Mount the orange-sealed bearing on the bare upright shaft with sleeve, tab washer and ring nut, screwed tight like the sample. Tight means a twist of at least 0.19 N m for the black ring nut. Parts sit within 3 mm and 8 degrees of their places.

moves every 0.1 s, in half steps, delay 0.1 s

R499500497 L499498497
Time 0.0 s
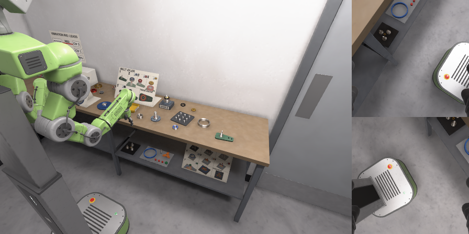C535 R412687488467593514580520557126t518426647i518574647m482574647r482426647e399644412 L316686524549587510513504401126t518574647i518426647m482426647r482574647e311650448

R496498505501504498500t500506500i500494500m500494500r500506500
R491498516502510496500t500512500i500489500m500489500r500511500 L501500498
R481496533505518494500t500511500i500489500m500489500r500511500
R468494551509528489500t500509499i500489499m500489499r500511499
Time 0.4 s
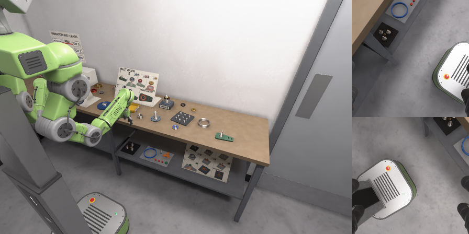C535 R410686492471594518584517551111t518437647i518564647m482564647r482436647e399644412 L316686524549587510513504401126t518574647i518426647m482426647r482574647e311650448

R458494569512536488500t500506500i500489500m500489500r500511500
R450492583514538489500t500505500i500489500m500489500r500511500
R446492590516538490500t500506500i500488500m500488500r500512500
R446492592518538490500t500507500i500489500m500489500r500511500
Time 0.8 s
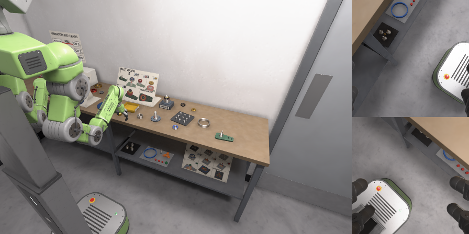C535 R401685510486594531596505527091t518444647i518551647m482551647r482449647e399646416 L316686524549587510513504401126t518574647i518426647m482426647r482574647e311650448

R446492592519536491500t500508500i500489500m500489500r500511500
R446492592520536494500t500508500i500488500m500488500r500512500
R446492592522536495500t500508500i500488500m500488500r500512500
R446492592524536495500t500509500i500494500m500494500r500506500
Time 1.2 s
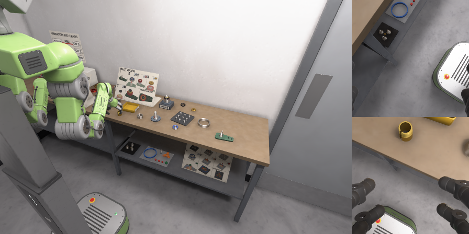C535 R389684531501589545600498501067t518454647i518537647m482537647r482463647e396647428 L316686524549587510513504401126t518574647i518426647m482426647r482574647e311650448

R451496583525534498500t500509500i500495500m500495500r500505500
R460504574527534499500t500510500i500496500m500496500r500504500
R475512555524528500500t500503500i500493499m500493499r500507499
R491516531518518499500t500516497i500474493m500474493r500526493
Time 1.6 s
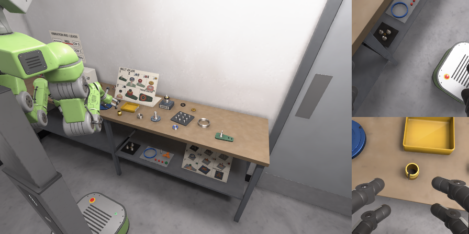C535 R381685547515580557597499476051t518464647i518531647m482531647r482469647e391646437 L316686525549587510513504401126t518574647i518426647m482426647r482574647e311650448

R501512513511510500500t500504500i500499500m500499500r500501500
Rt500511498i500490498m500490498r500510498
Rt500497501i500513503m500513503r500487503
R502500496t500497501
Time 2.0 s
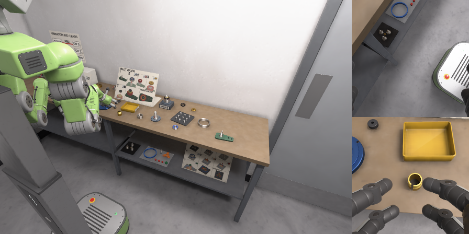C535 R381686549518578560596500472031t518474645i518521645m482521645r482479645e391647438 L316686524549587510513504401126t518574647i518426647m482426647r482574647e311650448

hold
hold
hold
R502498496
hold
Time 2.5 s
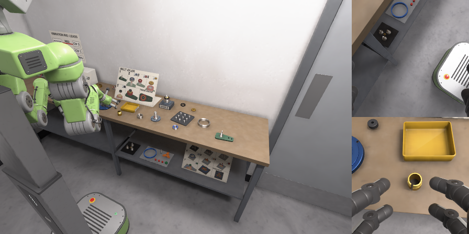C535 R381687549518578560596500472045t518469647i518531647m482531647r482469647e391647438 L316686524549587510513504401126t518574647i518426647m482426647r482574647e311650448

R502498496
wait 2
R504504502
R506512507
R510522516
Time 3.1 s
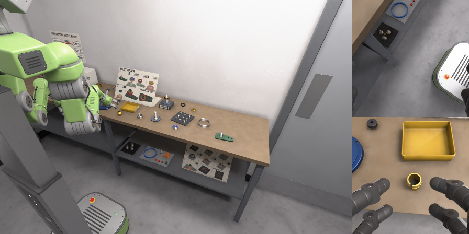C535 R382688550518578560596500472045t518469647i518531647m482531647r482469647e391647438 L316686524549587510513504401126t518574647i518426647m482426647r482574647e311650448

R514532522
R518542528
R520546533
R518546534
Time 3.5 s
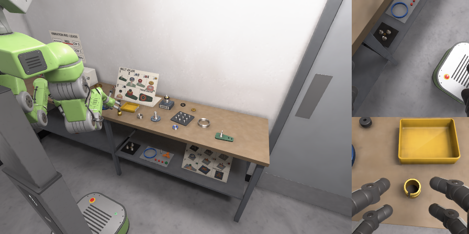C535 R385697557518578560596500472045t518469647i518531647m482531647r482469647e391647444 L316686524549587510513504401126t518574647i518426647m482426647r482574647e311650448

R515542531
R511536525
R509528519
R505518513
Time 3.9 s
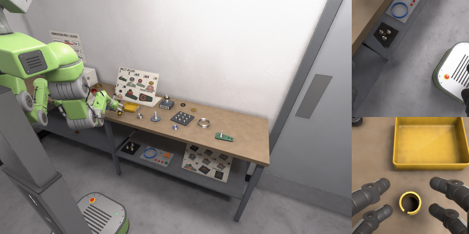C535 R388705563518578560596500472045t518469647i518531647m482531647r482469647e391646450 L316686525549587510513504401126t518574647i518426647m482426647r482574647e311650448

R503510508
R502504501
hold
hold
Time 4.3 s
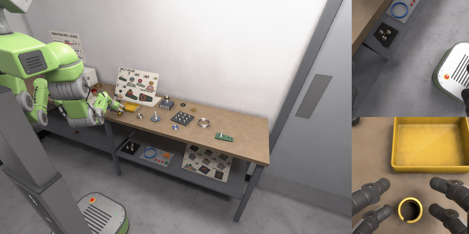C535 R388707564518578560596500472045t518469647i518531647m482531647r482469647e391646451 L316686524549587510513504401126t518574647i518426647m482426647r482574647e311650448

R501498498
Rt500503500i500497500m500497500r500503500
R500500500t500509500i500492500m500492500r500508500
R500502500t500513500i500488500m500488500r500512500
R501504498t500506500i500495500m500495500r500505500
Rt500505498i500493498m500493498r500507498
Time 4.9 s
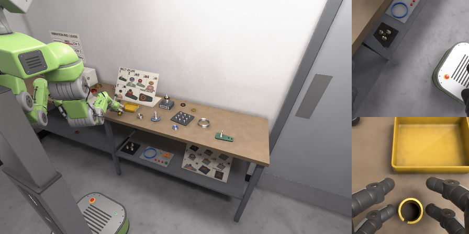C535 R388708565518578560596500472027t518479647i518523647m482523647r482477647e391646452 L316686524549587510513504401126t518574647i518426647m482426647r482574647e311650448

Rt500506497i500490496m500489496r500511496
R501500498t500508497i500488496m500486495r500514495
Rr500513496
Rm500487496
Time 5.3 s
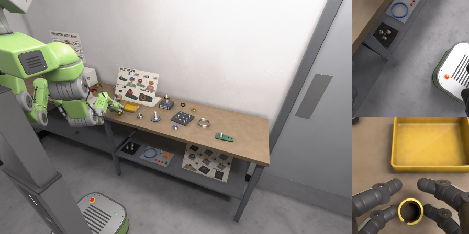C535 R388708565518578560596500472010t518486644i518512643m482522646r482479646e391646452 L316686524549587510513504401126t518574647i518426647m482426647r482574647e311650448

hold
hold
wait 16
R502486496
R503470497
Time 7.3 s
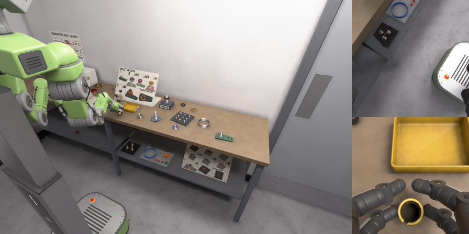C535 R388708565518578560596500472006t518488644i518510643m482522646r482479646e391646452 L316686524549587510513504401126t518574647i518426647m482426647r482574647e311650448

R518448495500498500500
R539438491500494500500
R572442486500490500500
R600450483499488502500e539506480
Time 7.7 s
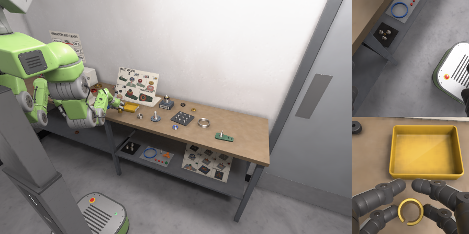C535 R394697564516578561597500475006t518488644i518510642m482522646r482478646e394646448 L316686525549587510513504401126t518574647i518426647m482426647r482574647e311650448

R616462482497486501500e544504485
R617468483498484499500e543500491
R616474482500484500500t500499500e542496495
R616474482500486500500e544494500
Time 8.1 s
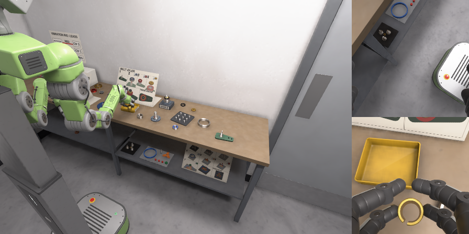C535 R418689560508578561599500486006t518488644i518509642m482522646r482478646e404646445 L316686524549587510513504401126t518574647i518426647m482426647r482574647e311650448

R616474480500486500500
R616474480500486500500
R616474480501486498500
R614476481501484498500
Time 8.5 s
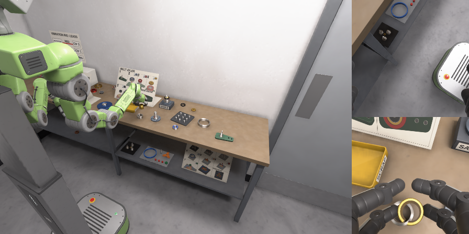C535 R443684557501578562600501497007t518487644i518509642m482522646r482478646e415643447 L316686524549587510513504401126t518574647i518426647m482426647r482574647e311650448

R602482482500484500500
R585490486502486501500
R552506491503490499500
R523518493501494498500
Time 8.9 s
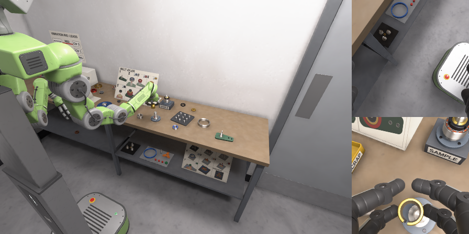C535 R463682554494577563600501509007t518487644i518509642m482522646r482478646e425639450 L316686524549587510513504401126t518574647i518426647m482426647r482574647e311650448

R504514495
hold
hold
hold
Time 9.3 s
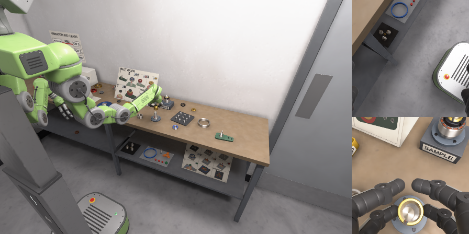C535 R465684554493577563599500510007t518487644i518509642m482522646r482478646e425639451 L316686524549587510513504401126t518574647i518426647m482426647r482574647e311650448

hold
hold
hold
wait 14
R494510495
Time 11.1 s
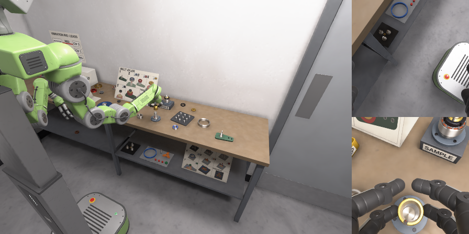C535 R465684554493577563599500510007t518487644i518509642m482522646r482478646e425639451 L316686524549587510513504401126t518574647i518426647m482426647r482574647e311650448

R490522493
R494522495
R496514498
R499510497
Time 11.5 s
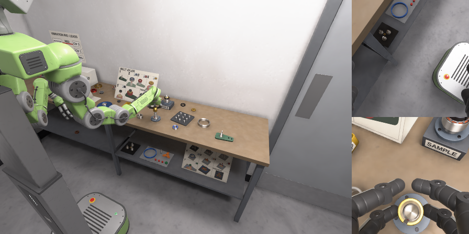C535 R464688553493577563599500510007t518487644i518509642m482522646r482478646e425641450 L316686524549587510513504401126t518574647i518426647m482426647r482574647e311650448

R499512497
R499512497
R499514497
R499516497
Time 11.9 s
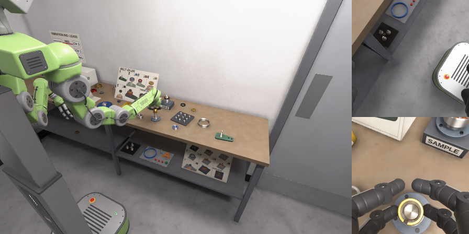C535 R463691553493577563599500510007t518487644i518509642m482522646r482479646e425641450 L316686524549587510513504401126t518574647i518426647m482426647r482574647e311650448

R499522497
R499524497
R499524497
R499522497
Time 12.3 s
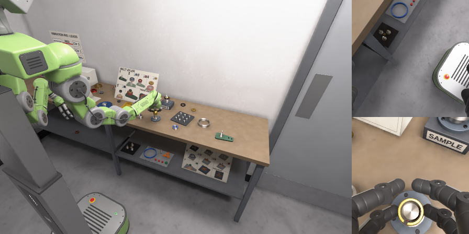C535 R464697553493577563599500510007t518487644i518509642m482522646r482479646e425642450 L316686524549587510513504401126t518574647i518426647m482426647r482574647e311650448

R499518497
R499514497
R497512497
R497510497
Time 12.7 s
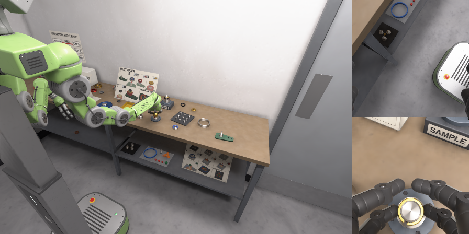C535 R464701553493577563599500510007t518487644i518509642m482522646r482479646e425643450 L316686524549587510513504401126t518574647i518426647m482426647r482574647e311650448

R499508497
R499504497t500496501i500505502m500492498r500507498
Rt500488503i500515504m500502500r500497500
Rt500483503i500521504m500509501r500491501
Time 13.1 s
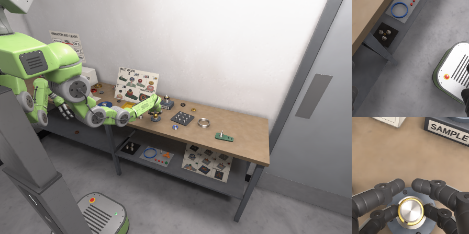C535 R464702553493577563599500510011t518485644i518511643m482522646r482479646e425643450 L316686524549587510513504401126t518574647i518426647m482426647r482574647e311650448

Rt500486502m500510501r500490501
Rm500508500r500491500
Rm500504500r500496500
Ri500502500m500501500
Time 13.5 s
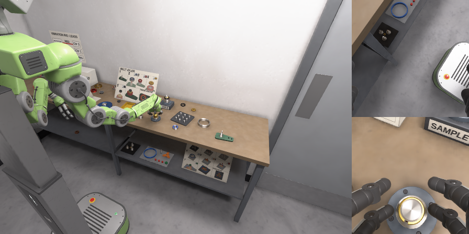C535 R463703553493577563599500510045t518469647i518530647m482531647r482469647e425643450 L316686524549587510513504401126t518574647i518426647m482426647r482574647e311650448

R498498499
hold
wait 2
R500488489t500494500i500506500m500505500r500495500
R501476478t500493500i500507500m500507500r500493500
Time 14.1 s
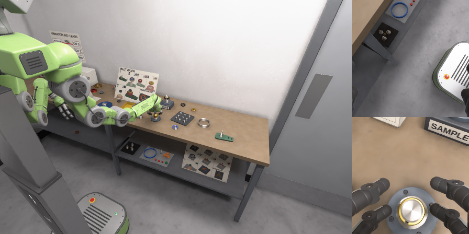C535 R463702553493577563599500510048t518468647i518532647m482533647r482468647e425643450 L316686524549587510513504401126t518574647i518426647m482426647r482574647e311650448

R500458465r500494500
R496444450
R481436435
R466438425
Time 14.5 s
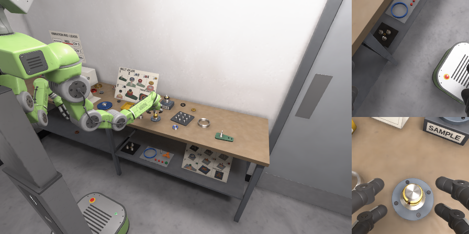C535 R462691542494577563600500510060t518462647i518538647m482538647r482462647e420646440 L316686524549587510513504401126t518574647i518426647m482426647r482574647e311650448

R455446429499500502500e459516444
R454460442e464514453
R463474459
R477484474
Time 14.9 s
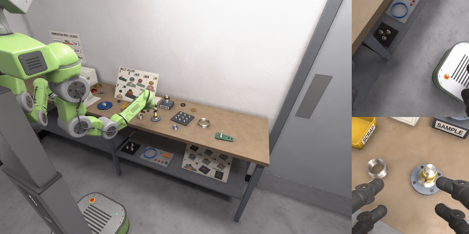C535 R454682530494577563600500509060t518462647i518538647m482539647r482462647e412648430 L316686524549587510513504401126t518574647i518426647m482426647r482574647e311650448

R489492486
hold
hold
hold
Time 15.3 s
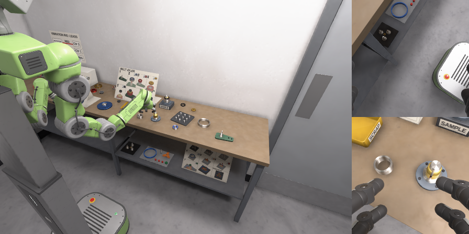C535 R452681528493577563600501510060t518462647i518538647m482539647r482462647e411648428 L316686524549587510513504401126t518574647i518426647m482426647r482574647e311650448

hold
hold
Re500498500 Le498514504
hold
hold
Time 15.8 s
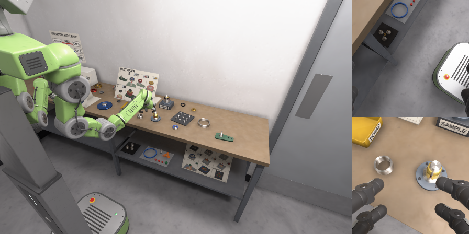C535 R452681528493578563600501510060t518462647i518538647m482539647r482462647e411648428 L316686524549587510513504401126t518574647i518426647m482426647r482574647e311652448

hold
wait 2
B501502495
B503505486
B506508475
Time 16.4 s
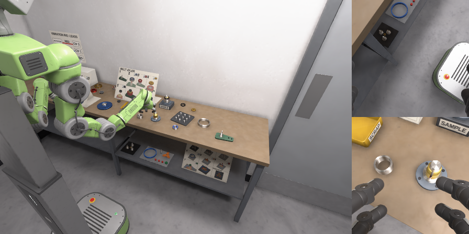C535 R453681527494577563600501509060t518462647i518538647m482539647r482462647e411648428 L317686525549587510512504401126t518574647i518426647m482426647r482574647e311651450

B509511466
B511515457
B513517448
B515519440
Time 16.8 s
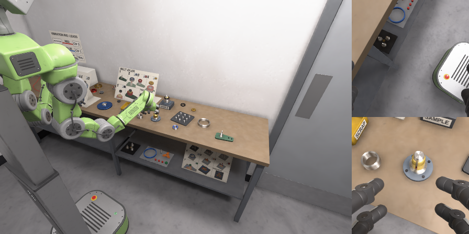C535 R462681521501577563600501498060t518462647i518538647m482539647r482462647e409648426 L327686533550587504501504400126t518574647i518426647m482426647r482574647e312651460

B517521434
B518523429
B520525424
B520525422
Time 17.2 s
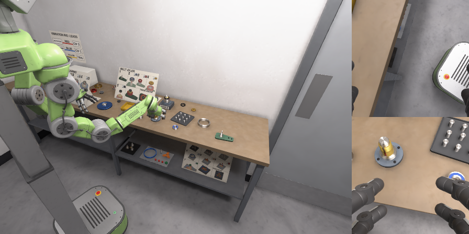C535 R477681505514577562597501477060t518462647i518538647m482539647r482462647e405648424 L346686546549587494481504402126t518574647i518426647m482426647r482574647e318651478

B521526420
B521526419
B521526421
B520524423
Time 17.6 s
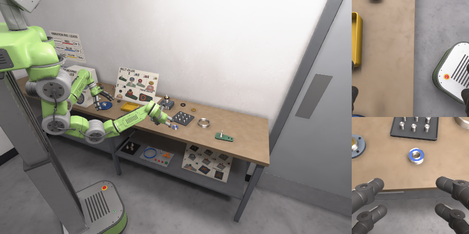C535 R489681485528577557589501455060t518462647i518538647m482539647r482462647e401648422 L372686555547587482458504409126t518574647i518426647m482426647r482574647e329651496

B519523426
L499498497 B518522431
B516521438
B514518445
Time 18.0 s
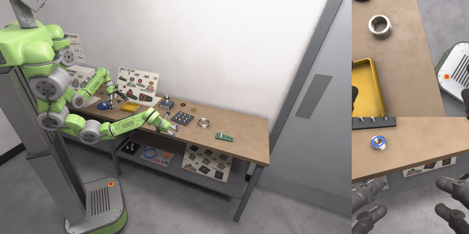C535 R496681464540577549577501436060t518462647i518538647m482539647r482462647e396648422 L398686558541587472439504421126t518574647i518426647m482426647r482574647e341651509

B511515453
B509513462
R497498497 B507510471
B505506481
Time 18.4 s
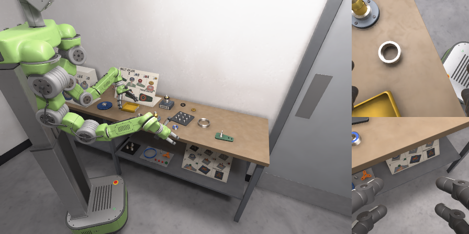C535 R498681450546578543568501427060t518462647i518538647m482539647r482462647e393648422 L413686557537587467429504430126t518574647i518426647m482426647r482574647e349651515

hold
hold
hold
hold
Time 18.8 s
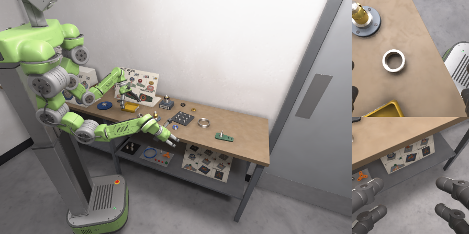C535 R498681448547578542566501425060t518462647i518538647m482539647r482462647e393648422 L415686556537587466428504431126t518574647i518426647m482426647r482574647e350651515

hold
hold
L496498514500494504500t500498500i500502500m500502500r500498500
L490492528501486507500t500493500i500507500m500507500r500493500
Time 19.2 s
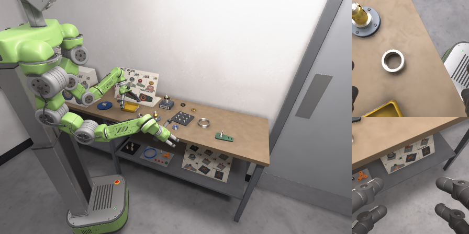C535 R498681448547578542566501425060t518462647i518538647m482539647r482462647e393648422 L415686556537587466428504431126t518574647i518426647m482426647r482574647e351651516

L480486548501474512500t500488500i500512500m500512500r500488500
L473482569503464517500t500489500i500511500m500511500r500489500
L460480585504458520500t500491500i500511500m500511500r500489500
L445478594505456518500t500494500i500511500m500511500r500489500
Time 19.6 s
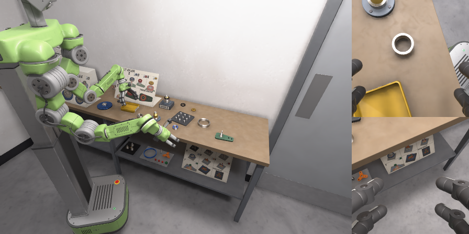C535 R498681448547577542566501425060t518462647i518538647m482539647r482462647e393648422 L411684569534591475444498417107t518561647i518439647m482439647r482561647e354648521

L434478593506456516500t500495500i500511500m500511500r500489500
L427480590506456516500t500495500i500511500m500511500r500489500
L422480586507456514500t500494500i500509500m500509500r500491500
L418480584508456512500t500492500i500504500m500504500r500496500
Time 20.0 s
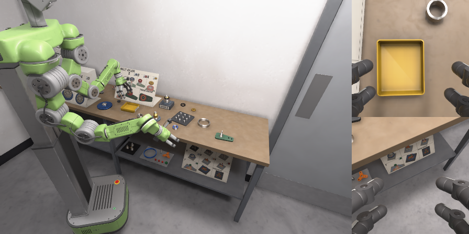C535 R498681448547577542566501425060t518462647i518538647m482539647r482462647e393648422 L396680589529595488475496403087t518554647i518451647m482451647r482549647e356644528

L417480581508456510500t500492500i500503500m500503500r500497500
L416480579509454509500t500499500i500506500m500506500r500494500
L415480578510454507500t500488499i500526496m500526496r500474496
L412482579510454507500t500499500i500501500m500501500r500499500
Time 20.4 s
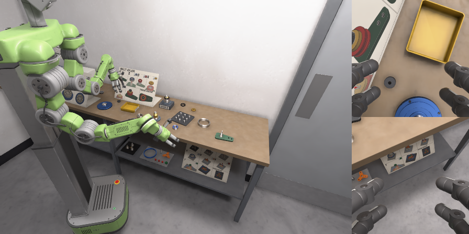C535 R498681448547577542566501425060t518462647i518538647m482539647r482462647e393648422 L378676607525597502508500400075t518548647i518457647m482457647r482543647e354642535

L410484578511454505500t500493500i500504500m500504500r500496500
L413484577514454502500t500502500i500487501m500487501r500513501
L413484577515456500500
Re500502500 L415486578514456498500e481480533
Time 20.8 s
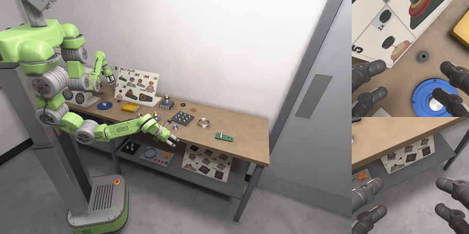C535 R498681448547577542566501425060t518462647i518538647m482539647r482462647e393648422 L360672624520597516541507409065t518542647i518461647m482461647r482539647e351642544

L417490581515454496500
L418492584516454494500
L425500589517456492500
L434510593519456493500
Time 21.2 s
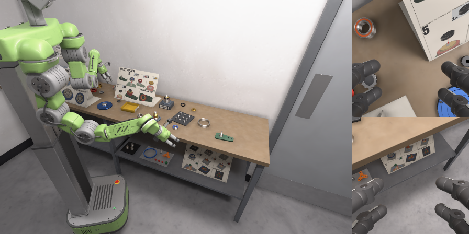C535 R498681448547577542566501425060t518462647i518538647m482539647r482462647e394648422 L342671643516594531569512429071t518544647i518457646m482457646r482543646e346638554

L455528596518456490500
L480544594519458487500
L511560584520458485500
L536572571520458485500
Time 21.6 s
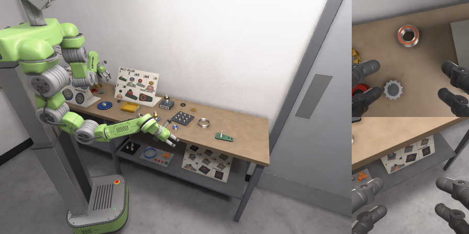C535 R498681448547577542566501425060t518462647i518538647m482539647r482462647e394648422 L334678664512588545589511455071t518544647i518456646m482456646r482544646e344639562

L542570558523460484500
L536562547522462481500
L524548530517472486500
L510532518513482491500
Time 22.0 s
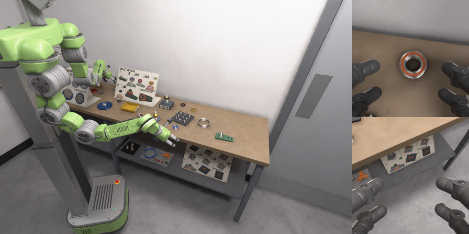C535 R498681448547578542566501425060t518462647i518538647m482539647r482462647e394648422 L342693677508581558599502483071t518544647i518456646m482456646r482544646e347643563

L503516508507490494500
hold
hold
hold
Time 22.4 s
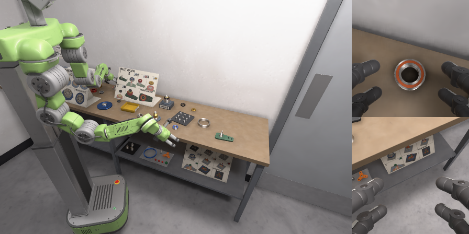C535 R498681448547578542566501425060t518462647i518538647m482539647r482462647e393648422 L342696679507578562599500490071t518544647i518456646m482456646r482544646e348644563

hold
hold
L497498497
hold
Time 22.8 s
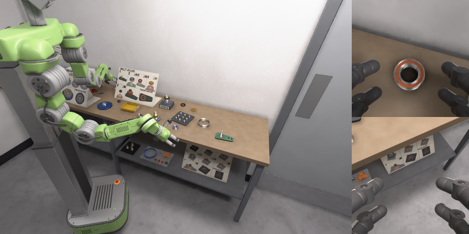C535 R498681448547578542566501425060t518462647i518538647m482539647r482462647e394648422 L343696679507578562599500489071t518544647i518456646m482456646r482544646e348644563

L497496497
hold
hold
L499498497
L500504500e499508502
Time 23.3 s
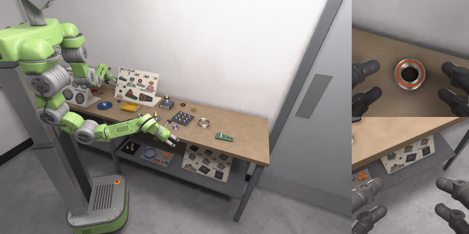C535 R498681448547578542566501425060t518462647i518538647m482539647r482462647e394648422 L342696678507578562599500489071t518544647i518456646m482456646r482544646e348644563

Re502500501 L500512504
L501526513502498501500
L502540525503496499500
L502550529501496498500
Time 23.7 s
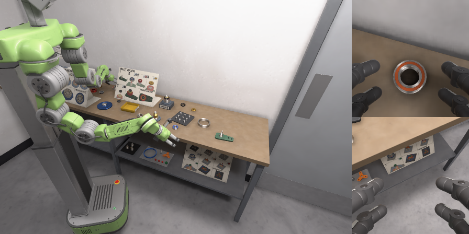C535 R498681448547577542566501425060t518462647i518538647m482539647r482462647e394648422 L343702682506578563600500491071t518544647i518456646m482456646r482544646e348644566

L500542529
L501532522502498501500
L500520515
L499508506
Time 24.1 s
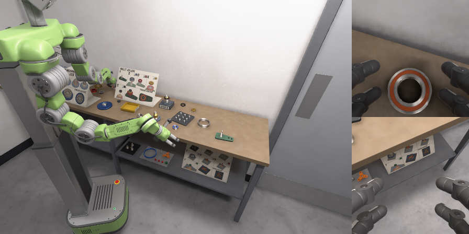C535 R498681448547578542566501425060t518462647i518538647m482539647r482462647e394648422 L343710687505578563600500492071t518544647i518456646m482456646r482544646e348641574

hold
hold
hold
hold
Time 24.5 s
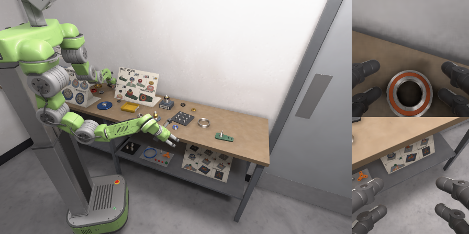C535 R498681448547578542566501425060t518462647i518538647m482539647r482462647e394648422 L343710688505577563600500492071t518544647i518456646m482456646r482544646e348640574

L498502499t500494500i500506500m500506500r500494500
L498502499t500489500i500511500m500511500r500489500
L498502499t500488500i500512500m500512500r500488500
L498502499t500488500i500512500m500512500r500488500
Lt500500499i500501500m500502500r500498500
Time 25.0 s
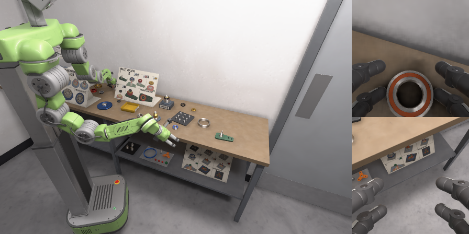C535 R498681448547578542566501425060t518462647i518538647m482539647r482462647e394648422 L343711688505577563600500492050t518533647i518466646m482464647r482536647e347640575

Lt500499499i500504499m500508499r500492499
Lt500496498i500509497m500514497r500486497
Lt500492498i500513497m500518496r500482496
hold
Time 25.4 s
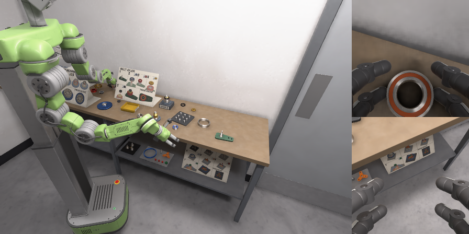C535 R498681448547578542566501425060t518462647i518538647m482539647r482462647e394648422 L343711688505577563600500492038t518528645i518474645m482465647r482535646e347640575

Li500505499
Li500501500
hold
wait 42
L499486497
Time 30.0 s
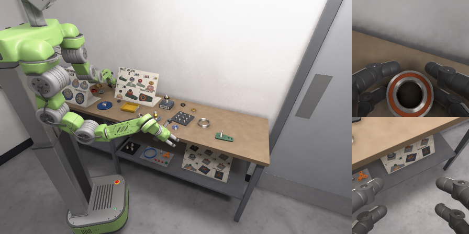C535 R498681448547578542566501425060t518462647i518538647m482539647r482462647e394648422 L343711688505577563600500492027t518524644i518481644m482465646r482535646e347640575

L498468495
L494440489500502500500
L489420475497504501500
L481408454493506501500
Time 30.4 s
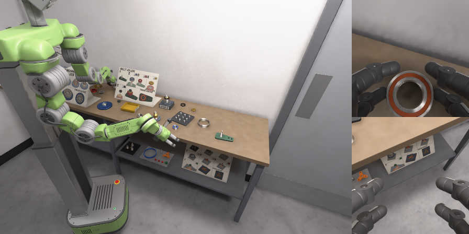C535 R498681448547578542566500425060t518462647i518538647m482539647r482462647e394648422 L343701685505578562600501491027t518524644i518481644m482465646r482535646e347641570

L474404436490510502500
L471408423489512504500
L471412419489512504500
L484418414490512502500e494502460
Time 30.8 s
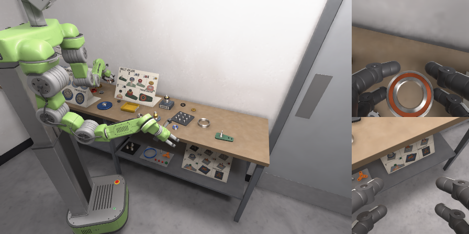C535 R498681448547578542566501425060t518462647i518538647m482539647r482462647e394648422 L337682669508582556599502483027t518524644i518481644m482465646r482535646e346642559

L503424411490512502500
L531434411488514501500
L556444414488514501500
L576458420490514502500
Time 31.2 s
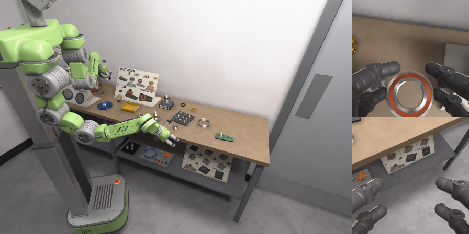C535 R498681448547578542566500425060t518462647i518538647m482539647r482462647e394649422 L344668651511586550596503474027t518524644i518481644m482465646r482535646e348642548

L588470426491514500500
L597478432491514500500
L600482438492514499500
L601486442492514499500
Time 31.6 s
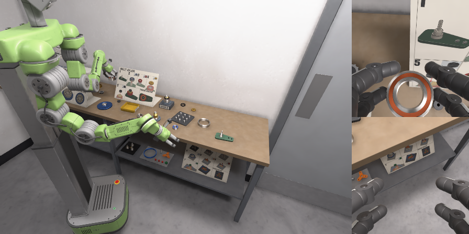C535 R498681448547578542566501425060t518462647i518538647m482539647r482462647e394649422 L364664636515589544593502465027t518524644i518481644m482465646r482535646e353641539

L604490444495514498500
L608492445495514498500
L609496448495514498500
L608496450497514497500e517502488
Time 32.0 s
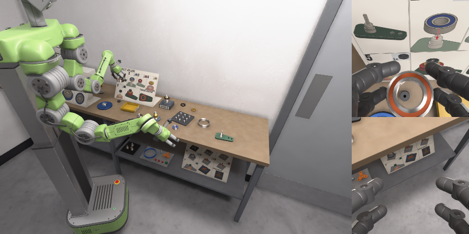C535 R498681448547578542566500425060t518462647i518538647m482539647r482462647e394649422 L387663624519590539590501456027t518524644i518481644m482465646r482535646e357640533

Re500496500 L609500448498514495500e515506491
L609500448498514495500
L607500447500514496500
L605504442501514494500
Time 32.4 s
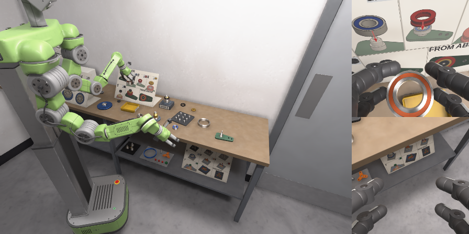C535 R498681448547578542566501425060t518462647i518538647m482539647r482462647e393648422 L411663614524590537585499447027t518524644i518481644m482465646r482535646e360640531

L603504441501514494500
L600506438502514495500
L600510433503514493500
L594516428503514493500
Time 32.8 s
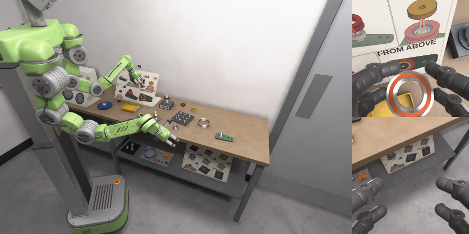C535 R498681448547578542566501425060t518462647i518538647m482539647r482462647e393648422 L433665601531588536579497439027t518524644i518481644m482465646r482535646e363641529

L588516426505512494500
Re502498501 L583520419505512494500e512518488
L574526413505514494500
L562536407506514492500
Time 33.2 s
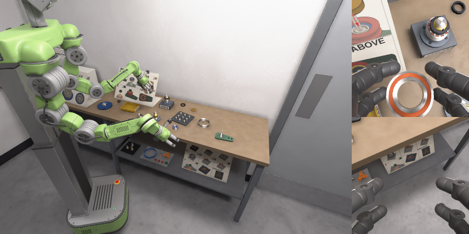C535 R498681448547578542566501425060t518462647i518538647m482539647r482462647e393648422 L452671584537586536573497432027t518524644i518481644m482465646r482535646e365645526

L551540402506512492500
L540544397508512493500
L534546399508512493500
L529546410508514493500
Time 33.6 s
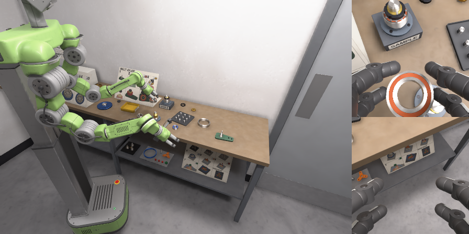C535 R498681448547578542566501425060t518462647i518538647m482539647r482462647e393648422 L463680562544581538567498426027t518524644i518481644m482465646r482535646e362648521

L523542429508512493500
L513538457507508494500
L504530482503506497500
L500516496
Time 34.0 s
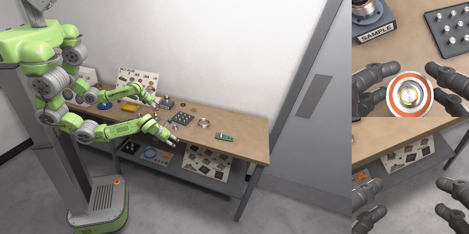C535 R498681448547578542566501425060t518462647i518538647m482539647r482462647e393648422 L467689552550578539562500421027t518524644i518481644m482465646r482535646e359651520

L498504499
hold
hold
hold
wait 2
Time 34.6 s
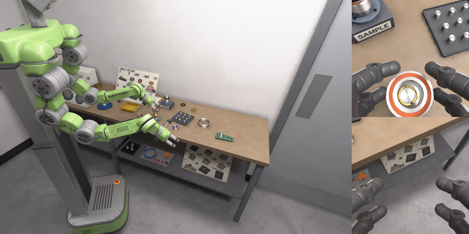C535 R498681448547578542566501425060t518462647i518538647m482539647r482462647e393648422 L467690552550578538561500421027t518524644i518481644m482465646r482535646e359651520

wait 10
L495500502
L492504503
L494508504
L497512501
L498516499
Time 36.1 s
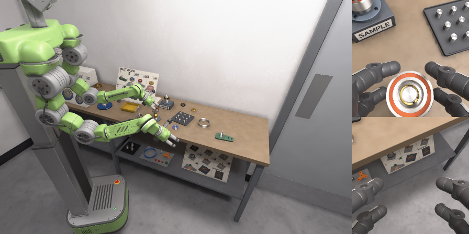C535 R498681448547577542566501425060t518462647i518538647m482539647r482462647e393648422 L466691553550578538561500421027t518524644i518481644m482465646r482535646e358652520

L498518499
L497518501
L496518498
L496520498
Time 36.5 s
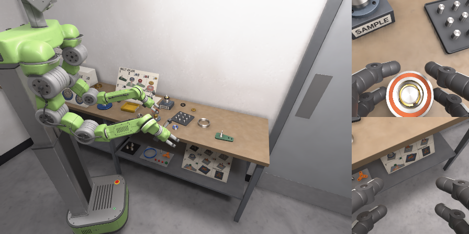C535 R498681448547578542566501425060t518462647i518538647m482539647r482462647e393648422 L466696553550578539561500421027t518524644i518481644m482465646r482535646e358652520

L498520499
L497520501
L498520499
L496518498
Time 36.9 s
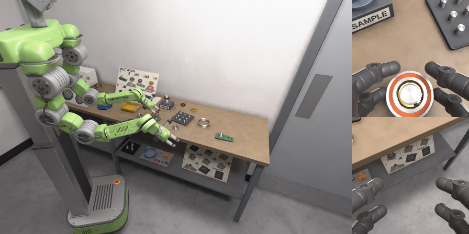C535 R498681448547577542566501425060t518462647i518538647m482539647r482462647e393648422 L466701553550578539561500421027t518524644i518481644m482465646r482535646e358653520

L496516498
L498512499
L498510499
L498506499
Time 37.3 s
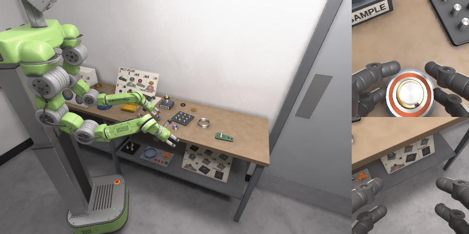C535 R498681448547577542566501425060t518462647i518538647m482539647r482462647e393648422 L466704552550578539561500421027t518524644i518481644m482465646r482535646e358654520

L497504501m500516497r500484497
L497502501t500505501i500494501m500510498r500490498
Lt500514502i500483503m500499500r500501500
Lt500520502i500476502m500491500r500509500
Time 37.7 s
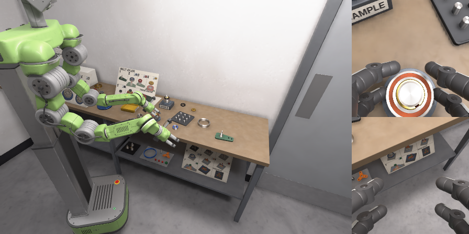C535 R498681448547577542566501425060t518462647i518538647m482539647r482462647e393648422 L466705552550577539561500421032t518526645i518478644m482465646r482535646e358654520

Li500480501m500490500r500510500
Li500488500m500490500r500509500
Lt500503500m500496500r500504500
hold
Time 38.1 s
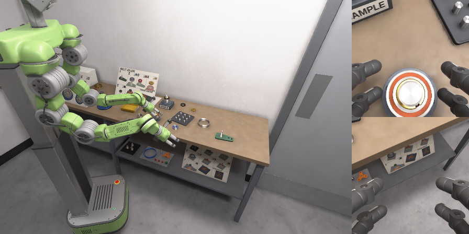C535 R498681448547578542566501425060t518462647i518538647m482539647r482462647e393648422 L466706553550578538561500421072t518544646i518456646m482455647r482545647e358654520

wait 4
L497500501
hold
hold
hold
L493486497
L487470494
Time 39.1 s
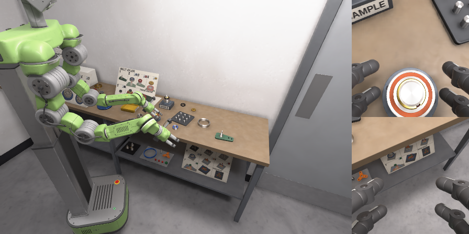C535 R498681448547577542566501425060t518462647i518538647m482539647r482462647e393648422 L466706553550578538561500421073t518545646i518456646m482455647r482545647e357654520

L479448497499502502500
L471428507498504504500t500497500i500503500m500503500r500497500
L466420537497504507500t500491500i500509500m500508500r500491500
L462422570493506510500t500488500i500512500m500512500r500488500
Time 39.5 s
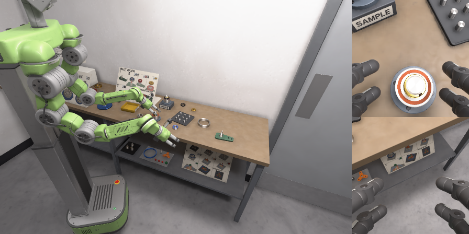C535 R498681448547577542566501425060t518462647i518538647m482539647r482462647e393648422 L461693553549579537560500420071t518543646i518457646m482456647r482544647e354651520

L462430590492508514500t500498500i500503500m500503500r500497500
L460440598492508514500t500495499i500509499m500509499r500491499
L449450600492508512500t500497500i500503500m500503500r500496500
L433460595494508513500t500497500i500504500m500504500
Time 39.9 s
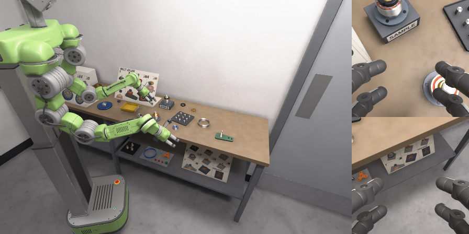C535 R498681448547577542566501425060t518462647i518538647m482539647r482462647e393648422 L452680572544585529555500416053t518535646i518466646m482465646r482534646e358646522

L422468586494508513500t500493500i500510499m500510499r500490499e511488520
L412474579494506513500t500499500i500502500m500502500r500498500e508488521
L405480574494506513500i500499500m500499500r500501500e505488522
L403484570494508513500i500495501m500496501
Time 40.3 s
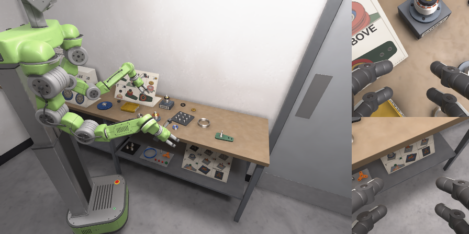C535 R498681448547577542566501425060t518462647i518538647m482539647r482462647e393647422 L435673590538590522550500413042t518530646i518472646m482471646r482528646e359644526

L400490567494508513500
L397492563494508513500
L394494560494508513500
L393494557494506513500
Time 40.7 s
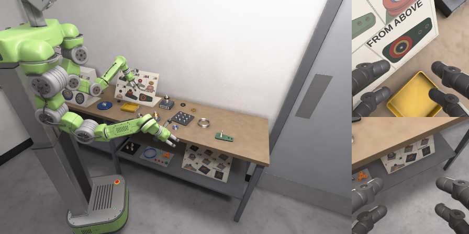C535 R498681448547578542566501425060t518462647i518538647m482539647r482462647e393647422 L413671604532593515543500410047t518532646i518468647m482468647r482532646e359640532

L393496557494506513500
L392498555496508514500
L392500555496508514500e493488545
L392502555496508514500e488490552
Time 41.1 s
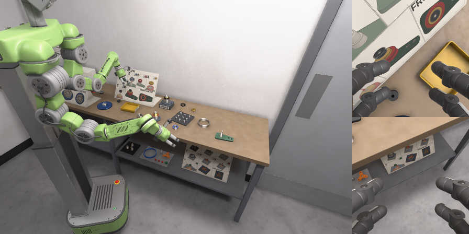C535 R498681448547577542566501425060t518462647i518538647m482539647r482462647e393648422 L389671616525596510538500407048t518532646i518468647m482468647r482532646e357637541

L394502555496506514500e484488554
L394502555497506512500e482488554
Re500500500 L392506555497508512500e478492558
L394508555498508514500
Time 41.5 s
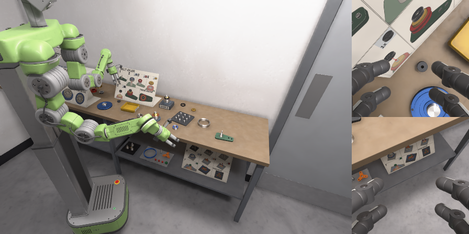C535 R498681448547577542566501425060t518462647i518538647m482539647r482462647e393648422 L366672628518598505533499405048t518532646i518468647m482468647r482532646e353634553

L396510556498508514500
L398514557499508513500
L399520558499508513500
L403528559501508513500
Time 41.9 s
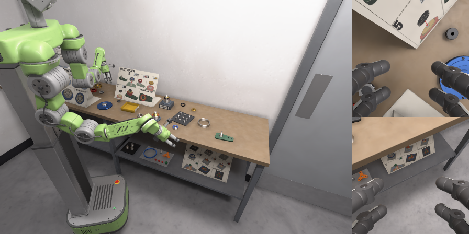C535 R498681448547577542566501425060t518462647i518538647m482539647r482462647e393648422 L344675640509600501526499403048t518532646i518468647m482468647r482532646e346631567

L409538562501506513500
L415546563501506513500
L428548553501508513500
L444548543501508513500
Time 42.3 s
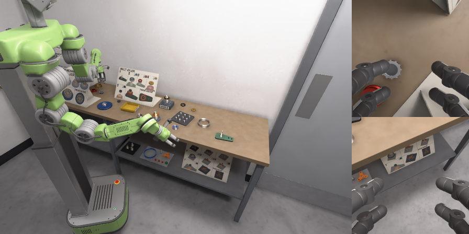C535 R498681448547577542566501425060t518462647i518538647m482539647r482462647e393648422 L324684653501600498521498402048t518532646i518468647m482468647r482532646e339628581

L467542525501506512500
L487532509503504508500
L499518502
hold
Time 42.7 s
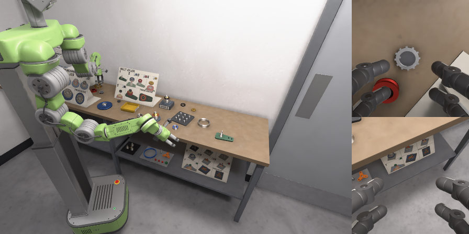C535 R498681448547578542566501425060t518462647i518538647m482539647r482462647e393648422 L318693658495600497517498401048t518532646i518468647m482468647r482532646e338627584

hold
hold
hold
hold
L500498496
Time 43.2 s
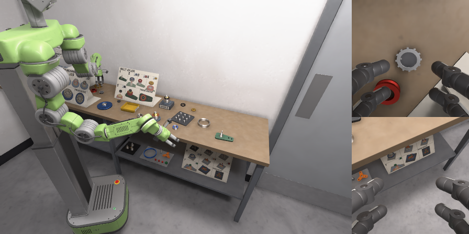C535 R498681448547578542566501425060t518462647i518538647m482539647r482462647e393648422 L318693658495600498517499401048t518532646i518468647m482468647r482532646e338628584

hold
hold
hold
hold
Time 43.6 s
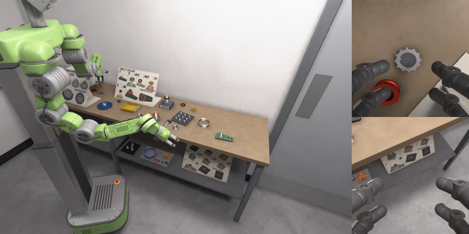C535 R498681448547578542566501425060t518462647i518538647m482539647r482462647e393648422 L318693658494600498517499401048t518532646i518468647m482468647r482532646e338628584

hold
hold
Re500502500 Le501484503
L499498497
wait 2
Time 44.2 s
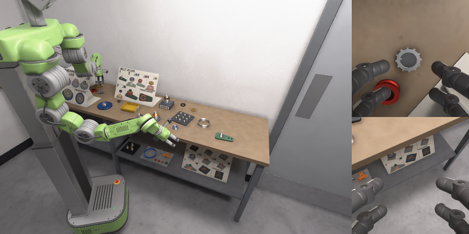C535 R498681448547578542566501425060t518462647i518538647m482539647r482462647e393648422 L318693658495600498517499401048t518532646i518468647m482468647r482532646e338626584

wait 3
L499498497
hold
hold
L496510498499504502500
L494526499499510502500
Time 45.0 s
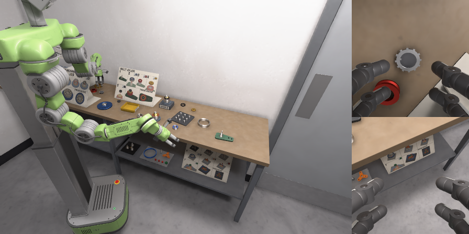C535 R498681448547578542566501425060t518462647i518538647m482539647r482462647e393648422 L318693658494600498517499401048t518532646i518468647m482468647r482532646e338626584

L493548501498518499500
L491564500498522499500
L491566500499518502500
L492556499499512502500
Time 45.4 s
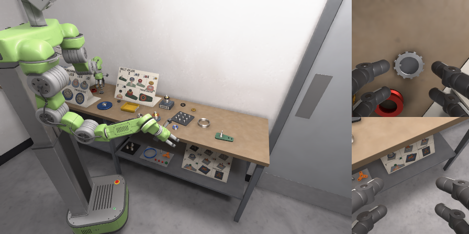C535 R498681448547578542566501425060t518462647i518538647m482539647r482462647e393648422 L317705659494600497504497400048t518532646i518468647m482468647r482532646e337625588

L495540498
L496524498503502499500
L497510497
hold
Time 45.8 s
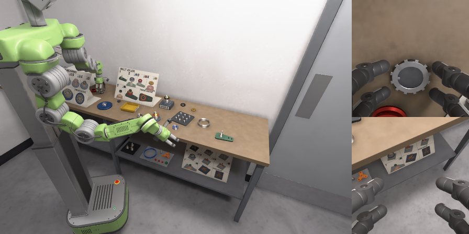C535 R498681448547578542566501425060t518462647i518538647m482539647r482462647e393648422 L316713659493600497499497400048t518532646i518468647m482468647r482532646e336623590

hold
hold
hold
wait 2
L500496496
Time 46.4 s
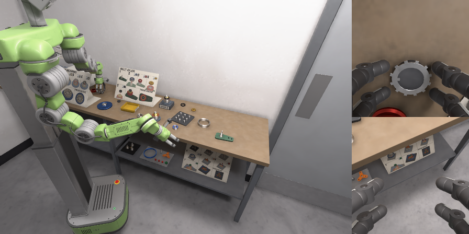C535 R498681448547578542566501425060t518462647i518538647m482539647r482462647e393648422 L316713659493600497500497400048t518532646i518468647m482468647r482532646e336623590

hold
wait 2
Lt500498501i500503500m500503500r500498501
Lt500496501i500505500m500505500r500495501
Lt500496500i500505500m500505500r500495500
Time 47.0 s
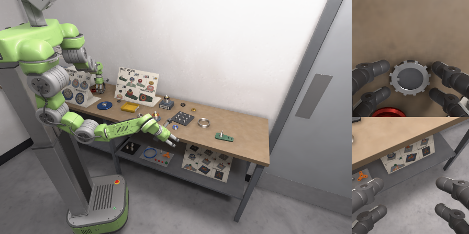C535 R498681448547578542566501425060t518462647i518538647m482539647r482462647e393648422 L316713659493600497500497400046t518531647i518469647m482469647r482531647e336624589

Lt500494500i500505500m500506500r500494500
Lt500494500i500505500m500506500r500494500
Lt500495500i500505500m500505500r500494500
Lt500501500i500500499m500501500r500498500
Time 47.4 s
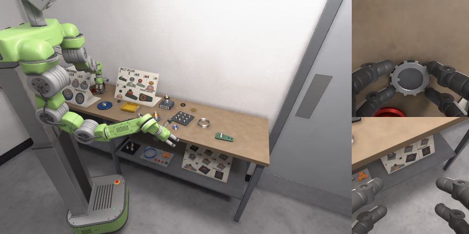C535 R498681448547578542566501425060t518462647i518538647m482539647r482462647e393648422 L316713659493600497500497400036t518525647i518474647m482475647r482525647e336624590

Lt500496498i500506498m500506498r500495498
L497500497t500493498i500509497m500509497r500491497
Lt500493498i500509498
Lr500493498
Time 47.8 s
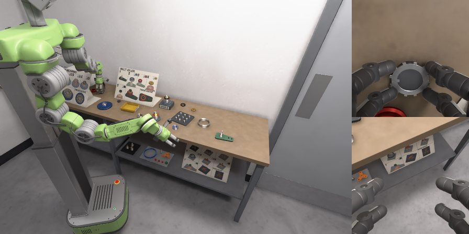C535 R498681448547578542566501425060t518462647i518538647m482539647r482462647e393648422 L316712659493600498499498400027t518521646i518478645m482479646r482522646e336623590

Lt500496499i500506499m500507498r500491498
Li500506499m500508498
hold
L500498496r500491497
L500492496
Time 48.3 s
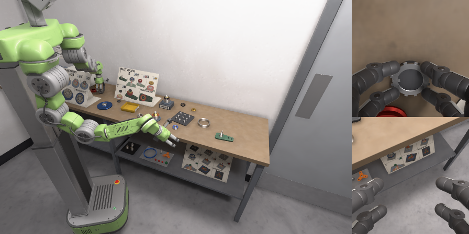C535 R498681448547578542566501425060t518462647i518538647m482539647r482462647e393648422 L316712659494600498500498400022t518518645i518480645m482479646r482522646e336623590

L499484497t500499500i500504500m500506499r500492498
L499474497500498500500t500501500i500502500m500504499r500494498
L498466495502486501500
L498462495503468499500i500502499
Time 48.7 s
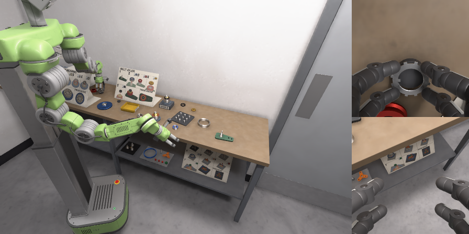C535 R498681448547578542566500425060t518462647i518538647m482539647r482462647e393648422 L316709659493600497501497400022t518519645i518481646m482480646r482522647e337626587

L500462496503442499500t500499500i500503499m500505498r500493498
L499462497503418497500t500498500i500504499m500506498r500492498
L501464494503408497500i500505499m500507498r500490497
L501464494503406497500t500498499i500505498
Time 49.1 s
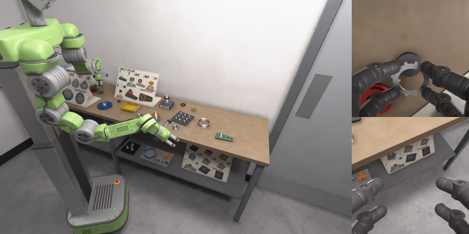C535 R498681448547578542566501425060t518462647i518538647m482539647r482462647e393648422 L316701658496600498548500412022t518519645i518481645m482480646r482522647e337624586

L502464490502406496500e498492495
Re500500500 L504464491502406496500e498490495
Re500502500 L505464489499406497500e498486495
L505464489499406497500
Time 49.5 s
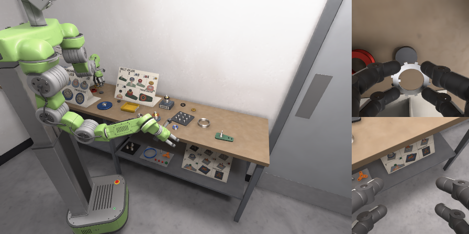C535 R498681448547577542566500425060t518462647i518538647m482539647r482462647e394648422 L317693657499600498593500464022t518519645i518481645m482480646r482522647e336622584

L506466487499406497500
L506466487497404497500
L506468487495406496500
L505474489495410496500
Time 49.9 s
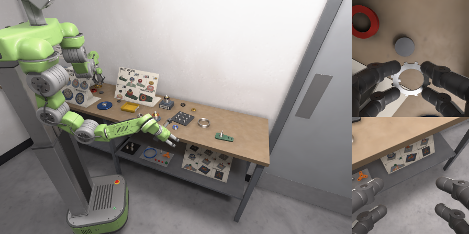C535 R498681448547578542566501425060t518462647i518538647m482539647r482462647e394648422 L319686655503600498594498534022t518519645i518481645m482480646r482522647e336618582

L503480493496430498500
L501488494496454498500
L500492496498478499500
Lt500499500i500503499m500505498r500492497
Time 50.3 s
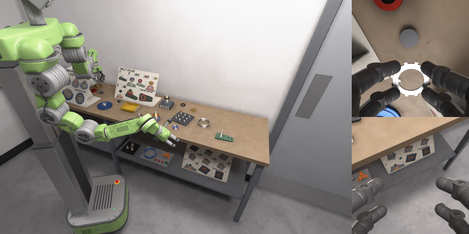C535 R498681448547578542566501425060t518462647i518538647m482539647r482462647e393648422 L320683654506600497570498572022t518519645i518481645m482480646r482522647e336615581

Li500502500m500504499r500494498
hold
hold
B502498500
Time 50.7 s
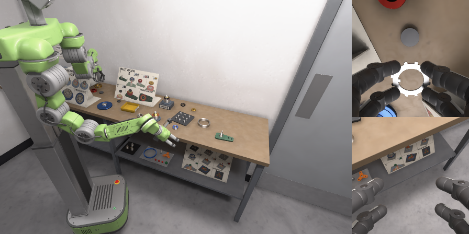C535 R498681448547578542566501425060t518462647i518538647m482539647r482462647e394648422 L320683654506600497569498572022t518519645i518481645m482480646r482522647e336615581

B506495501
B510492503
B514489504
B519485505
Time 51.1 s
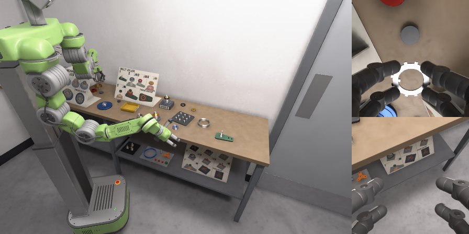C535 R501680447547577542567500426060t518462647i518538647m482539647r482462647e398648420 L321683652506600497569498573022t518519645i518481646m482480646r482522647e340615578

B523481505
B527478506
B530476508
L501498498 B534473509
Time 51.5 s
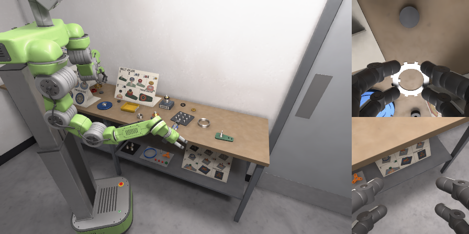C535 R514681443546577543568500427060t518462647i518538647m482539647r482462647e412648414 L331683645506600497568498574022t518519645i518481646m482480646r482522647e350615571

B537470509
B541468510
B544465511
B546463511
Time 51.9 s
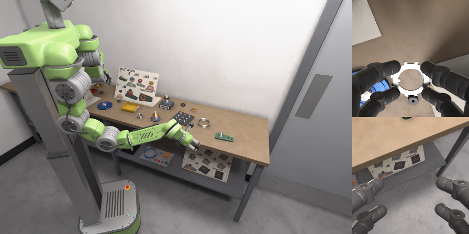C535 R533681439545577545570500429060t518462647i518538647m482539647r482462647e433648406 L344683635506600498565498576022t518519645i518481646m482480646r482522647e367615562

B548461512
B551460513
B554458514
B555457514
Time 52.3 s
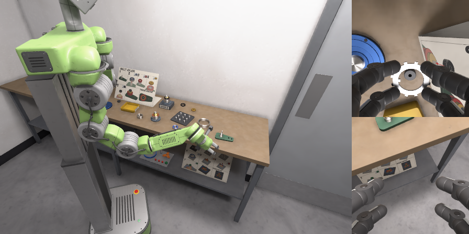C535 R558681433543577546573501431060t518462647i518538647m482539647r482462647e460648397 L362683622506600498562498578022t518519645i518481646m482480646r482522647e388615550

B556455514
B557455514
B558454514
B559453514
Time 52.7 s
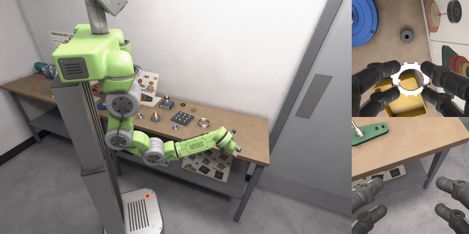C535 R588681428541578548576501435060t518462647i518538647m482539647r482462647e492648387 L384682608506600498559498581022t518519645i518481646m482480646r482522647e413615537

B558453514
B558454515
B558455515
B557455514
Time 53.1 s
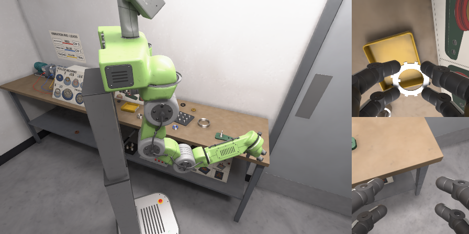C535 R618681424539578550579501438060t518462647i518538647m482539647r482462647e524648379 L406682595506600498555498583022t518519645i518481646m482480646r482522647e438615525

B556456513
B554457513
B553458513
B551459513
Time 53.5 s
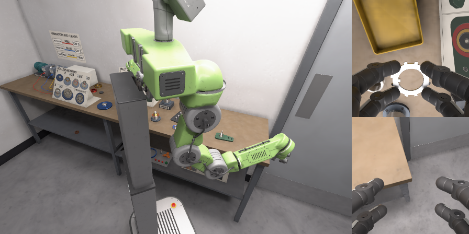C535 R647681421537578551581501441060t518462647i518538647m482539647r482462647e554648373 L429683584506600499552498585022t518519645i518481646m482480646r482522647e463615515

B548462512
B545464512
B543466511
B540468510
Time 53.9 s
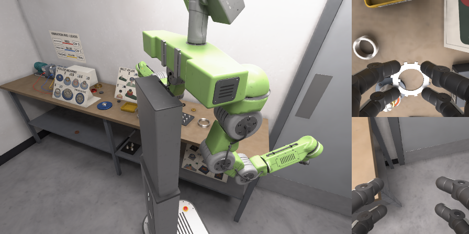C535 R672681420535578553583501444060t518462647i518538647m482539647r482462647e580648368 L448682574506600499549498587022t518519645i518481646m482480646r482522647e484615507

B537471509
B533474508
B529476507
B526479506
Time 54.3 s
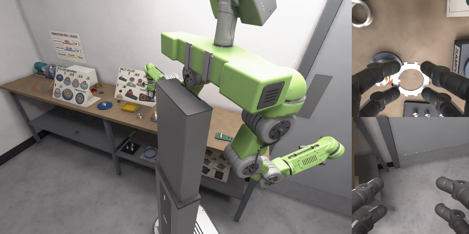C535 R691681420533578554585501447060t518462647i518538647m482539647r482462647e599648366 L462682568506600499547498588022t518519645i518481646m482480646r482522647e499615502

B522482506
B518486505
B513489503
B509492502
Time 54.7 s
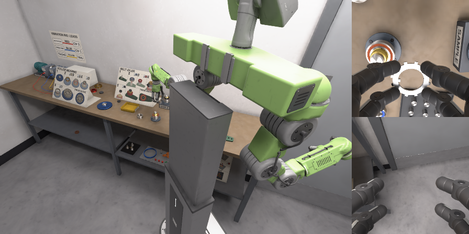C535 R702681420532578554585501448060t518462647i518538647m482539647r482462647e610648364 L471682564506600499545498589022t518519645i518481646m482480646r482522647e508615500

B505496502
hold
hold
hold
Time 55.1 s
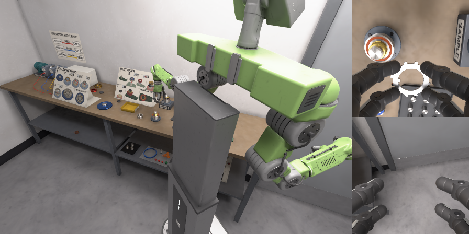C535 R704681420532578554586501448060t518462647i518538647m482539647r482462647e611648364 L472682564506600499545498589022t518519645i518481646m482480646r482522647e509615499

hold
hold
hold
hold
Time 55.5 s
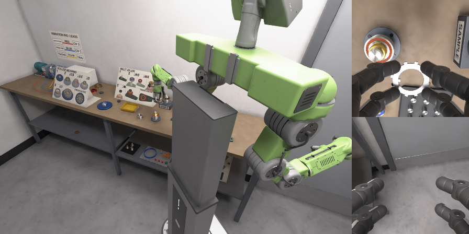C535 R704681420532578554586501448060t518462647i518538647m482539647r482462647e611648364 L472683564507600499545498589022t518519645i518481646m482480646r482522647e509615499

hold
hold
L492504490
L486510478500498500500
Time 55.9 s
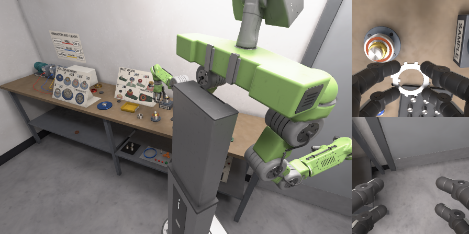C535 R704681420532578554586501448060t518462647i518538647m482539647r482462647e611648364 L472683564507600499545498589022t518519645i518481646m482480646r482522647e509615499

L477518463500496500500
L467524452500494500500
L464532449500492500500
L466536454500494500500
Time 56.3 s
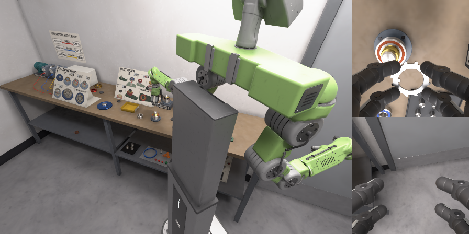C535 R704681420532578554586501448060t518462647i518538647m482539647r482462647e611648364 L466687556506600499542498591022t518519645i518481646m482480646r482522647e507619493

L478534470500496500500
L491526487
hold
hold
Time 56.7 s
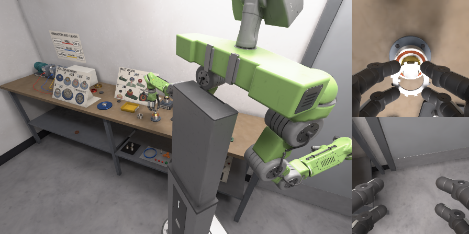C535 R703681420532577554586500448060t518462647i518538647m482539647r482462647e611648364 L462694551507600499539498592022t518519645i518481646m482480646r482522647e506622491

L501498498
hold
hold
L503506499500498500500
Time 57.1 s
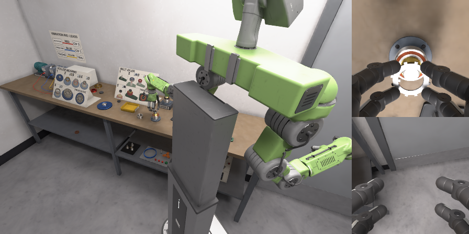C535 R704681420532578554586501448060t518462647i518538647m482539647r482462647e611648364 L463694551506600499539498592022t518519645i518481646m482480646r482522647e506622491

L504514500
L503516499
L501514498
L500514496
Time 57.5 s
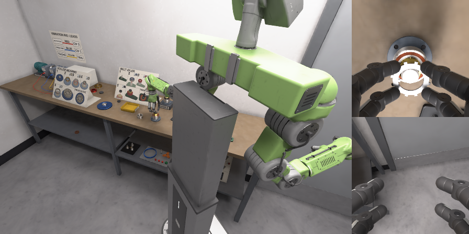C535 R704681420532578554586501448060t518462647i518538647m482539647r482462647e611648364 L463698551507600499538498592022t518519645i518481646m482480646r482522647e507623492

L499512497
L499510497
L499508497
L499506497
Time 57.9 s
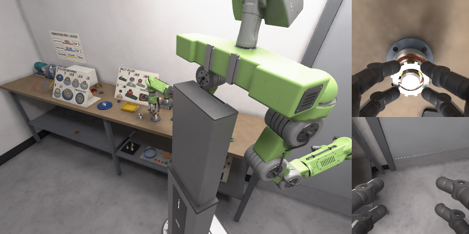C535 R704681420532578554586501448060t518462647i518538647m482539647r482462647e611648364 L463700551507600499538498592022t518519645i518481646m482480646r482522647e506624492

L501506498
L501510498i500502499
L501510498
L502508496
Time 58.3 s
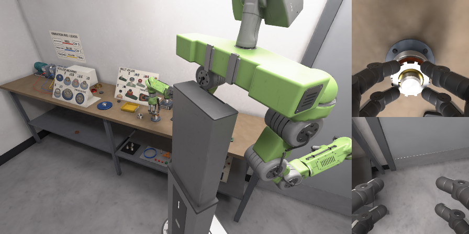C535 R704681420532578554586501448060t518462647i518538647m482539647r482462647e611648364 L463703551507600499538498592022t518519645i518481645m482480646r482522647e506625492

L502508496
L501508498
L501506498r500493498
Lt500503500i500499500m500501499r500497498
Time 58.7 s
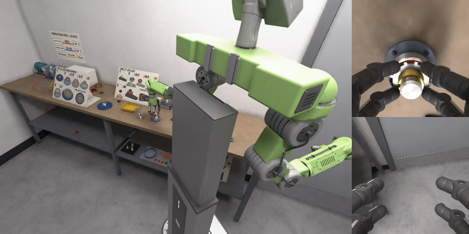C535 R704681420532578554586501448060t518462647i518538647m482539647r482462647e611648364 L463704551506600499538498592022t518519645i518480645m482480646r482522646e506625492

Lt500508501i500493501m500494500r500504500
Lt500512501i500489501m500490500r500508500
Li500488502m500489501r500509501
Li500488502m500493501
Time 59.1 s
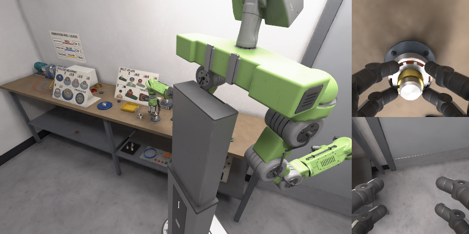C535 R704681420532578554586501448060t518462647i518538647m482539647r482462647e611648364 L463704551506600499538498592035t518528646i518477645m482474646r482526646e506625492

L500502496i500489502
Li500497501
Li500501500
hold
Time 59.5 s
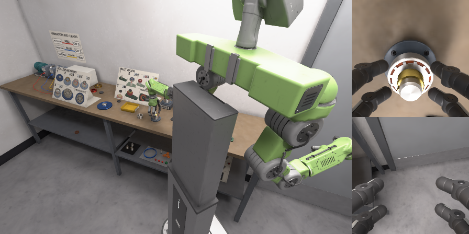C535 R704681420532578554586501448060t518462647i518538647m482539647r482462647e611648364 L463705551507600499538498592048t518531646i518467647m482469647r482531647e506625492

hold
L499484497t500506501i500495500m500494500r500506500
L498468499503500499500t500508501i500494500m500493500r500508500
L506450505509506500500t500507500i500494500
L521438512515516500500e523508478
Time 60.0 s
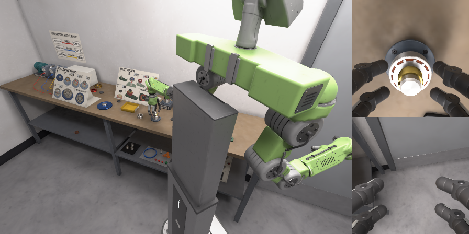C535 R704681420532578554586500448060t518462647i518538647m482539647r482462647e611648364 L463700551507600501539497592057t518537647i518464647m482464647r482536647e507624491

L550448531527530503500
L576468550539540506500m500499500
L591488561544544509500
L593500562545546512500
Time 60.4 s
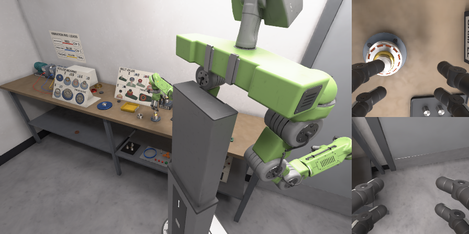C535 R704681420532578554586500448060t518462647i518538647m482539647r482462647e611648364 L475691560505597522560479578061t518539646i518462647m482462647r482539647e518632482

L593508562547544517500
L593510562548542520500
L593512562547542523500
L593514562547540528500
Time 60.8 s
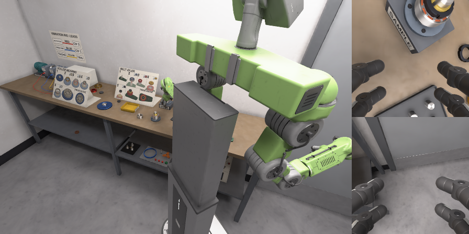C535 R704681420532578554586500448060t518462647i518538647m482539647r482462647e611648364 L495692575505586551584469545061t518539646i518462647m482462647r482539647e529642474

L593514562548536530500
L592516559549534533500
L580518556548532535500
L563520550545528536500
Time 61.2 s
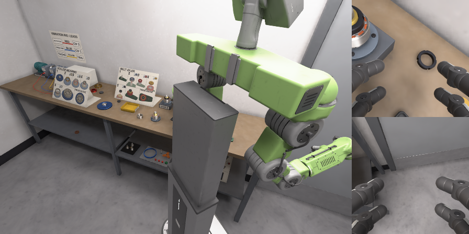C535 R704681420532578554586501448060t518462647i518538647m482539647r482462647e611648364 L515695590504565576598481511061t518539646i518462647m482462647r482539647e537650469

L536522536537520530500
L514522522526512520500
L502514510
hold
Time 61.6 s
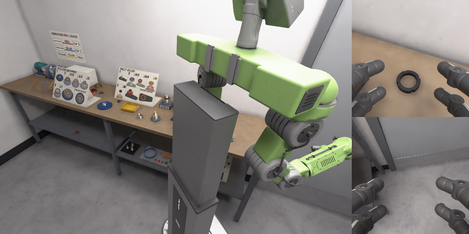C535 R704681420532578554586501448060t518462647i518538647m482539647r482462647e611648364 L522699598504548588600500496061t518539646i518462647m482462647r482539647e538654469

L499498497502500501500
hold
L499500497
L498506504
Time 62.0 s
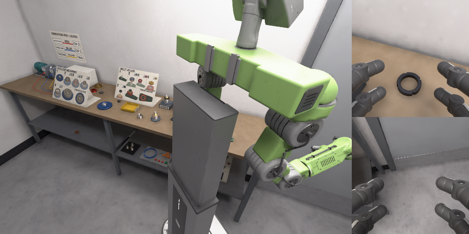C535 R704681420532578554586501448060t518462647i518538647m482539647r482462647e611648364 L522699598503547588600500496061t518539646i518462647m482462647r482539647e538654469

L499514513
L499526526
L497538536
L497538536
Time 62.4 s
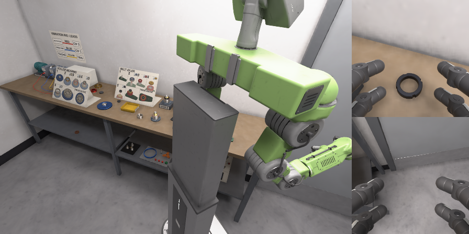C535 R704681420532577554586501448060t518462647i518538647m482539647r482462647e611648364 L522704602503547588600500496061t518539646i518462647m482462647r482539647e536653476

L500532529
L500522520
L500512511
L499504502
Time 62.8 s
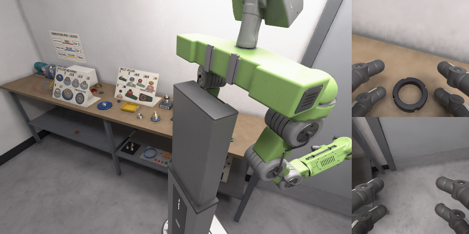C535 R704681420532578554586501448060t518462647i518538647m482539647r482462647e611648364 L522711608503547588600500496061t518539646i518462647m482462647r482539647e535652484

L499500497
hold
hold
hold
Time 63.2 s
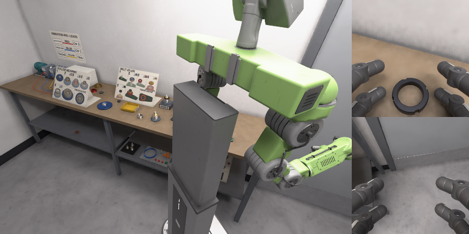C535 R704681420532578554586501448060t518462647i518538647m482539647r482462647e611648364 L522711609503547588600500496061t518539646i518462647m482462647r482539647e535651484

hold
L498498499
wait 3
L501500498t500494500i500506500m500506500r500494500
Lt500489500i500511500m500511500r500489500
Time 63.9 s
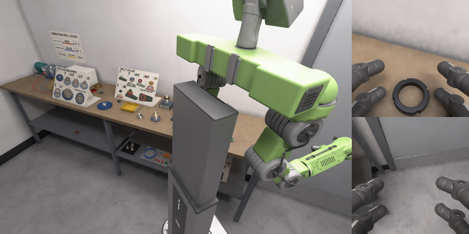C535 R704681420532578554586501448060t518462647i518538647m482539647r482462647e611648364 L522711609503547588600500496061t518539646i518462647m482462647r482539647e535651484

L502502496500502500500t500488500i500512500m500512500r500488500
L502504496t500488500i500512500m500512500r500488500
L499504497t500498500i500504499m500504499r500495499
Lt500498499i500506498m500508498r500491498
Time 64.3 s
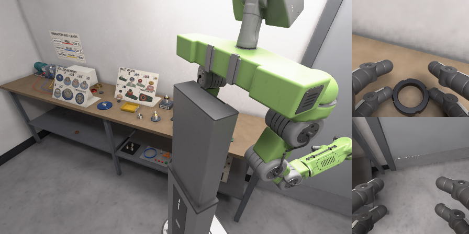C535 R704681420532577554586501448060t518462647i518538647m482539647r482462647e611648364 L522711609504547588600500495034t518524646i518475647m482471647r482531647e535651485

Lt500496498i500509497m500513496r500486496
Li500509497m500514496r500485496
Li500506498
hold
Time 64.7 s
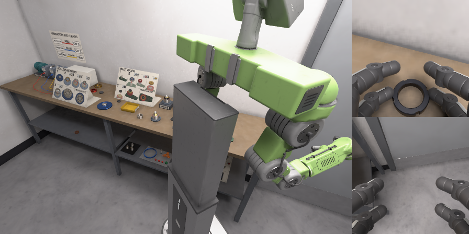C535 R704681420532578554586501448060t518462647i518538647m482539647r482462647e611648364 L522712609504547588600500495022t518521645i518483644m482472646r482530647e535651485

hold
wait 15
L498490495
L496474494500498500500
L485448484500496500500
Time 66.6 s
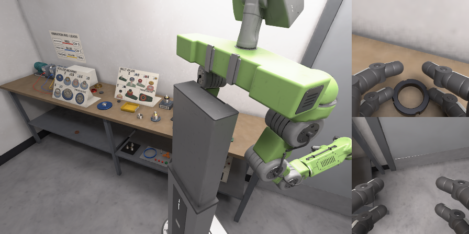C535 R704681420532578554586501448060t518462647i518538647m482539647r482462647e611648364 L522711609504547588600500495020t518520645i518484643m482472646r482530647e535651483

L471436467498492499500
L447440443496484500500
L426452425494476499500
L414464418494472499500
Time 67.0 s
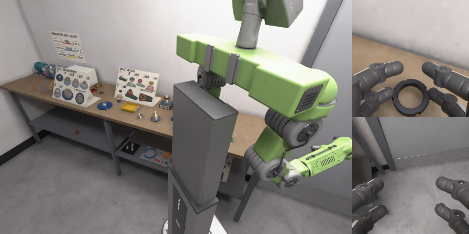C535 R704681420532578554586501448060t518462647i518538647m482539647r482462647e611648364 L513699600496550587600500504020t518520645i518484643m482472646r482530647e536651471

L412472417496472500500
L412478417497472501500
L411478416500472500500
L411478414500472500500
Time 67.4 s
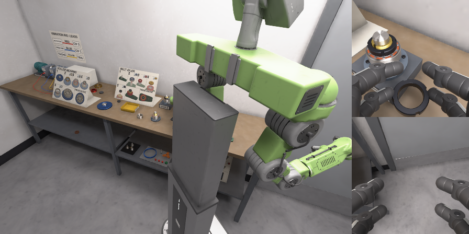C535 R704681420532578554586501448060t518462647i518538647m482539647r482462647e611648364 L494693582479552583597500524020t518520645i518484643m482472646r482530647e538651458

L411478414501470503500e513504456
L411478414503470503500e515506461
L413480415504472502500e516502465
L421486423505472502500e514500473
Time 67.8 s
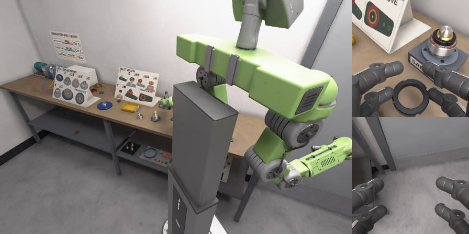C535 R704681420532578554586501448060t518462647i518538647m482539647r482462647e611648364 L475689563462551577590500544020t518520645i518484643m482472646r482530647e541652450

L434496437505472502500e513502480
L459512460505478504500
L482520481505486504500
L494516495
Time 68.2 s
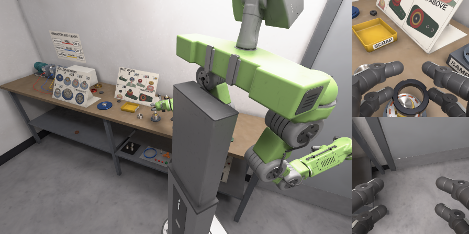C535 R704681420532577554586501448060t518462647i518538647m482539647r482462647e611648364 L464689552449547572581500558020t518520645i518484643m482472646r482530647e543653447

L496506498
hold
hold
hold
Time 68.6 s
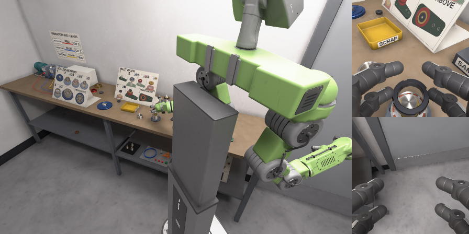C535 R704681420532578554586501448060t518462647i518538647m482539647r482462647e611648364 L463691552447546571580500560020t518520645i518484643m482472646r482530647e543653447

hold
hold
L499500497
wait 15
L498500499
L496508498
L496516498
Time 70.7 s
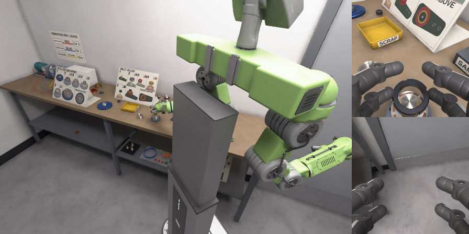C535 R704681420532578554586501448060t518462647i518538647m482539647r482462647e611648364 L463691552447546571580500559020t518520645i518484643m482472646r482530647e543653447

L496518498
L496516498
L498514499
L499514497
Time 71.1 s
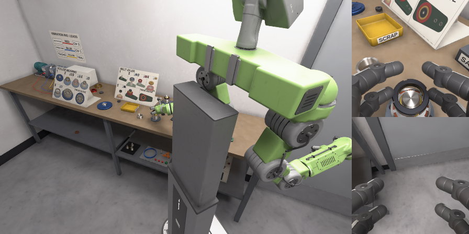C535 R704681420532578554586501448060t518462647i518538647m482539647r482462647e611648364 L463695552447546571580500560020t518520645i518484643m482472646r482530647e542654447

L499512497
L499510497
L501510498
L499508497
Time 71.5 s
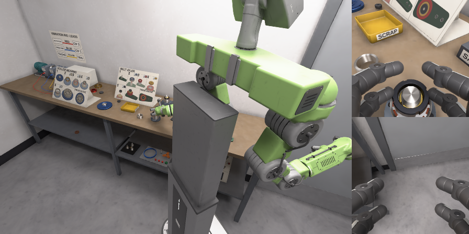C535 R704681420532578554586501448060t518462647i518538647m482539647r482462647e611648364 L463698552447546571580500560020t518520645i518484643m482472646r482530647e542654448

L498506499
L498504499
hold
hold
L498502499
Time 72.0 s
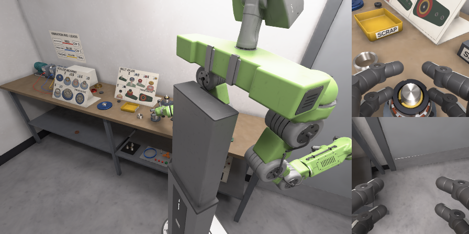C535 R704681420532577554586501448060t518462647i518538647m482539647r482462647e611648364 L463699552447546571580500560020t518520645i518484643m482472646r482530646e542654448

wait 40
Li500499500m500512497r500487497
Lt500505501i500494502m500506498r500492498
Lt500511502i500486503m500498500r500501500
Lt500514502i500482503m500493500r500505500
Lm500493500r500505500
Lm500494500r500505500
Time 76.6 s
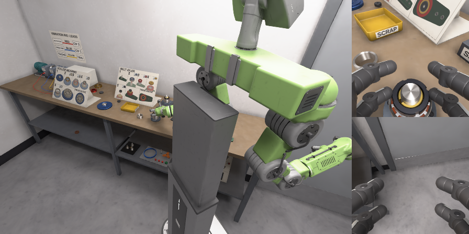C535 R704681420532578554586501448060t518462647i518538647m482539647r482462647e611648364 L463700552447547571580500560046t518532646i518470646m482468646r482532646e542655448

Lm500498500r500502500
L499498497
L499498497499498497500
L499498497492498494500
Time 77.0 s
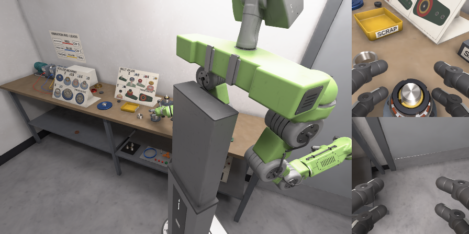C535 R704681420532578554586501448060t518462647i518538647m482539647r482462647e611648364 L463700552447547571580500560053t518535647i518466647m482465646r482535646e542654448

L500496500483500488500
L499494502472500479500
L497496501464500473500
L498496499461500469500
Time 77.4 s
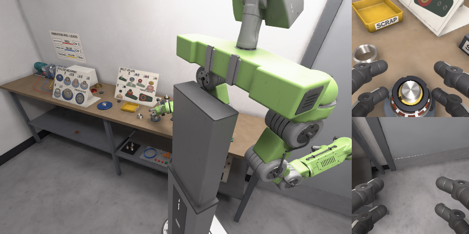C535 R704681420532577554586501448060t518462647i518538647m482539647r482462647e611648364 L463699552453563562580500560053t518535647i518465647m482465646r482535646e538651453

L498496499459500469500
L497498501458500468500
L497500501458498466500
L497502501462486463500
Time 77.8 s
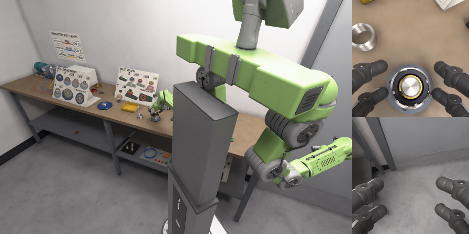C535 R704681420532577554586501448060t518462647i518538647m482539647r482462647e611648364 L463700551470587540580500560053t518535647i518465647m482465646r482535646e527643467

L497502501465468460500
L499504502466444458500
L500504500469432462500
L498502499477438472500
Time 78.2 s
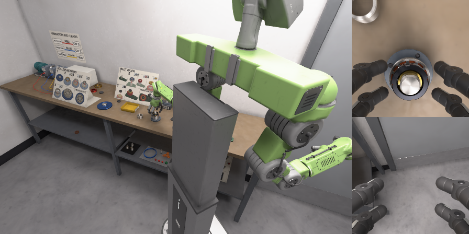C535 R704681420532577554586501448060t518462647i518538647m482539647r482462647e612648364 L464702551491599510557496582054t518535647i518465647m482465646r482535646e514630485

L499502497485452484500t500496500i500504500m500504500r500496500
L500500496493476492500t500495500i500505500m500505500r500495500
L502498496t500495500i500505500
Lt500496500i500504500m500505500r500495500
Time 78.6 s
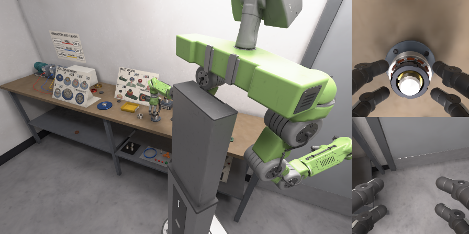C535 R704681420532578554586501448060t518462647i518538647m482539647r482462647e612648364 L464703551501600499531500595047t518531647i518469647m482468646r482532646e509625491

Lt500495499i500507499m500507499r500493499
Lt500499500i500501500m500500501r500499500
Lm500500501r500499500
Li500498500
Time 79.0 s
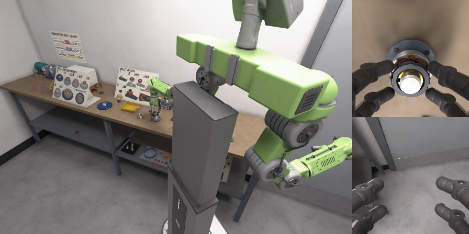C535 R704681420532578554586501448060t518462647i518538647m482539647r482462647e612648364 L464703551501600500532500595038t518527646i518473646m482472646r482528646e509625491

Lt500496500i500504500m500504500r500497500
Lt500495500m500506499r500496500
Lt500495500m500506499r500496500
Lt500495500i500504500m500506500r500496500
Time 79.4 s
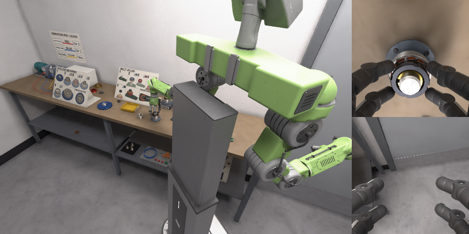C535 R704681420532578554586501448060t518462647i518538647m482539647r482462647e611648364 L464703551501600500532500595033t518524647i518475646m482475647r482525646e509625491

Lt500500499i500500501m500501500r500496500
Lt500498499i500503499m500503499r500497499
Lt500487496i500518494m500518494r500483495
Lt500480493i500528488m500528488r500474489
Li500526489
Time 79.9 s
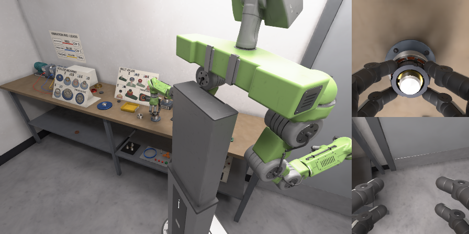C535 R704681420532578554586501448060t518462647i518538647m482539647r482462647e611648364 L464703551501600500532500595028t519521646i518478646m482478646r482522646e509625491

Li500525490m500526489r500476490
hold
Lm500525490
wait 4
L501496498
hold
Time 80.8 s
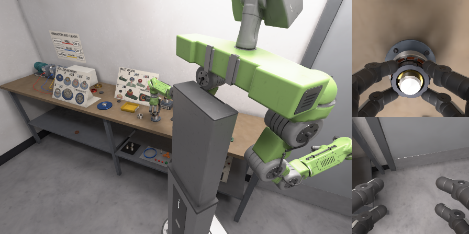C535 R704681420532578554586501448060t518462647i518538647m482539647r482462647e611648364 L464703551501600500532500595027t519521646i518478646m482478646r482521646e509625491

hold
L499496497500524500500
L499496497500552500500
Re500498500 L499496497502578501500t499482493i500526489m500527489r500475489e503516499
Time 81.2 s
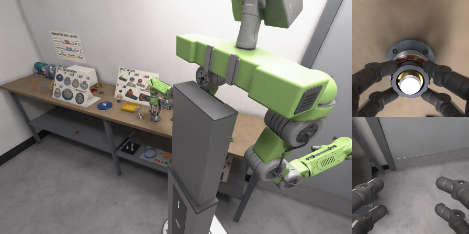C535 R704681420532578554586501448060t518462647i518538647m482539647r482462647e611648364 L464703551501600499549500587027t519521646i518478646m482479646r482521646e509625491

L499498497502596501500t499480492i500528488m500528488r500473488
L499498497500604500500t499479491i500530486m500530486r500471487
L498498499500606500500t499477490i501533484m501533484r501468485
L498498499501606498500t499476489i501534483m501534483r501467484
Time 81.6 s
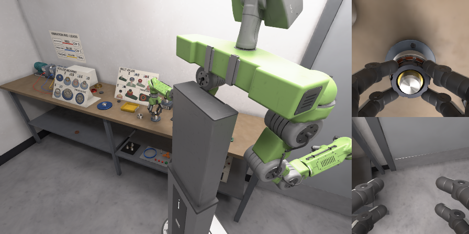C535 R704681420532577554586501448060t518462647i518538647m482539647r482462647e611648364 L464703551500600499595500530026t519521646i518479646m482479646r482521646e510629490

L501496498501604498500
L500496500502604501500i501533484m501534483r501467484
L498498499502606501500
L499496497500606500500
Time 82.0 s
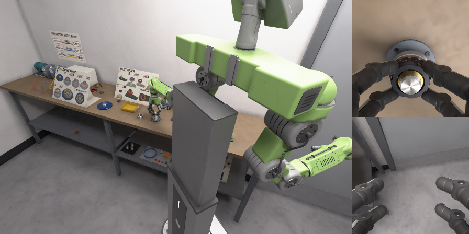C535 R704681420532577554586501448060t518462647i518538647m482539647r482462647e611648364 L464703551500600500589500454026t519521646i518479646m482479646r482521646e510631490

L501496498500604500500
L500498500501604498500
L499498497501606498500
L499498497500606500500i501533484m501533484r501467484
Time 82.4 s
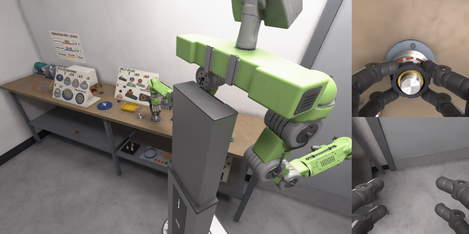C535 R704681420532578554586501448060t518462647i518538647m482539647r482462647e611648364 L464703551501600500530499405026t520521646i518479646m482479646r482521646e510632490

L501498498500604500500
L501498498500604500500
L499498497501606498500
L499498497501606498500
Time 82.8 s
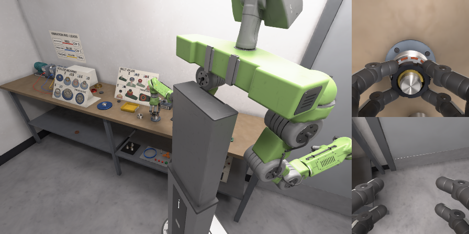C535 R704681420532578554586501448060t518462647i518538647m482539647r482462647e611648364 L464703551500600499453500412026t520521646i518479646m482479646r482521646e510634490

L499498497502604501500
L501498498502604501500
L501498498500606500500t498477490i501533484m501533484r501468484
L499496497500606500500i501533484m501533484r501467484
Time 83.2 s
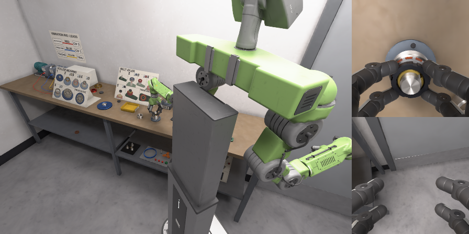C535 R704681420532578554586501448060t518462647i518538647m482539647r482462647e611648364 L464703551500600500404500471026t520521646i518479646m482479646r482521646e510636490

L499496497501604498500i501533484m501533484r501467484
L499498497500604500500i501533484m501533484r501467484
L499498497500606500500i501533484m501533484r501467484
L499498497500606500500i501533484m501533484r501468485
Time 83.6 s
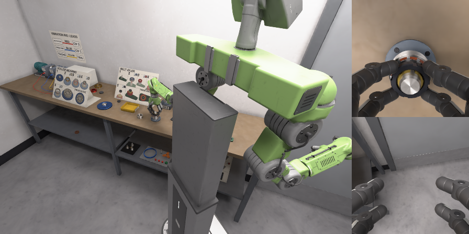C535 R704681420532578554586501448060t518462647i518538647m482539647r482462647e611648364 L464703551500600499412501547026t519521646i518479646m482479646r482521646e510637490

L499498497500602500500t499482493i501526489m501526489r501475489
L499496497502586501500t500494498i500509497m500509497r500491497
L499496497503562499500t500501500i500499500m500499500r500501500
L499498497500512500500t500501500i500499500m500499500r500501500
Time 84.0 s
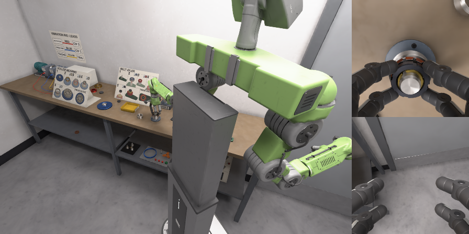C535 R704681420532578554586501448060t518462647i518538647m482539647r482462647e611648364 L464703551500600500457500590029t520522646i518477646m482478646r482522646e510638489

L499498497500462500500t500502500i500499500m500499500r500501500
L501498498500424500500t500502500i500499500m500499500r500502500
L499498497500404500500t500503500i500498500m500498500r500503500
L499498497500396500500i500498500m500498500
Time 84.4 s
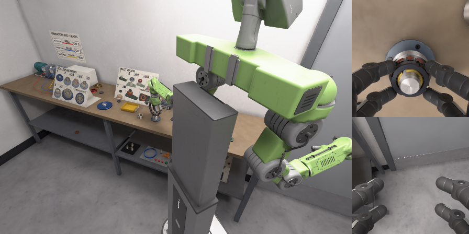C535 R704681420532578554586501448060t518462647i518538647m482539647r482462647e611648364 L464703551500600500420500560034t520525646i518475646m482475646r482525646e510637490

L499498497500394500500
L501498498500396500500
L501500498500396500500t499501500m500499500
L501498498500394500500i500499500m500499500r500501500
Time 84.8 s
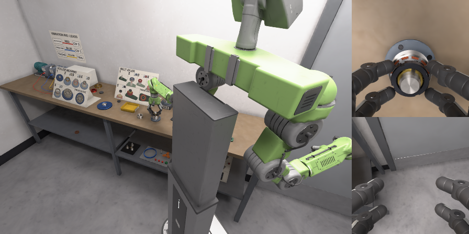C535 R704681420532578554586501448060t518462647i518538647m482539647r482462647e611648364 L464703551500600500401500486037t519526646i518473646m482474646r482526646e510635490

L499498497500394500500t499501500m500499500
L499498497500396500500t500501500m500499500
L499498497500396500500
L499498497500394500500
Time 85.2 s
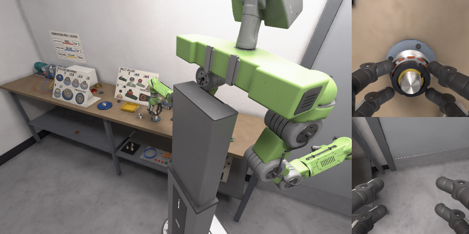C535 R704681420532578554586501448060t518462647i518538647m482539647r482462647e611648364 L464703551500600500440500420039t519527646i518473646m482473646r482527646e510633490

L502500496500394500500
L501498498500396500500
L499498497500396500500
L499498497500394500500
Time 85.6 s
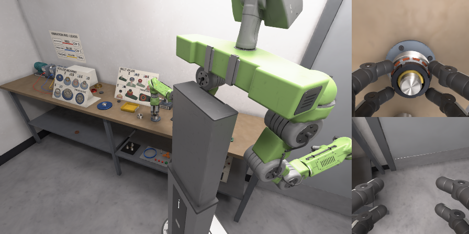C535 R704681420532578554586501448060t518462647i518538647m482539647r482462647e611648364 L464703551500600500515500401039t519528646i518473646m482472646r482527646e510630490

L499498497500394500500
L499496497500396500500
L499498497500396500500
L499498497500394500500
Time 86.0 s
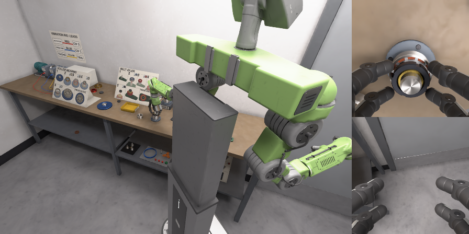C535 R704681420532578554586501448060t518462647i518538647m482539647r482462647e611648364 L464703551500600499581499441039t519528646i518473646m482472646r482527646e509627491

L501498498502396501500
L501498498500396500500
L501498498500396500500
L499498497499396502500
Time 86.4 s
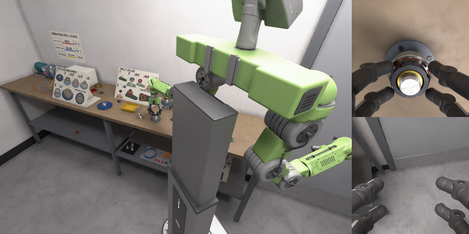C535 R704681420532578554586501448060t518462647i518538647m482539647r482462647e611648364 L464703551500600500599500515039t519528646i518473646m482472646r482527646e509624491

L500500496500394500500
L499496497500394500500
L499498497500398500500t500498500i500502500m500502500r500498500
L501498498500414500500t500496500i500504500m500505500r500496500
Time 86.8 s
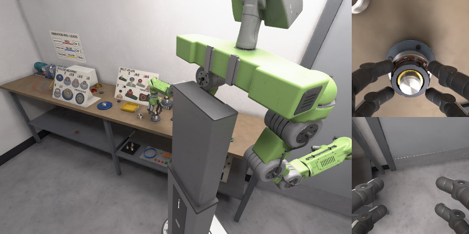C535 R704681420532578554586501448060t518462647i518538647m482539647r482462647e611648364 L464703551500600500559500581039t519527646i518473646m482473646r482527646e508620492

L501498498500434500500t500496500
L499498497500464500500t500496500i500504500m500504500r500496500
L499498497500488500500t500496500i500499500m500499500r500496500
Lt500496499i500506499m500507498r500494499
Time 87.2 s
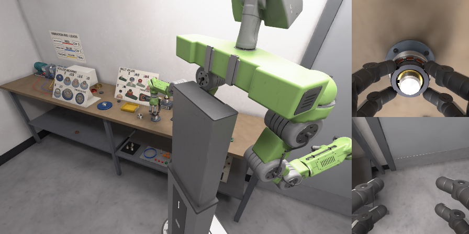C535 R704681420532578554586501448060t518462647i518538647m482539647r482462647e611648364 L464703551501600500531500595031t519523646i518476646m482475647r482524646e508619492

Lt500487495i500520493m500522492r500480493
Lt500478490i500534484m500535484r500469485
Lt499476489i500536482m500536482r500466483
Re500498500 L501498498500514500500t499484494i500526490m500526490r500475490e503512499
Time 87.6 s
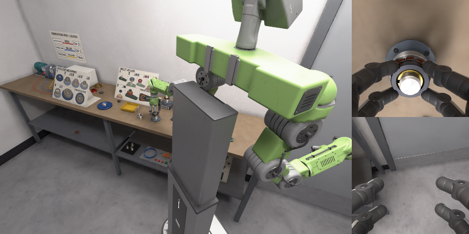C535 R704681420532578554586501448060t518462647i518538647m482539647r482462647e611648364 L464703551501600500531500595026t519520645i518479645m482479646r482521645e508619492

Re500496500 L501498498500538500500i500523491m500524491r500476491e504532495
L499498497500564500500
L499498497500588500500i500526489m500526489r500474489
L498498499500602500500
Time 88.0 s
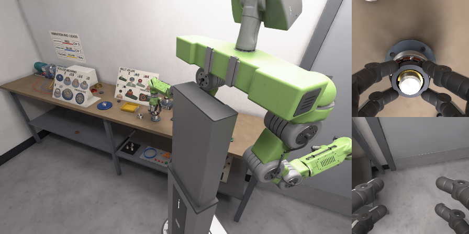C535 R704681420532578554586501448060t518462647i518538647m482539647r482462647e611648364 L464703551500600499570500572026t519521645i518478646m482479646r482522646e509624491

L498498499503604499500t499481492i500529487m500529487r500471487
L499498497503604499500t499478491i500532485m500532485r500468485
L499498497500604500500t499477490i500533484m500534484r500466483
L500498500500606500500
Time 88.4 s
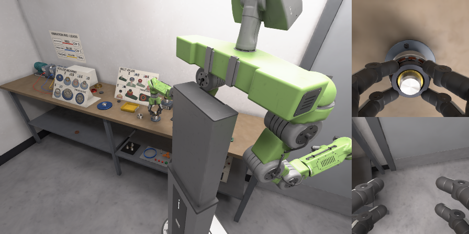C535 R704681420532578554586501448060t518462647i518538647m482539647r482462647e611648364 L464703551500600499600500502026t519521645i518479645m482479646r482521646e509626491

L500498500500606500500
L499498497501604498500
L499498497501604498500
L499498497502606501500
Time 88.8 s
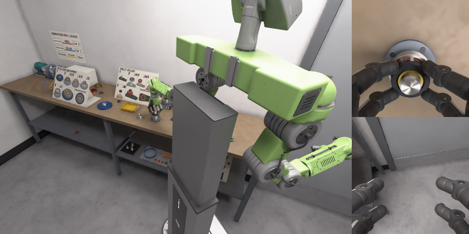C535 R704681420532578554586501448060t518462647i518538647m482539647r482462647e611648364 L464703551500600499572499431026t520521645i518479645m482479646r482521645e509629490

L501498498502606501500
L501498498501604498500
L499498497501604498500
L499498497500606500500
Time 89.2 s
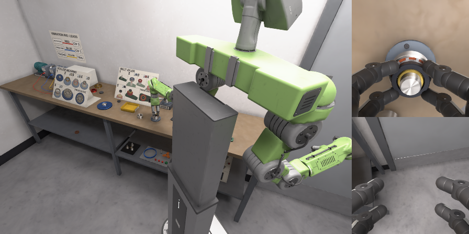C535 R704681420532578554586501448060t518462647i518538647m482539647r482462647e611648364 L464703551501600500501500400026t520521645i518479645m482479646r482521645e510631490

L499498497500606500500
L501498498500606500500
L499498497500604500500
L499498497500604500500
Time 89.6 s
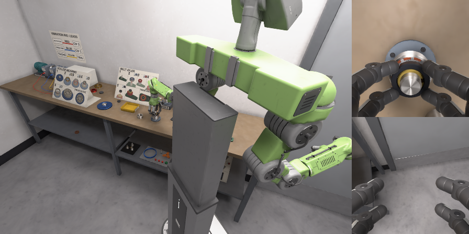C535 R704681420532578554586501448060t518462647i518538647m482539647r482462647e611648364 L464703551500600500430500429026t520521645i518479645m482479646r482521645e510633490

L499498497500604500500
L499498497500606500500
L499498497501606498500
L499498497501606498500
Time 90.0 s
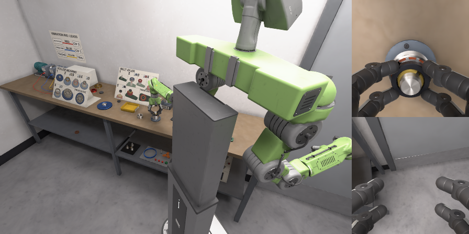C535 R704681420532578554586501448060t518462647i518538647m482539647r482462647e611648364 L464703551500600500400500500026t520520645i518479645m482479646r482521645e510635490

L498498499500604500500
L498498499502604501500
L499498497502606501500
L499498497500596500500t499488496i500518494m500518494r500482494
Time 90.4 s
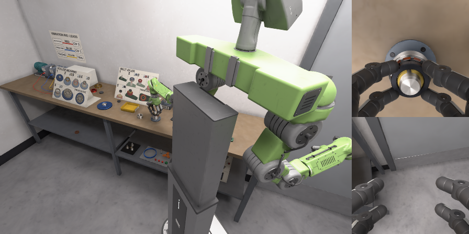C535 R704681420532578554586501448060t518462647i518538647m482539647r482462647e611648364 L464703551500600500429500571026t520520645i518479645m482479646r482521645e510637489

L498498499500578500500t500499500i500500501m500501500r500499500
Lt500501500i500499500m500499500r500501500
L499498497500484500500t500502500i500499500m500499500r500501500
L499500497500438500500t500502499i500500499m500500499r500502499
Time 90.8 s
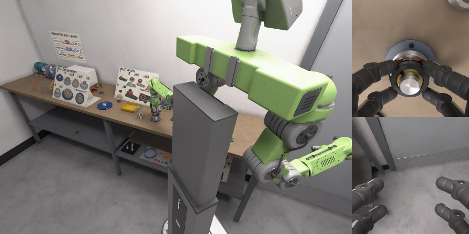C535 R704681420532578554586501448060t518462647i518538647m482539647r482462647e611648364 L464703551500600499451501587031t520523646i518476646m482476646r482523646e510637490

L499500497500410500500t500502500i500499500m500499500r500502500
L501498498500398500500t500502500i500498500m500499500r500503500
L501498498500394500500i500498499m500499499r500502500
L501498498500394500500i500499499r500501500
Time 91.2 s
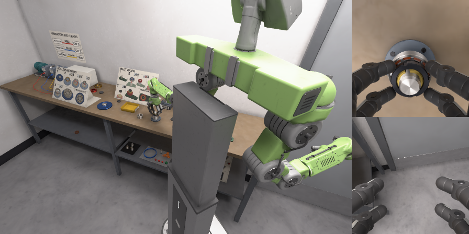C535 R704681420532578554586501448060t518462647i518538647m482539647r482462647e611648364 L464703551500600500406501533035t520525646i518474646m482475646r482526646e510635490

L499498497500392500500m500499500
L499498497500392500500t499501500i500499500r500501500
L500500496500394500500t499502501i500499501m500499501
L499498497500394500500m500499501r500501501
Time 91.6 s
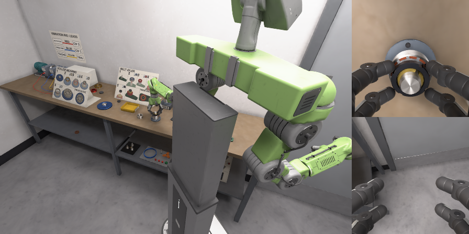C535 R704681420532578554586501448060t518462647i518538647m482539647r482462647e611648364 L464703551500600500411500455037t519526646i518473646m482473646r482527646e510633490

L501498498500394500500i500499501r500501501
L501498498500394500500t500501500m500499500
L499498497500394500500
L499498497500394500500
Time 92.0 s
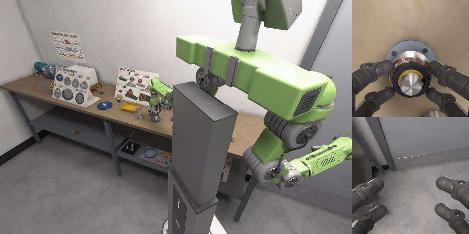C535 R704681420532578554586501448060t518462647i518538647m482539647r482462647e611648364 L464703551500600500470500405039t519527647i518472647m482472647r482528647e510630490

L499498497500394500500
L501498498500392500500
L501498498500392500500
L499500497500394500500
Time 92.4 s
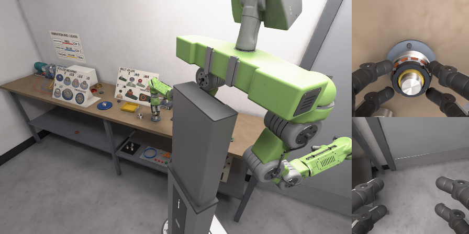C535 R704681420532578554586501448060t518462647i518538647m482539647r482462647e611648364 L464703551500600500548500412040t519528646i518472647m482472646r482528647e510627490

L499498497500394500500
L499498497500394500500
L499498497500394500500
L499496497500394500500
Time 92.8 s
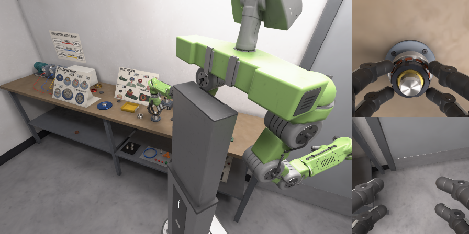C535 R704681420532578554586501448060t518462647i518538647m482539647r482462647e611648364 L464703551500600500596500473040t519528646i518472647m482472646r482528647e509623491

L499496497500394500500
L501498498500392500500
L501500498500394500500
L501498498499394502500
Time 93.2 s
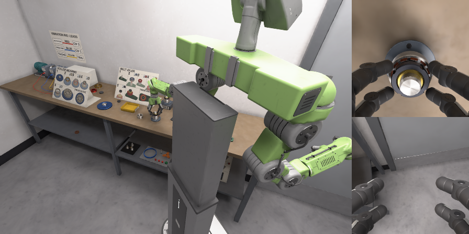C535 R704681420532578554586501448060t518462647i518538647m482539647r482462647e611648364 L464703551501600500587500550040t519528646i518472647m482472646r482528647e508620492

L499498497499394502500
L499498497500404500500t500495500i500505500m500505500r500495500
L499498497500420500500
L499498497500448500500i500505500r500495500
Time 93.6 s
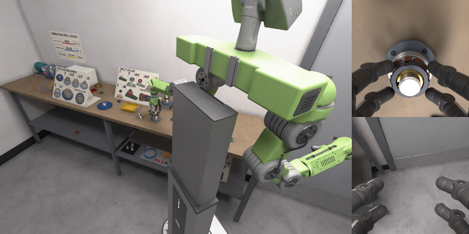C535 R704681420532578554586501448060t518462647i518538647m482539647r482462647e611648364 L464703551500600499533500594033t519524646i518475647m482475647r482525647e508618492

L501498498500478500500i500502500m500501500r500498500
L501498498500494500500t500491497i500514496m500514496r500486496
Lt500481493i500527489m500528489r500473489
Lt500481492i500528488m500528488r500472488
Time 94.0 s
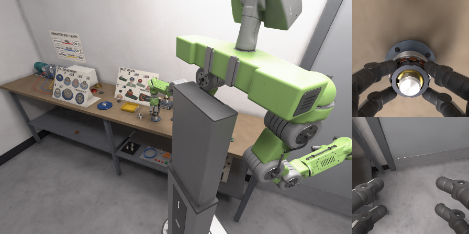C535 R704681420532578554586501448060t518462647i518538647m482539647r482462647e611648364 L464703551500600499523501597028t519521646i518478646m482478646r482522646e508618492

Re500498500 L499496497502514501500t499481492i500529487m500528487r500472487e504516495
Re500496500 L499496497502540501500t499479491i500532485m500531485r500469485e506536492
L499496497500566500500m500531486
L499498497500590500500t499477490i500534483m500534484r500466483
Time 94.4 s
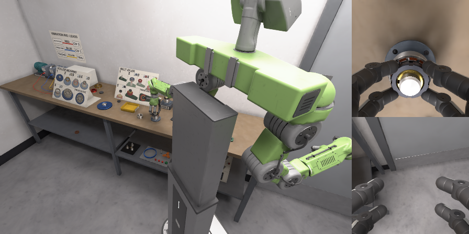C535 R704681420532578554586501448060t518462647i518538647m482539647r482462647e611647364 L464703551500600500548500587026t519521646i518479646m482479646r482521646e509623491

L498498499500602500500
L499498497501606498500
L499498497501606498500m500533484
L499498497502606501500
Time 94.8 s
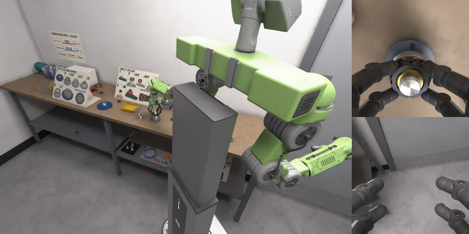C535 R704681420532578554586501448060t518462647i518538647m482539647r482462647e611647364 L464703551501600499596500528026t519520646i518479646m482479646r482521646e509626491

L501498498502608501500
L501498498500608500500
L498498499500608500500
L498498499501606498500
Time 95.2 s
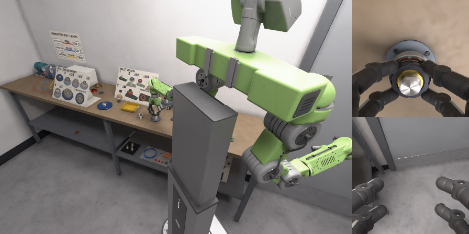C535 R704681420532578554586501448060t518462647i518538647m482539647r482462647e611647364 L464704551500600500587500450026t519520646i518479646m482479646r482521646e510629490

L499496497501606498500
L499496497500606500500
L498498499500606500500
L501498498500608500500
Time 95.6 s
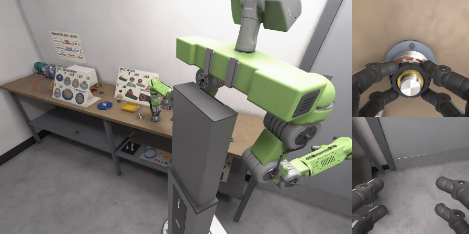C535 R704681420532578554586501448060t518462647i518538647m482539647r482462647e611647364 L464704551500600499525499403026t519521646i518479646m482479645r482521646e510631490

L501496498503608499500
L499496497501608498500
L499496497500606500500
L501496498500606500500
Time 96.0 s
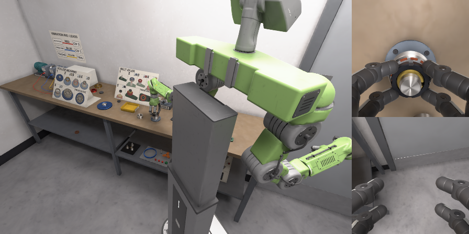C535 R704681420532578554586501448060t518462647i518538647m482539647r482462647e611647364 L464704551500600500448500415026t519520646i518479646m482479646r482521646e510633490

L501496498500606500500
L499496497502606501500
L499496497502606501500
L499496497500608500500
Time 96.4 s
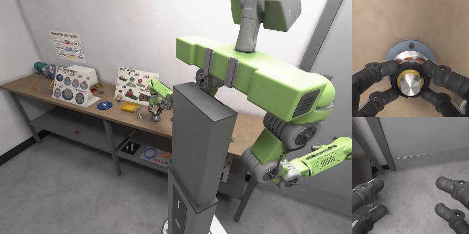C535 R704681420532578554586501448060t518462647i518538647m482539647r482462647e611647364 L464704551500600500403500478026t519520646i518479646m482479646r482521646e510635489

L498496499500608500500
L499496497500606500500
L499496497500606500500
L499498497500606500500
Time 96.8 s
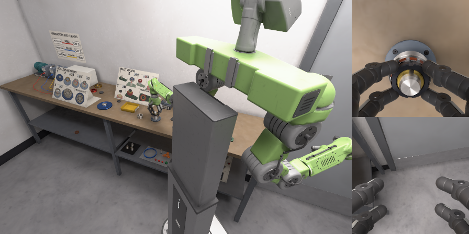C535 R704681420532578554586501448060t518462647i518538647m482539647r482462647e611647364 L464704551500600499416500555026t519520645i518479646m482479646r482521646e510637490

L499498497501598498500t499488496i500519494m500518494r500482494
L499496497501580498500t500501500i500501500m500501500r500499500
L499498497502538501500i500499500m500499500r500501500
L499498497502484501500t500501500i500499500m500499500r500501500
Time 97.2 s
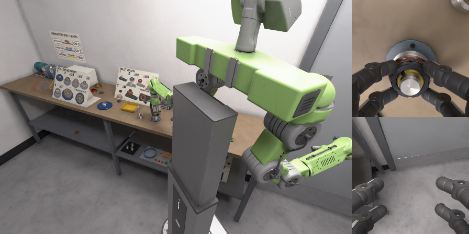C535 R704681420532578554586501448060t518462647i518538647m482539647r482462647e611647364 L464703551500600500457500590030t520522646i518476647m482477646r482523646e510638490

L501498498500440500500t500501500i500499500m500499500r500501500
L501498498500412500500t500502500i500499500m500499500r500502500
L499498497500398500500t500503499i500498499m500498499r500503499
L499498497500394500500
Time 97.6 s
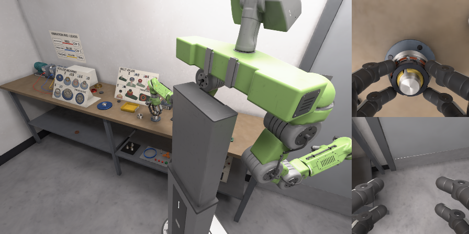C535 R704681420532578554586501448060t518462647i518538647m482539647r482462647e611647364 L464703551500600500414500551034t520525646i518475647m482475646r482525646e510637489

L501498498500394500500
L501500498498392499500t500500501
L499500497498392499500r500501501
L499498497500394500500t499501501i500499501m500499501
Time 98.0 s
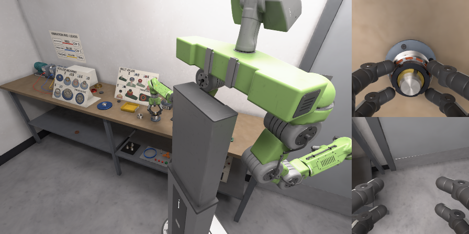C535 R704681420532578554586501448060t518462647i518538647m482539647r482462647e611647364 L464703551500600500404500473036t520526646i518474646m482474645r482527646e510634490

L500498496500394500500
L499498497500394500500t499502500i500499501m500499501
L501498498500394500500
L501498498500394500500r500501500
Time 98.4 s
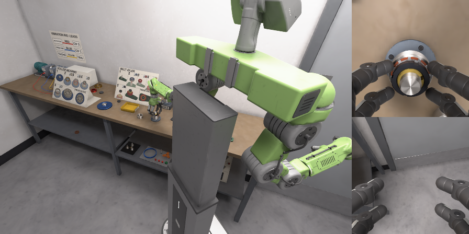C535 R704681420532578554586501448060t518462647i518538647m482539647r482462647e611647364 L464703551500600500452500412039t519528646i518472647m482472647r482527647e510631490

L499498497500394500500
L499498497500394500500
L499498497500392500500
L502498496500394500500
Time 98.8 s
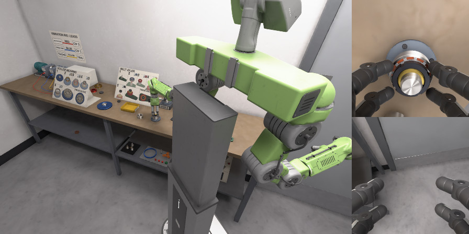C535 R704681420532578554586501448060t518462647i518538647m482539647r482462647e611647364 L464703551500600500529500404040t519528646i518472647m482472647r482528647e509628490

L499498497500394500500
L499500497500394500500
L499498497500394500500
L501496498500392500500
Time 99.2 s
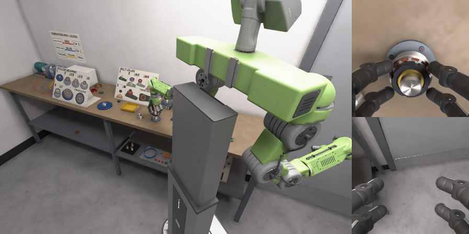C535 R704681420532578554586501448060t518462647i518538647m482539647r482462647e611647364 L464703551500600500589500454040t519528646i518472647m482472647r482528647e509625491

L501498498500392500500
L499498497500394500500
L499498497500394500500
L499496497499394502500
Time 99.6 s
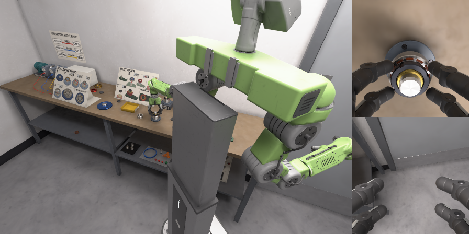C535 R704681420532578554586501448060t518462647i518538647m482539647r482462647e611647364 L464703551501600500595500532040t519528646i518472647m482472647r482528647e509621491

L501498498499394502500
L501498498500394500500
L501500498500404500500t500496500i500505500m500505500r500495500
L499498497500420500500
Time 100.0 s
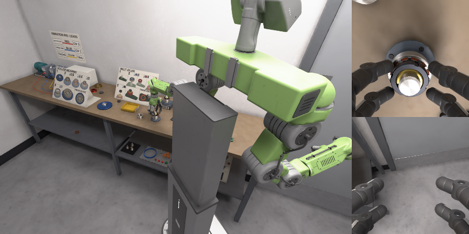C535 R704681420532578554586501448060t518462647i518538647m482539647r482462647e611647364 L464703551500600500546500589038t519527646i518473647m482473647r482528647e508619492

L499498497500448500500t500496500i500505500m500505500r500495500
L499498497500476500500t500496500i500501500m500499500r500495500
Lt500498501i500501500m500501500r500499500
Lt500491497i500515495m500515495r500486495
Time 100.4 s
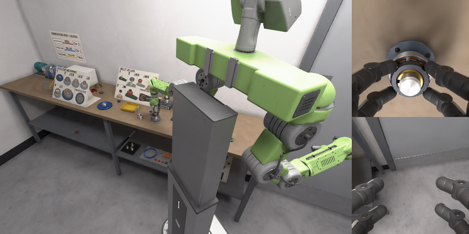C535 R704681420532578554586501448060t518462647i518538647m482539647r482462647e611647364 L464703551500600500522500597031t519523647i518476647m482475647r482524647e508619492

Lt500482493i500529488m500530488r500473489
Lt500476489i500538481m500538481r500464482
L501498498500504500500m500536482
Re500498500 L501496498500526500500e504526495
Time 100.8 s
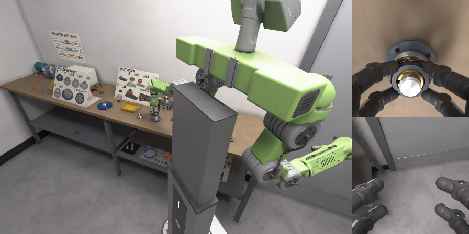C535 R704681420532578554586501448060t518462647i518538647m482539647r482462647e611647364 L464704551500600499524501597025t520520645i518480646m482479646r482522646e508619492

L500496500500552500500i500534483m500534483
L500498500503580499500t498479491m500533484r500466484
L500496500503598499500
L501496498500604500500t498480491i500533484r500467484
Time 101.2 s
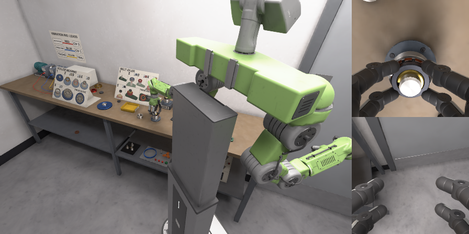C535 R704681420532577554586501448060t518462647i518538647m482539647r482462647e611647364 L464704551500600500571500571024t520520645i518480646m482479646r482522646e509624491

L501496498500606500500
L501496498501608498500i500532485m500532485r500467485
L499496497501608498500
L499496497502606501500
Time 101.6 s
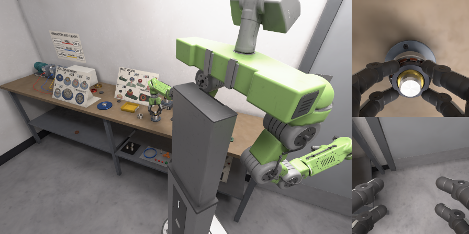C535 R704681420532578554586500448060t518462647i518538647m482539647r482462647e611647364 L464704551501600499600499498024t520520645i518480646m482479646r482522646e509627491

L499496497502606501500
L501496498500606500500
L499496497501608498500
L499496497501608498500
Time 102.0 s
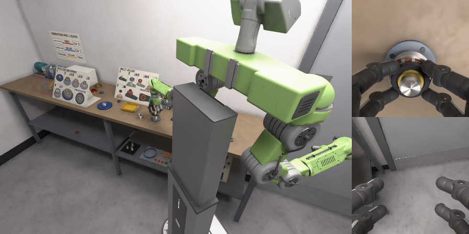C535 R704681420532578554586501448060t518462647i518538647m482539647r482462647e611647364 L464704551500600500568500427024t520520645i518480646m482479646r482522646e510629490

L499496497500606500500
L499496497500606500500
L499496497500606500500
L499496497500606500500
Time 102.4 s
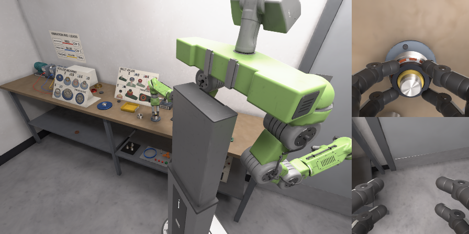C535 R704681420532578554586501448060t518462647i518538647m482539647r482462647e611647364 L464704551500600500495500400024t520520645i518480646m482479646r482522646e510632490

L499496497500606500500
L499496497501608498500
L498496499501606498500
L498496499500606500500t498481491i501531484m501531485r501467484
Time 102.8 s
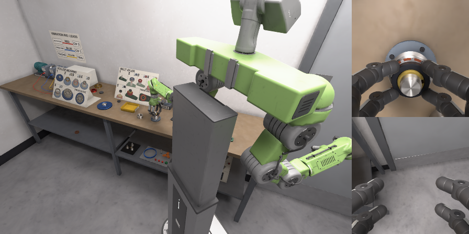C535 R704681420532578554586501448060t518462647i518538647m482539647r482462647e611647364 L464704551501600500425500434024t520520645i518480646m482479646r482522646e510634490

L498496499502606501500i501531484m501531485r501467484
L498496499502608501500i501532484m501532485r501467484
L498496499500608500500t498479491i501533484m501533484r501465483
L498496499500606500500t498479490i501534483m501534483r501464482
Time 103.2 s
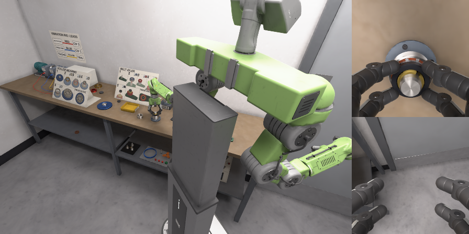C535 R704681420532578554586501448060t518462647i518538647m482539647r482462647e611647364 L464704551500600500400500508024t519520645i518480646m482479646r482522646e510636490

L498496499500606500500i501534483m501534483r501464482
L498496499502608501500i501534483m501534484r501465483
L500496500502604501500t499484493i501526488m501527488r501473488
L500496500500588500500t500494498i500510497m500510497r500490497
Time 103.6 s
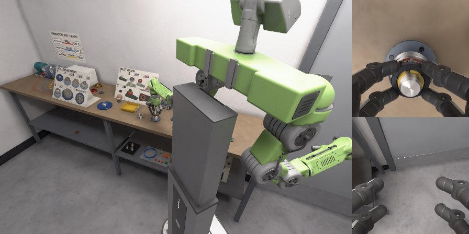C535 R704681420532578554586501448060t518462647i518538647m482539647r482462647e611647364 L464704551500600500436500577025t519520645i518480646m482479646r482522646e510638489

L500496500500562500500t500501500i500499500m500499500r500501500
L500496500502510501500t500501500i500499500m500499500
L501496498500458500500t499502500i500499500m500499500r500502500
L501498498500420500500t500502500m500499500r500502500
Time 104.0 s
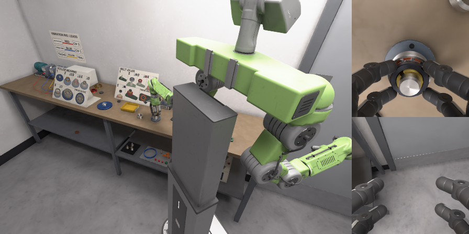C535 R704681420532578554586501448060t518462647i518538647m482539647r482462647e611647364 L464703551500600500445501583030t520522645i518476647m482476646r482524646e510638490

L499498497500398500500t500503500i500499500m500498500r500503500
L502500496500390500500i500499499
L501500498500388500500
L501500498500388500500
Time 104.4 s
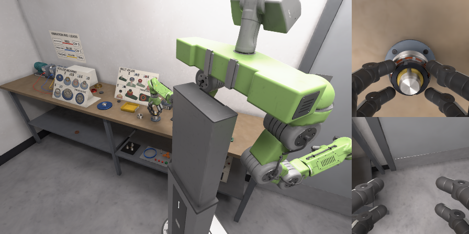C535 R704681420532578554586501448060t518462647i518538647m482539647r482462647e611647364 L464703551500600500402500519034t520525646i518475646m482474646r482527646e510636490

L499498497500388500500
L499498497500388500500t500499500
L499498497500388500500t499500500i500498501
L500498496500390500500
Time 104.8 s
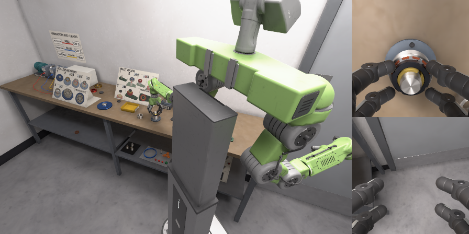C535 R704681420532578554586501448060t518462647i518538647m482539647r482462647e611647364 L464703551500600500420500440035t520525646i518474646m482474646r482527646e510633490

L499498497500390500500
L501498498498388499500
L501498498500388500500t500501501m500499500
L499498497500388500500
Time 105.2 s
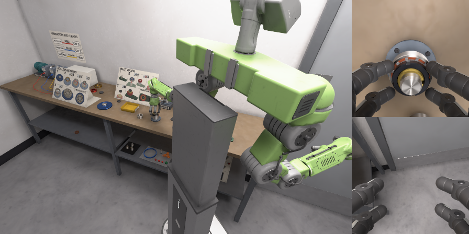C535 R704681420532578554586501448060t518462647i518538647m482539647r482462647e611647364 L464703551500600500492500400037t519526646i518473647m482473646r482527646e510630490

L499498497500390500500
L499496497500390500500t500501500r500501500
L499498497500388500500i500499500
L499498497500388500500t500501500m500499500
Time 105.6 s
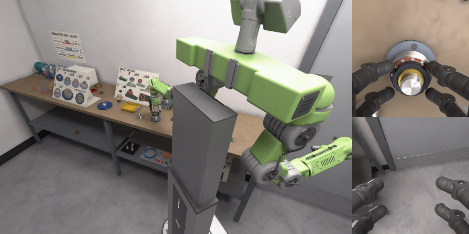C535 R704681420532578554586501448060t518462647i518538647m482539647r482462647e611647364 L464703551501600499568499427038t519527646i518473647m482473646r482527646e509626491

L501498498500392500500t500501500
L501498498500408500500
L499496497499430502500
L499496497499460502500
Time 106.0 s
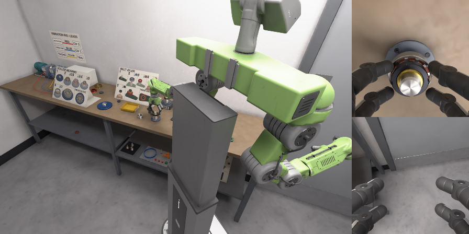C535 R704681420532578554586501448060t518462647i518538647m482539647r482462647e611647364 L464703551500600499599499487040t519528646i518472647m482472646r482528646e509623491

hold
hold
hold
Lt500495500i500505500m500505500r500496500
hold
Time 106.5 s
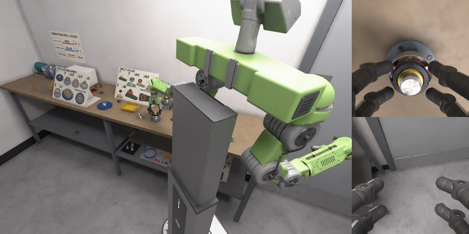C535 R704681420532578554586501448060t518462647i518538647m482539647r482462647e611647364 L464703551500600499600500493038t519527646i518473647m482473646r482527646e509623491

Li500505500r500496500
Lt500495500i500505500m500505500r500496500
Lt499500500i500501500m500500501r500496500
Lt500495499i500508498m500508498r500492498
Lt500485494i500522491m500522491r500479492
Lt500476489i500534483m500535483r500467484
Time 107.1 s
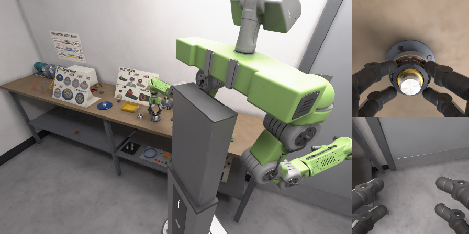C535 R704681420532578554586501448060t518462647i518538647m482539647r482462647e611647364 L464703551500600499600500493029t519522647i518478647m482477647r482523646e509623491

L499502497503512499500
Re500498500 L501502498501532498500i500531485r500468485e502526495
L501502498500558500500t499481492i500532484m500532484r500467484
L501502498500586500500t499481491i500533483m500533483r500466483
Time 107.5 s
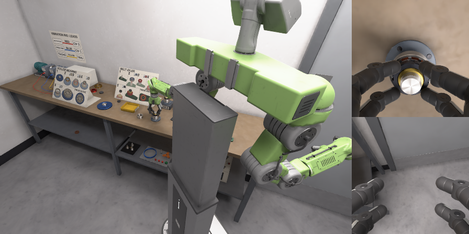C535 R704681420532578554586501448060t518462647i518538647m482539647r482462647e611647364 L464703551500600500597500476020t519517644i518481646m482480645r482521646e509626491

L499502497500602500500
L499502497500606500500
L500502496500606500500
L499502497501606498500
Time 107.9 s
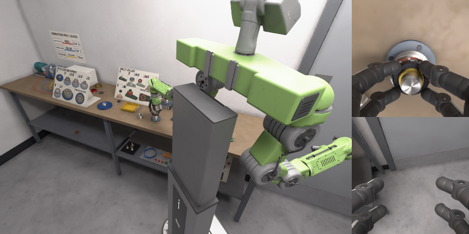C535 R704681420532578554586501448060t518462647i518538647m482539647r482462647e611647364 L464703551500600499556499417020t519517644i518481646m482480646r482521646e510629490

L499502497501606498500
L499502497502606501500
L499504497502606501500
L499504497500606500500
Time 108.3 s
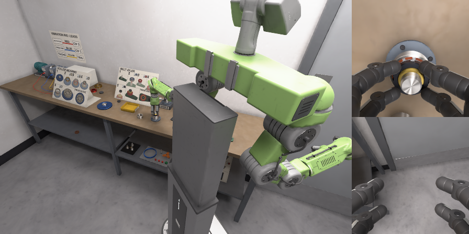C535 R704681420532578554586501448060t518462647i518538647m482539647r482462647e611647364 L464703551500600500480500402020t519517644i518481646m482480646r482521646e510632490

L496504498500606500500
L496504498501606498500
L496504498501606498500
L498504499500606500500
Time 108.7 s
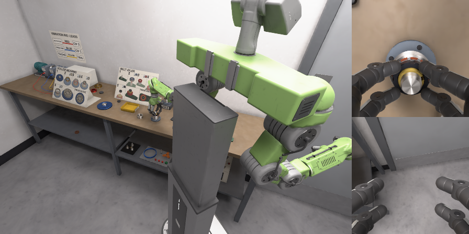C535 R704681420532578554586501448060t518462647i518538647m482539647r482462647e611647364 L464703551501600500417500445020t519517644i518481646m482480646r482521646e510634490

L498504499500606500500
L498504499500606500500
L498504499501606498500
L498504499501606498500i500532483m500532484r500467484
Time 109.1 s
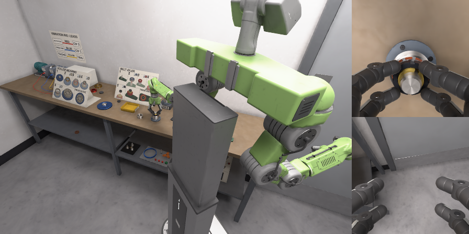C535 R704681420532577554586501448060t518462647i518538647m482539647r482462647e611647364 L464703551500600499402500520020t519517644i518481646m482480646r482521646e510636490

L498504499500592500500
L498502499500568500500
L498502499500542500500
L496504498500520500500t497483492i500532484m500530485r500469485
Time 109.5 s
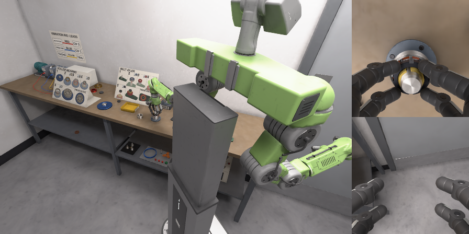C535 R704681420532578554586501448060t518462647i518538647m482539647r482462647e611647364 L464703551500600499429501571019t522516644i518480646m482482645r482521646e510637490

Lt497484493i500530485m500528486r500470486
Lt496486494i500529486m500527487r500471487
Li500528487m500526488r500473488
L498500499500500500500t496487494i500527487m500525488
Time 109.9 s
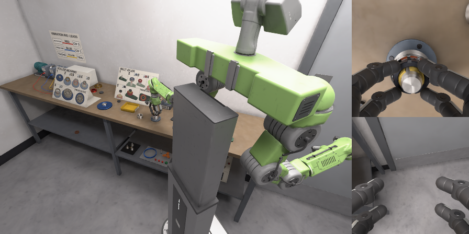C535 R704681420532578554586501448060t518462647i518538647m482539647r482462647e611647364 L464703551500600499432501573019t522515644i518480646m482482645r482521646e510637490

hold
hold
hold
Lt498488495i500525488m500523489r500475489
Lt498496498i500514494m500512495r500486494
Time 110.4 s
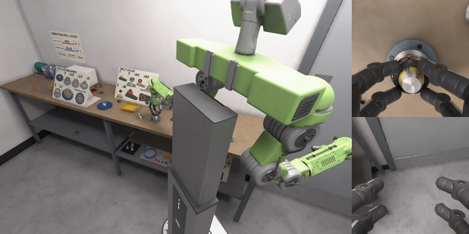C535 R704681420532578554586501448060t518462647i518538647m482539647r482462647e611647364 L464703551500600499431501573019t522515644i518481646m482482645r482521646e510637490

Lt497509502i500497500m500496500r500502500
Lt497515503i500489501m500488501r500510501
Lt497517503i500487501m500486501r500512501
Lt498512501i500488501m500488501r500511501
Lt499504500i500495500m500495500r500504500
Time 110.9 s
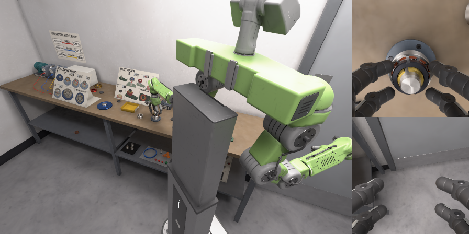C535 R703681420532578554586500448060t518462647i518538647m482539647r482462647e611647364 L464703551500600499432501573047t518532647i518469647m482470646r482531646e510637490

Lt500499500i500499500m500499500
Li500501500
hold
Li500501500
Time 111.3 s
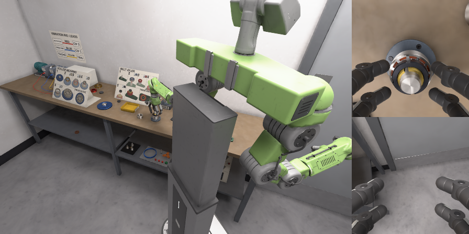C535 R704681420532578554586501448060t518462647i518538647m482539647r482462647e611647364 L464703551500600499432501573047t518531647i518468647m482469646r482532646e510637490

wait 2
L499490497500502500500t500505500i500496500m500496500r500504500
L497478497502504501500t500510500i500490500m500490500r500510500
L499460497507504503500t500511500i500489500m500489500r500511500
L502444495514502508500
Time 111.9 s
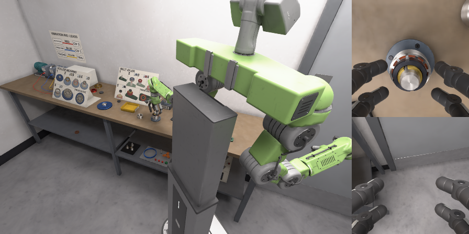C535 R704681420532578554586500448060t518462647i518538647m482539647r482462647e611647364 L464699551499600501433498575062t518539647i518461647m482461646r482539647e511637488

L509430484521500516500
L516424474530500522500
L525424465533500524500
L530430457535500525500
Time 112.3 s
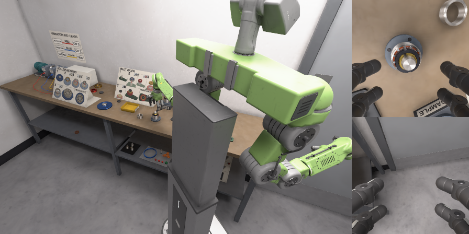C535 R704681420532578554586500448060t518462647i518538647m482539647r482462647e611647364 L467683547484596522436473572069t518542647i518458647m482458646r482543646e522644474

L530442457534500526500
L526454461531500525500
L519466473525500518500
L512478483517500512500
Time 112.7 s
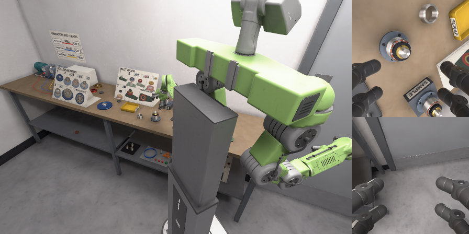C535 R704681420532578554586501448060t518462647i518538647m482539647r482462647e611647364 L472672540468585542443447563069t518542647i518457647m482457646r482543646e534651458

L504490491508500506500
hold
hold
hold
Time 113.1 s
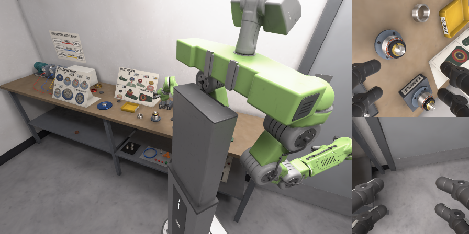C535 R704681420532578554586501448060t518462647i518538647m482539647r482462647e611647364 L473671539465582545444443561069t518542647i518457647m482457646r482543646e536652455

hold
hold
L499500497
hold
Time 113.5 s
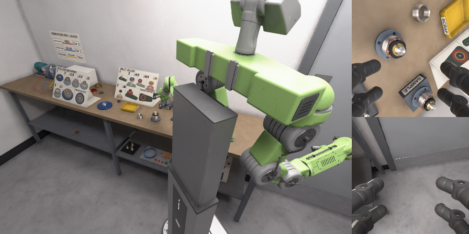C535 R704681420532578554586501448060t518462647i518538647m482539647r482462647e611647364 L473671539465582545444443561069t518542647i518457647m482457646r482543646e536652455

hold
L499500497
hold
hold
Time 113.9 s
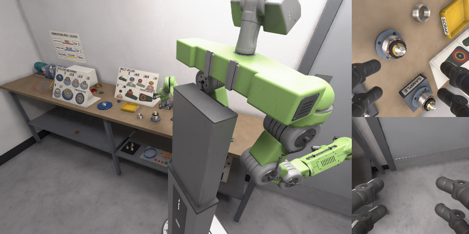C535 R704681420532578554586501448060t518462647i518538647m482539647r482462647e611647364 L473671539466582545444443561069t518542647i518457647m482457646r482543646e536652455

done
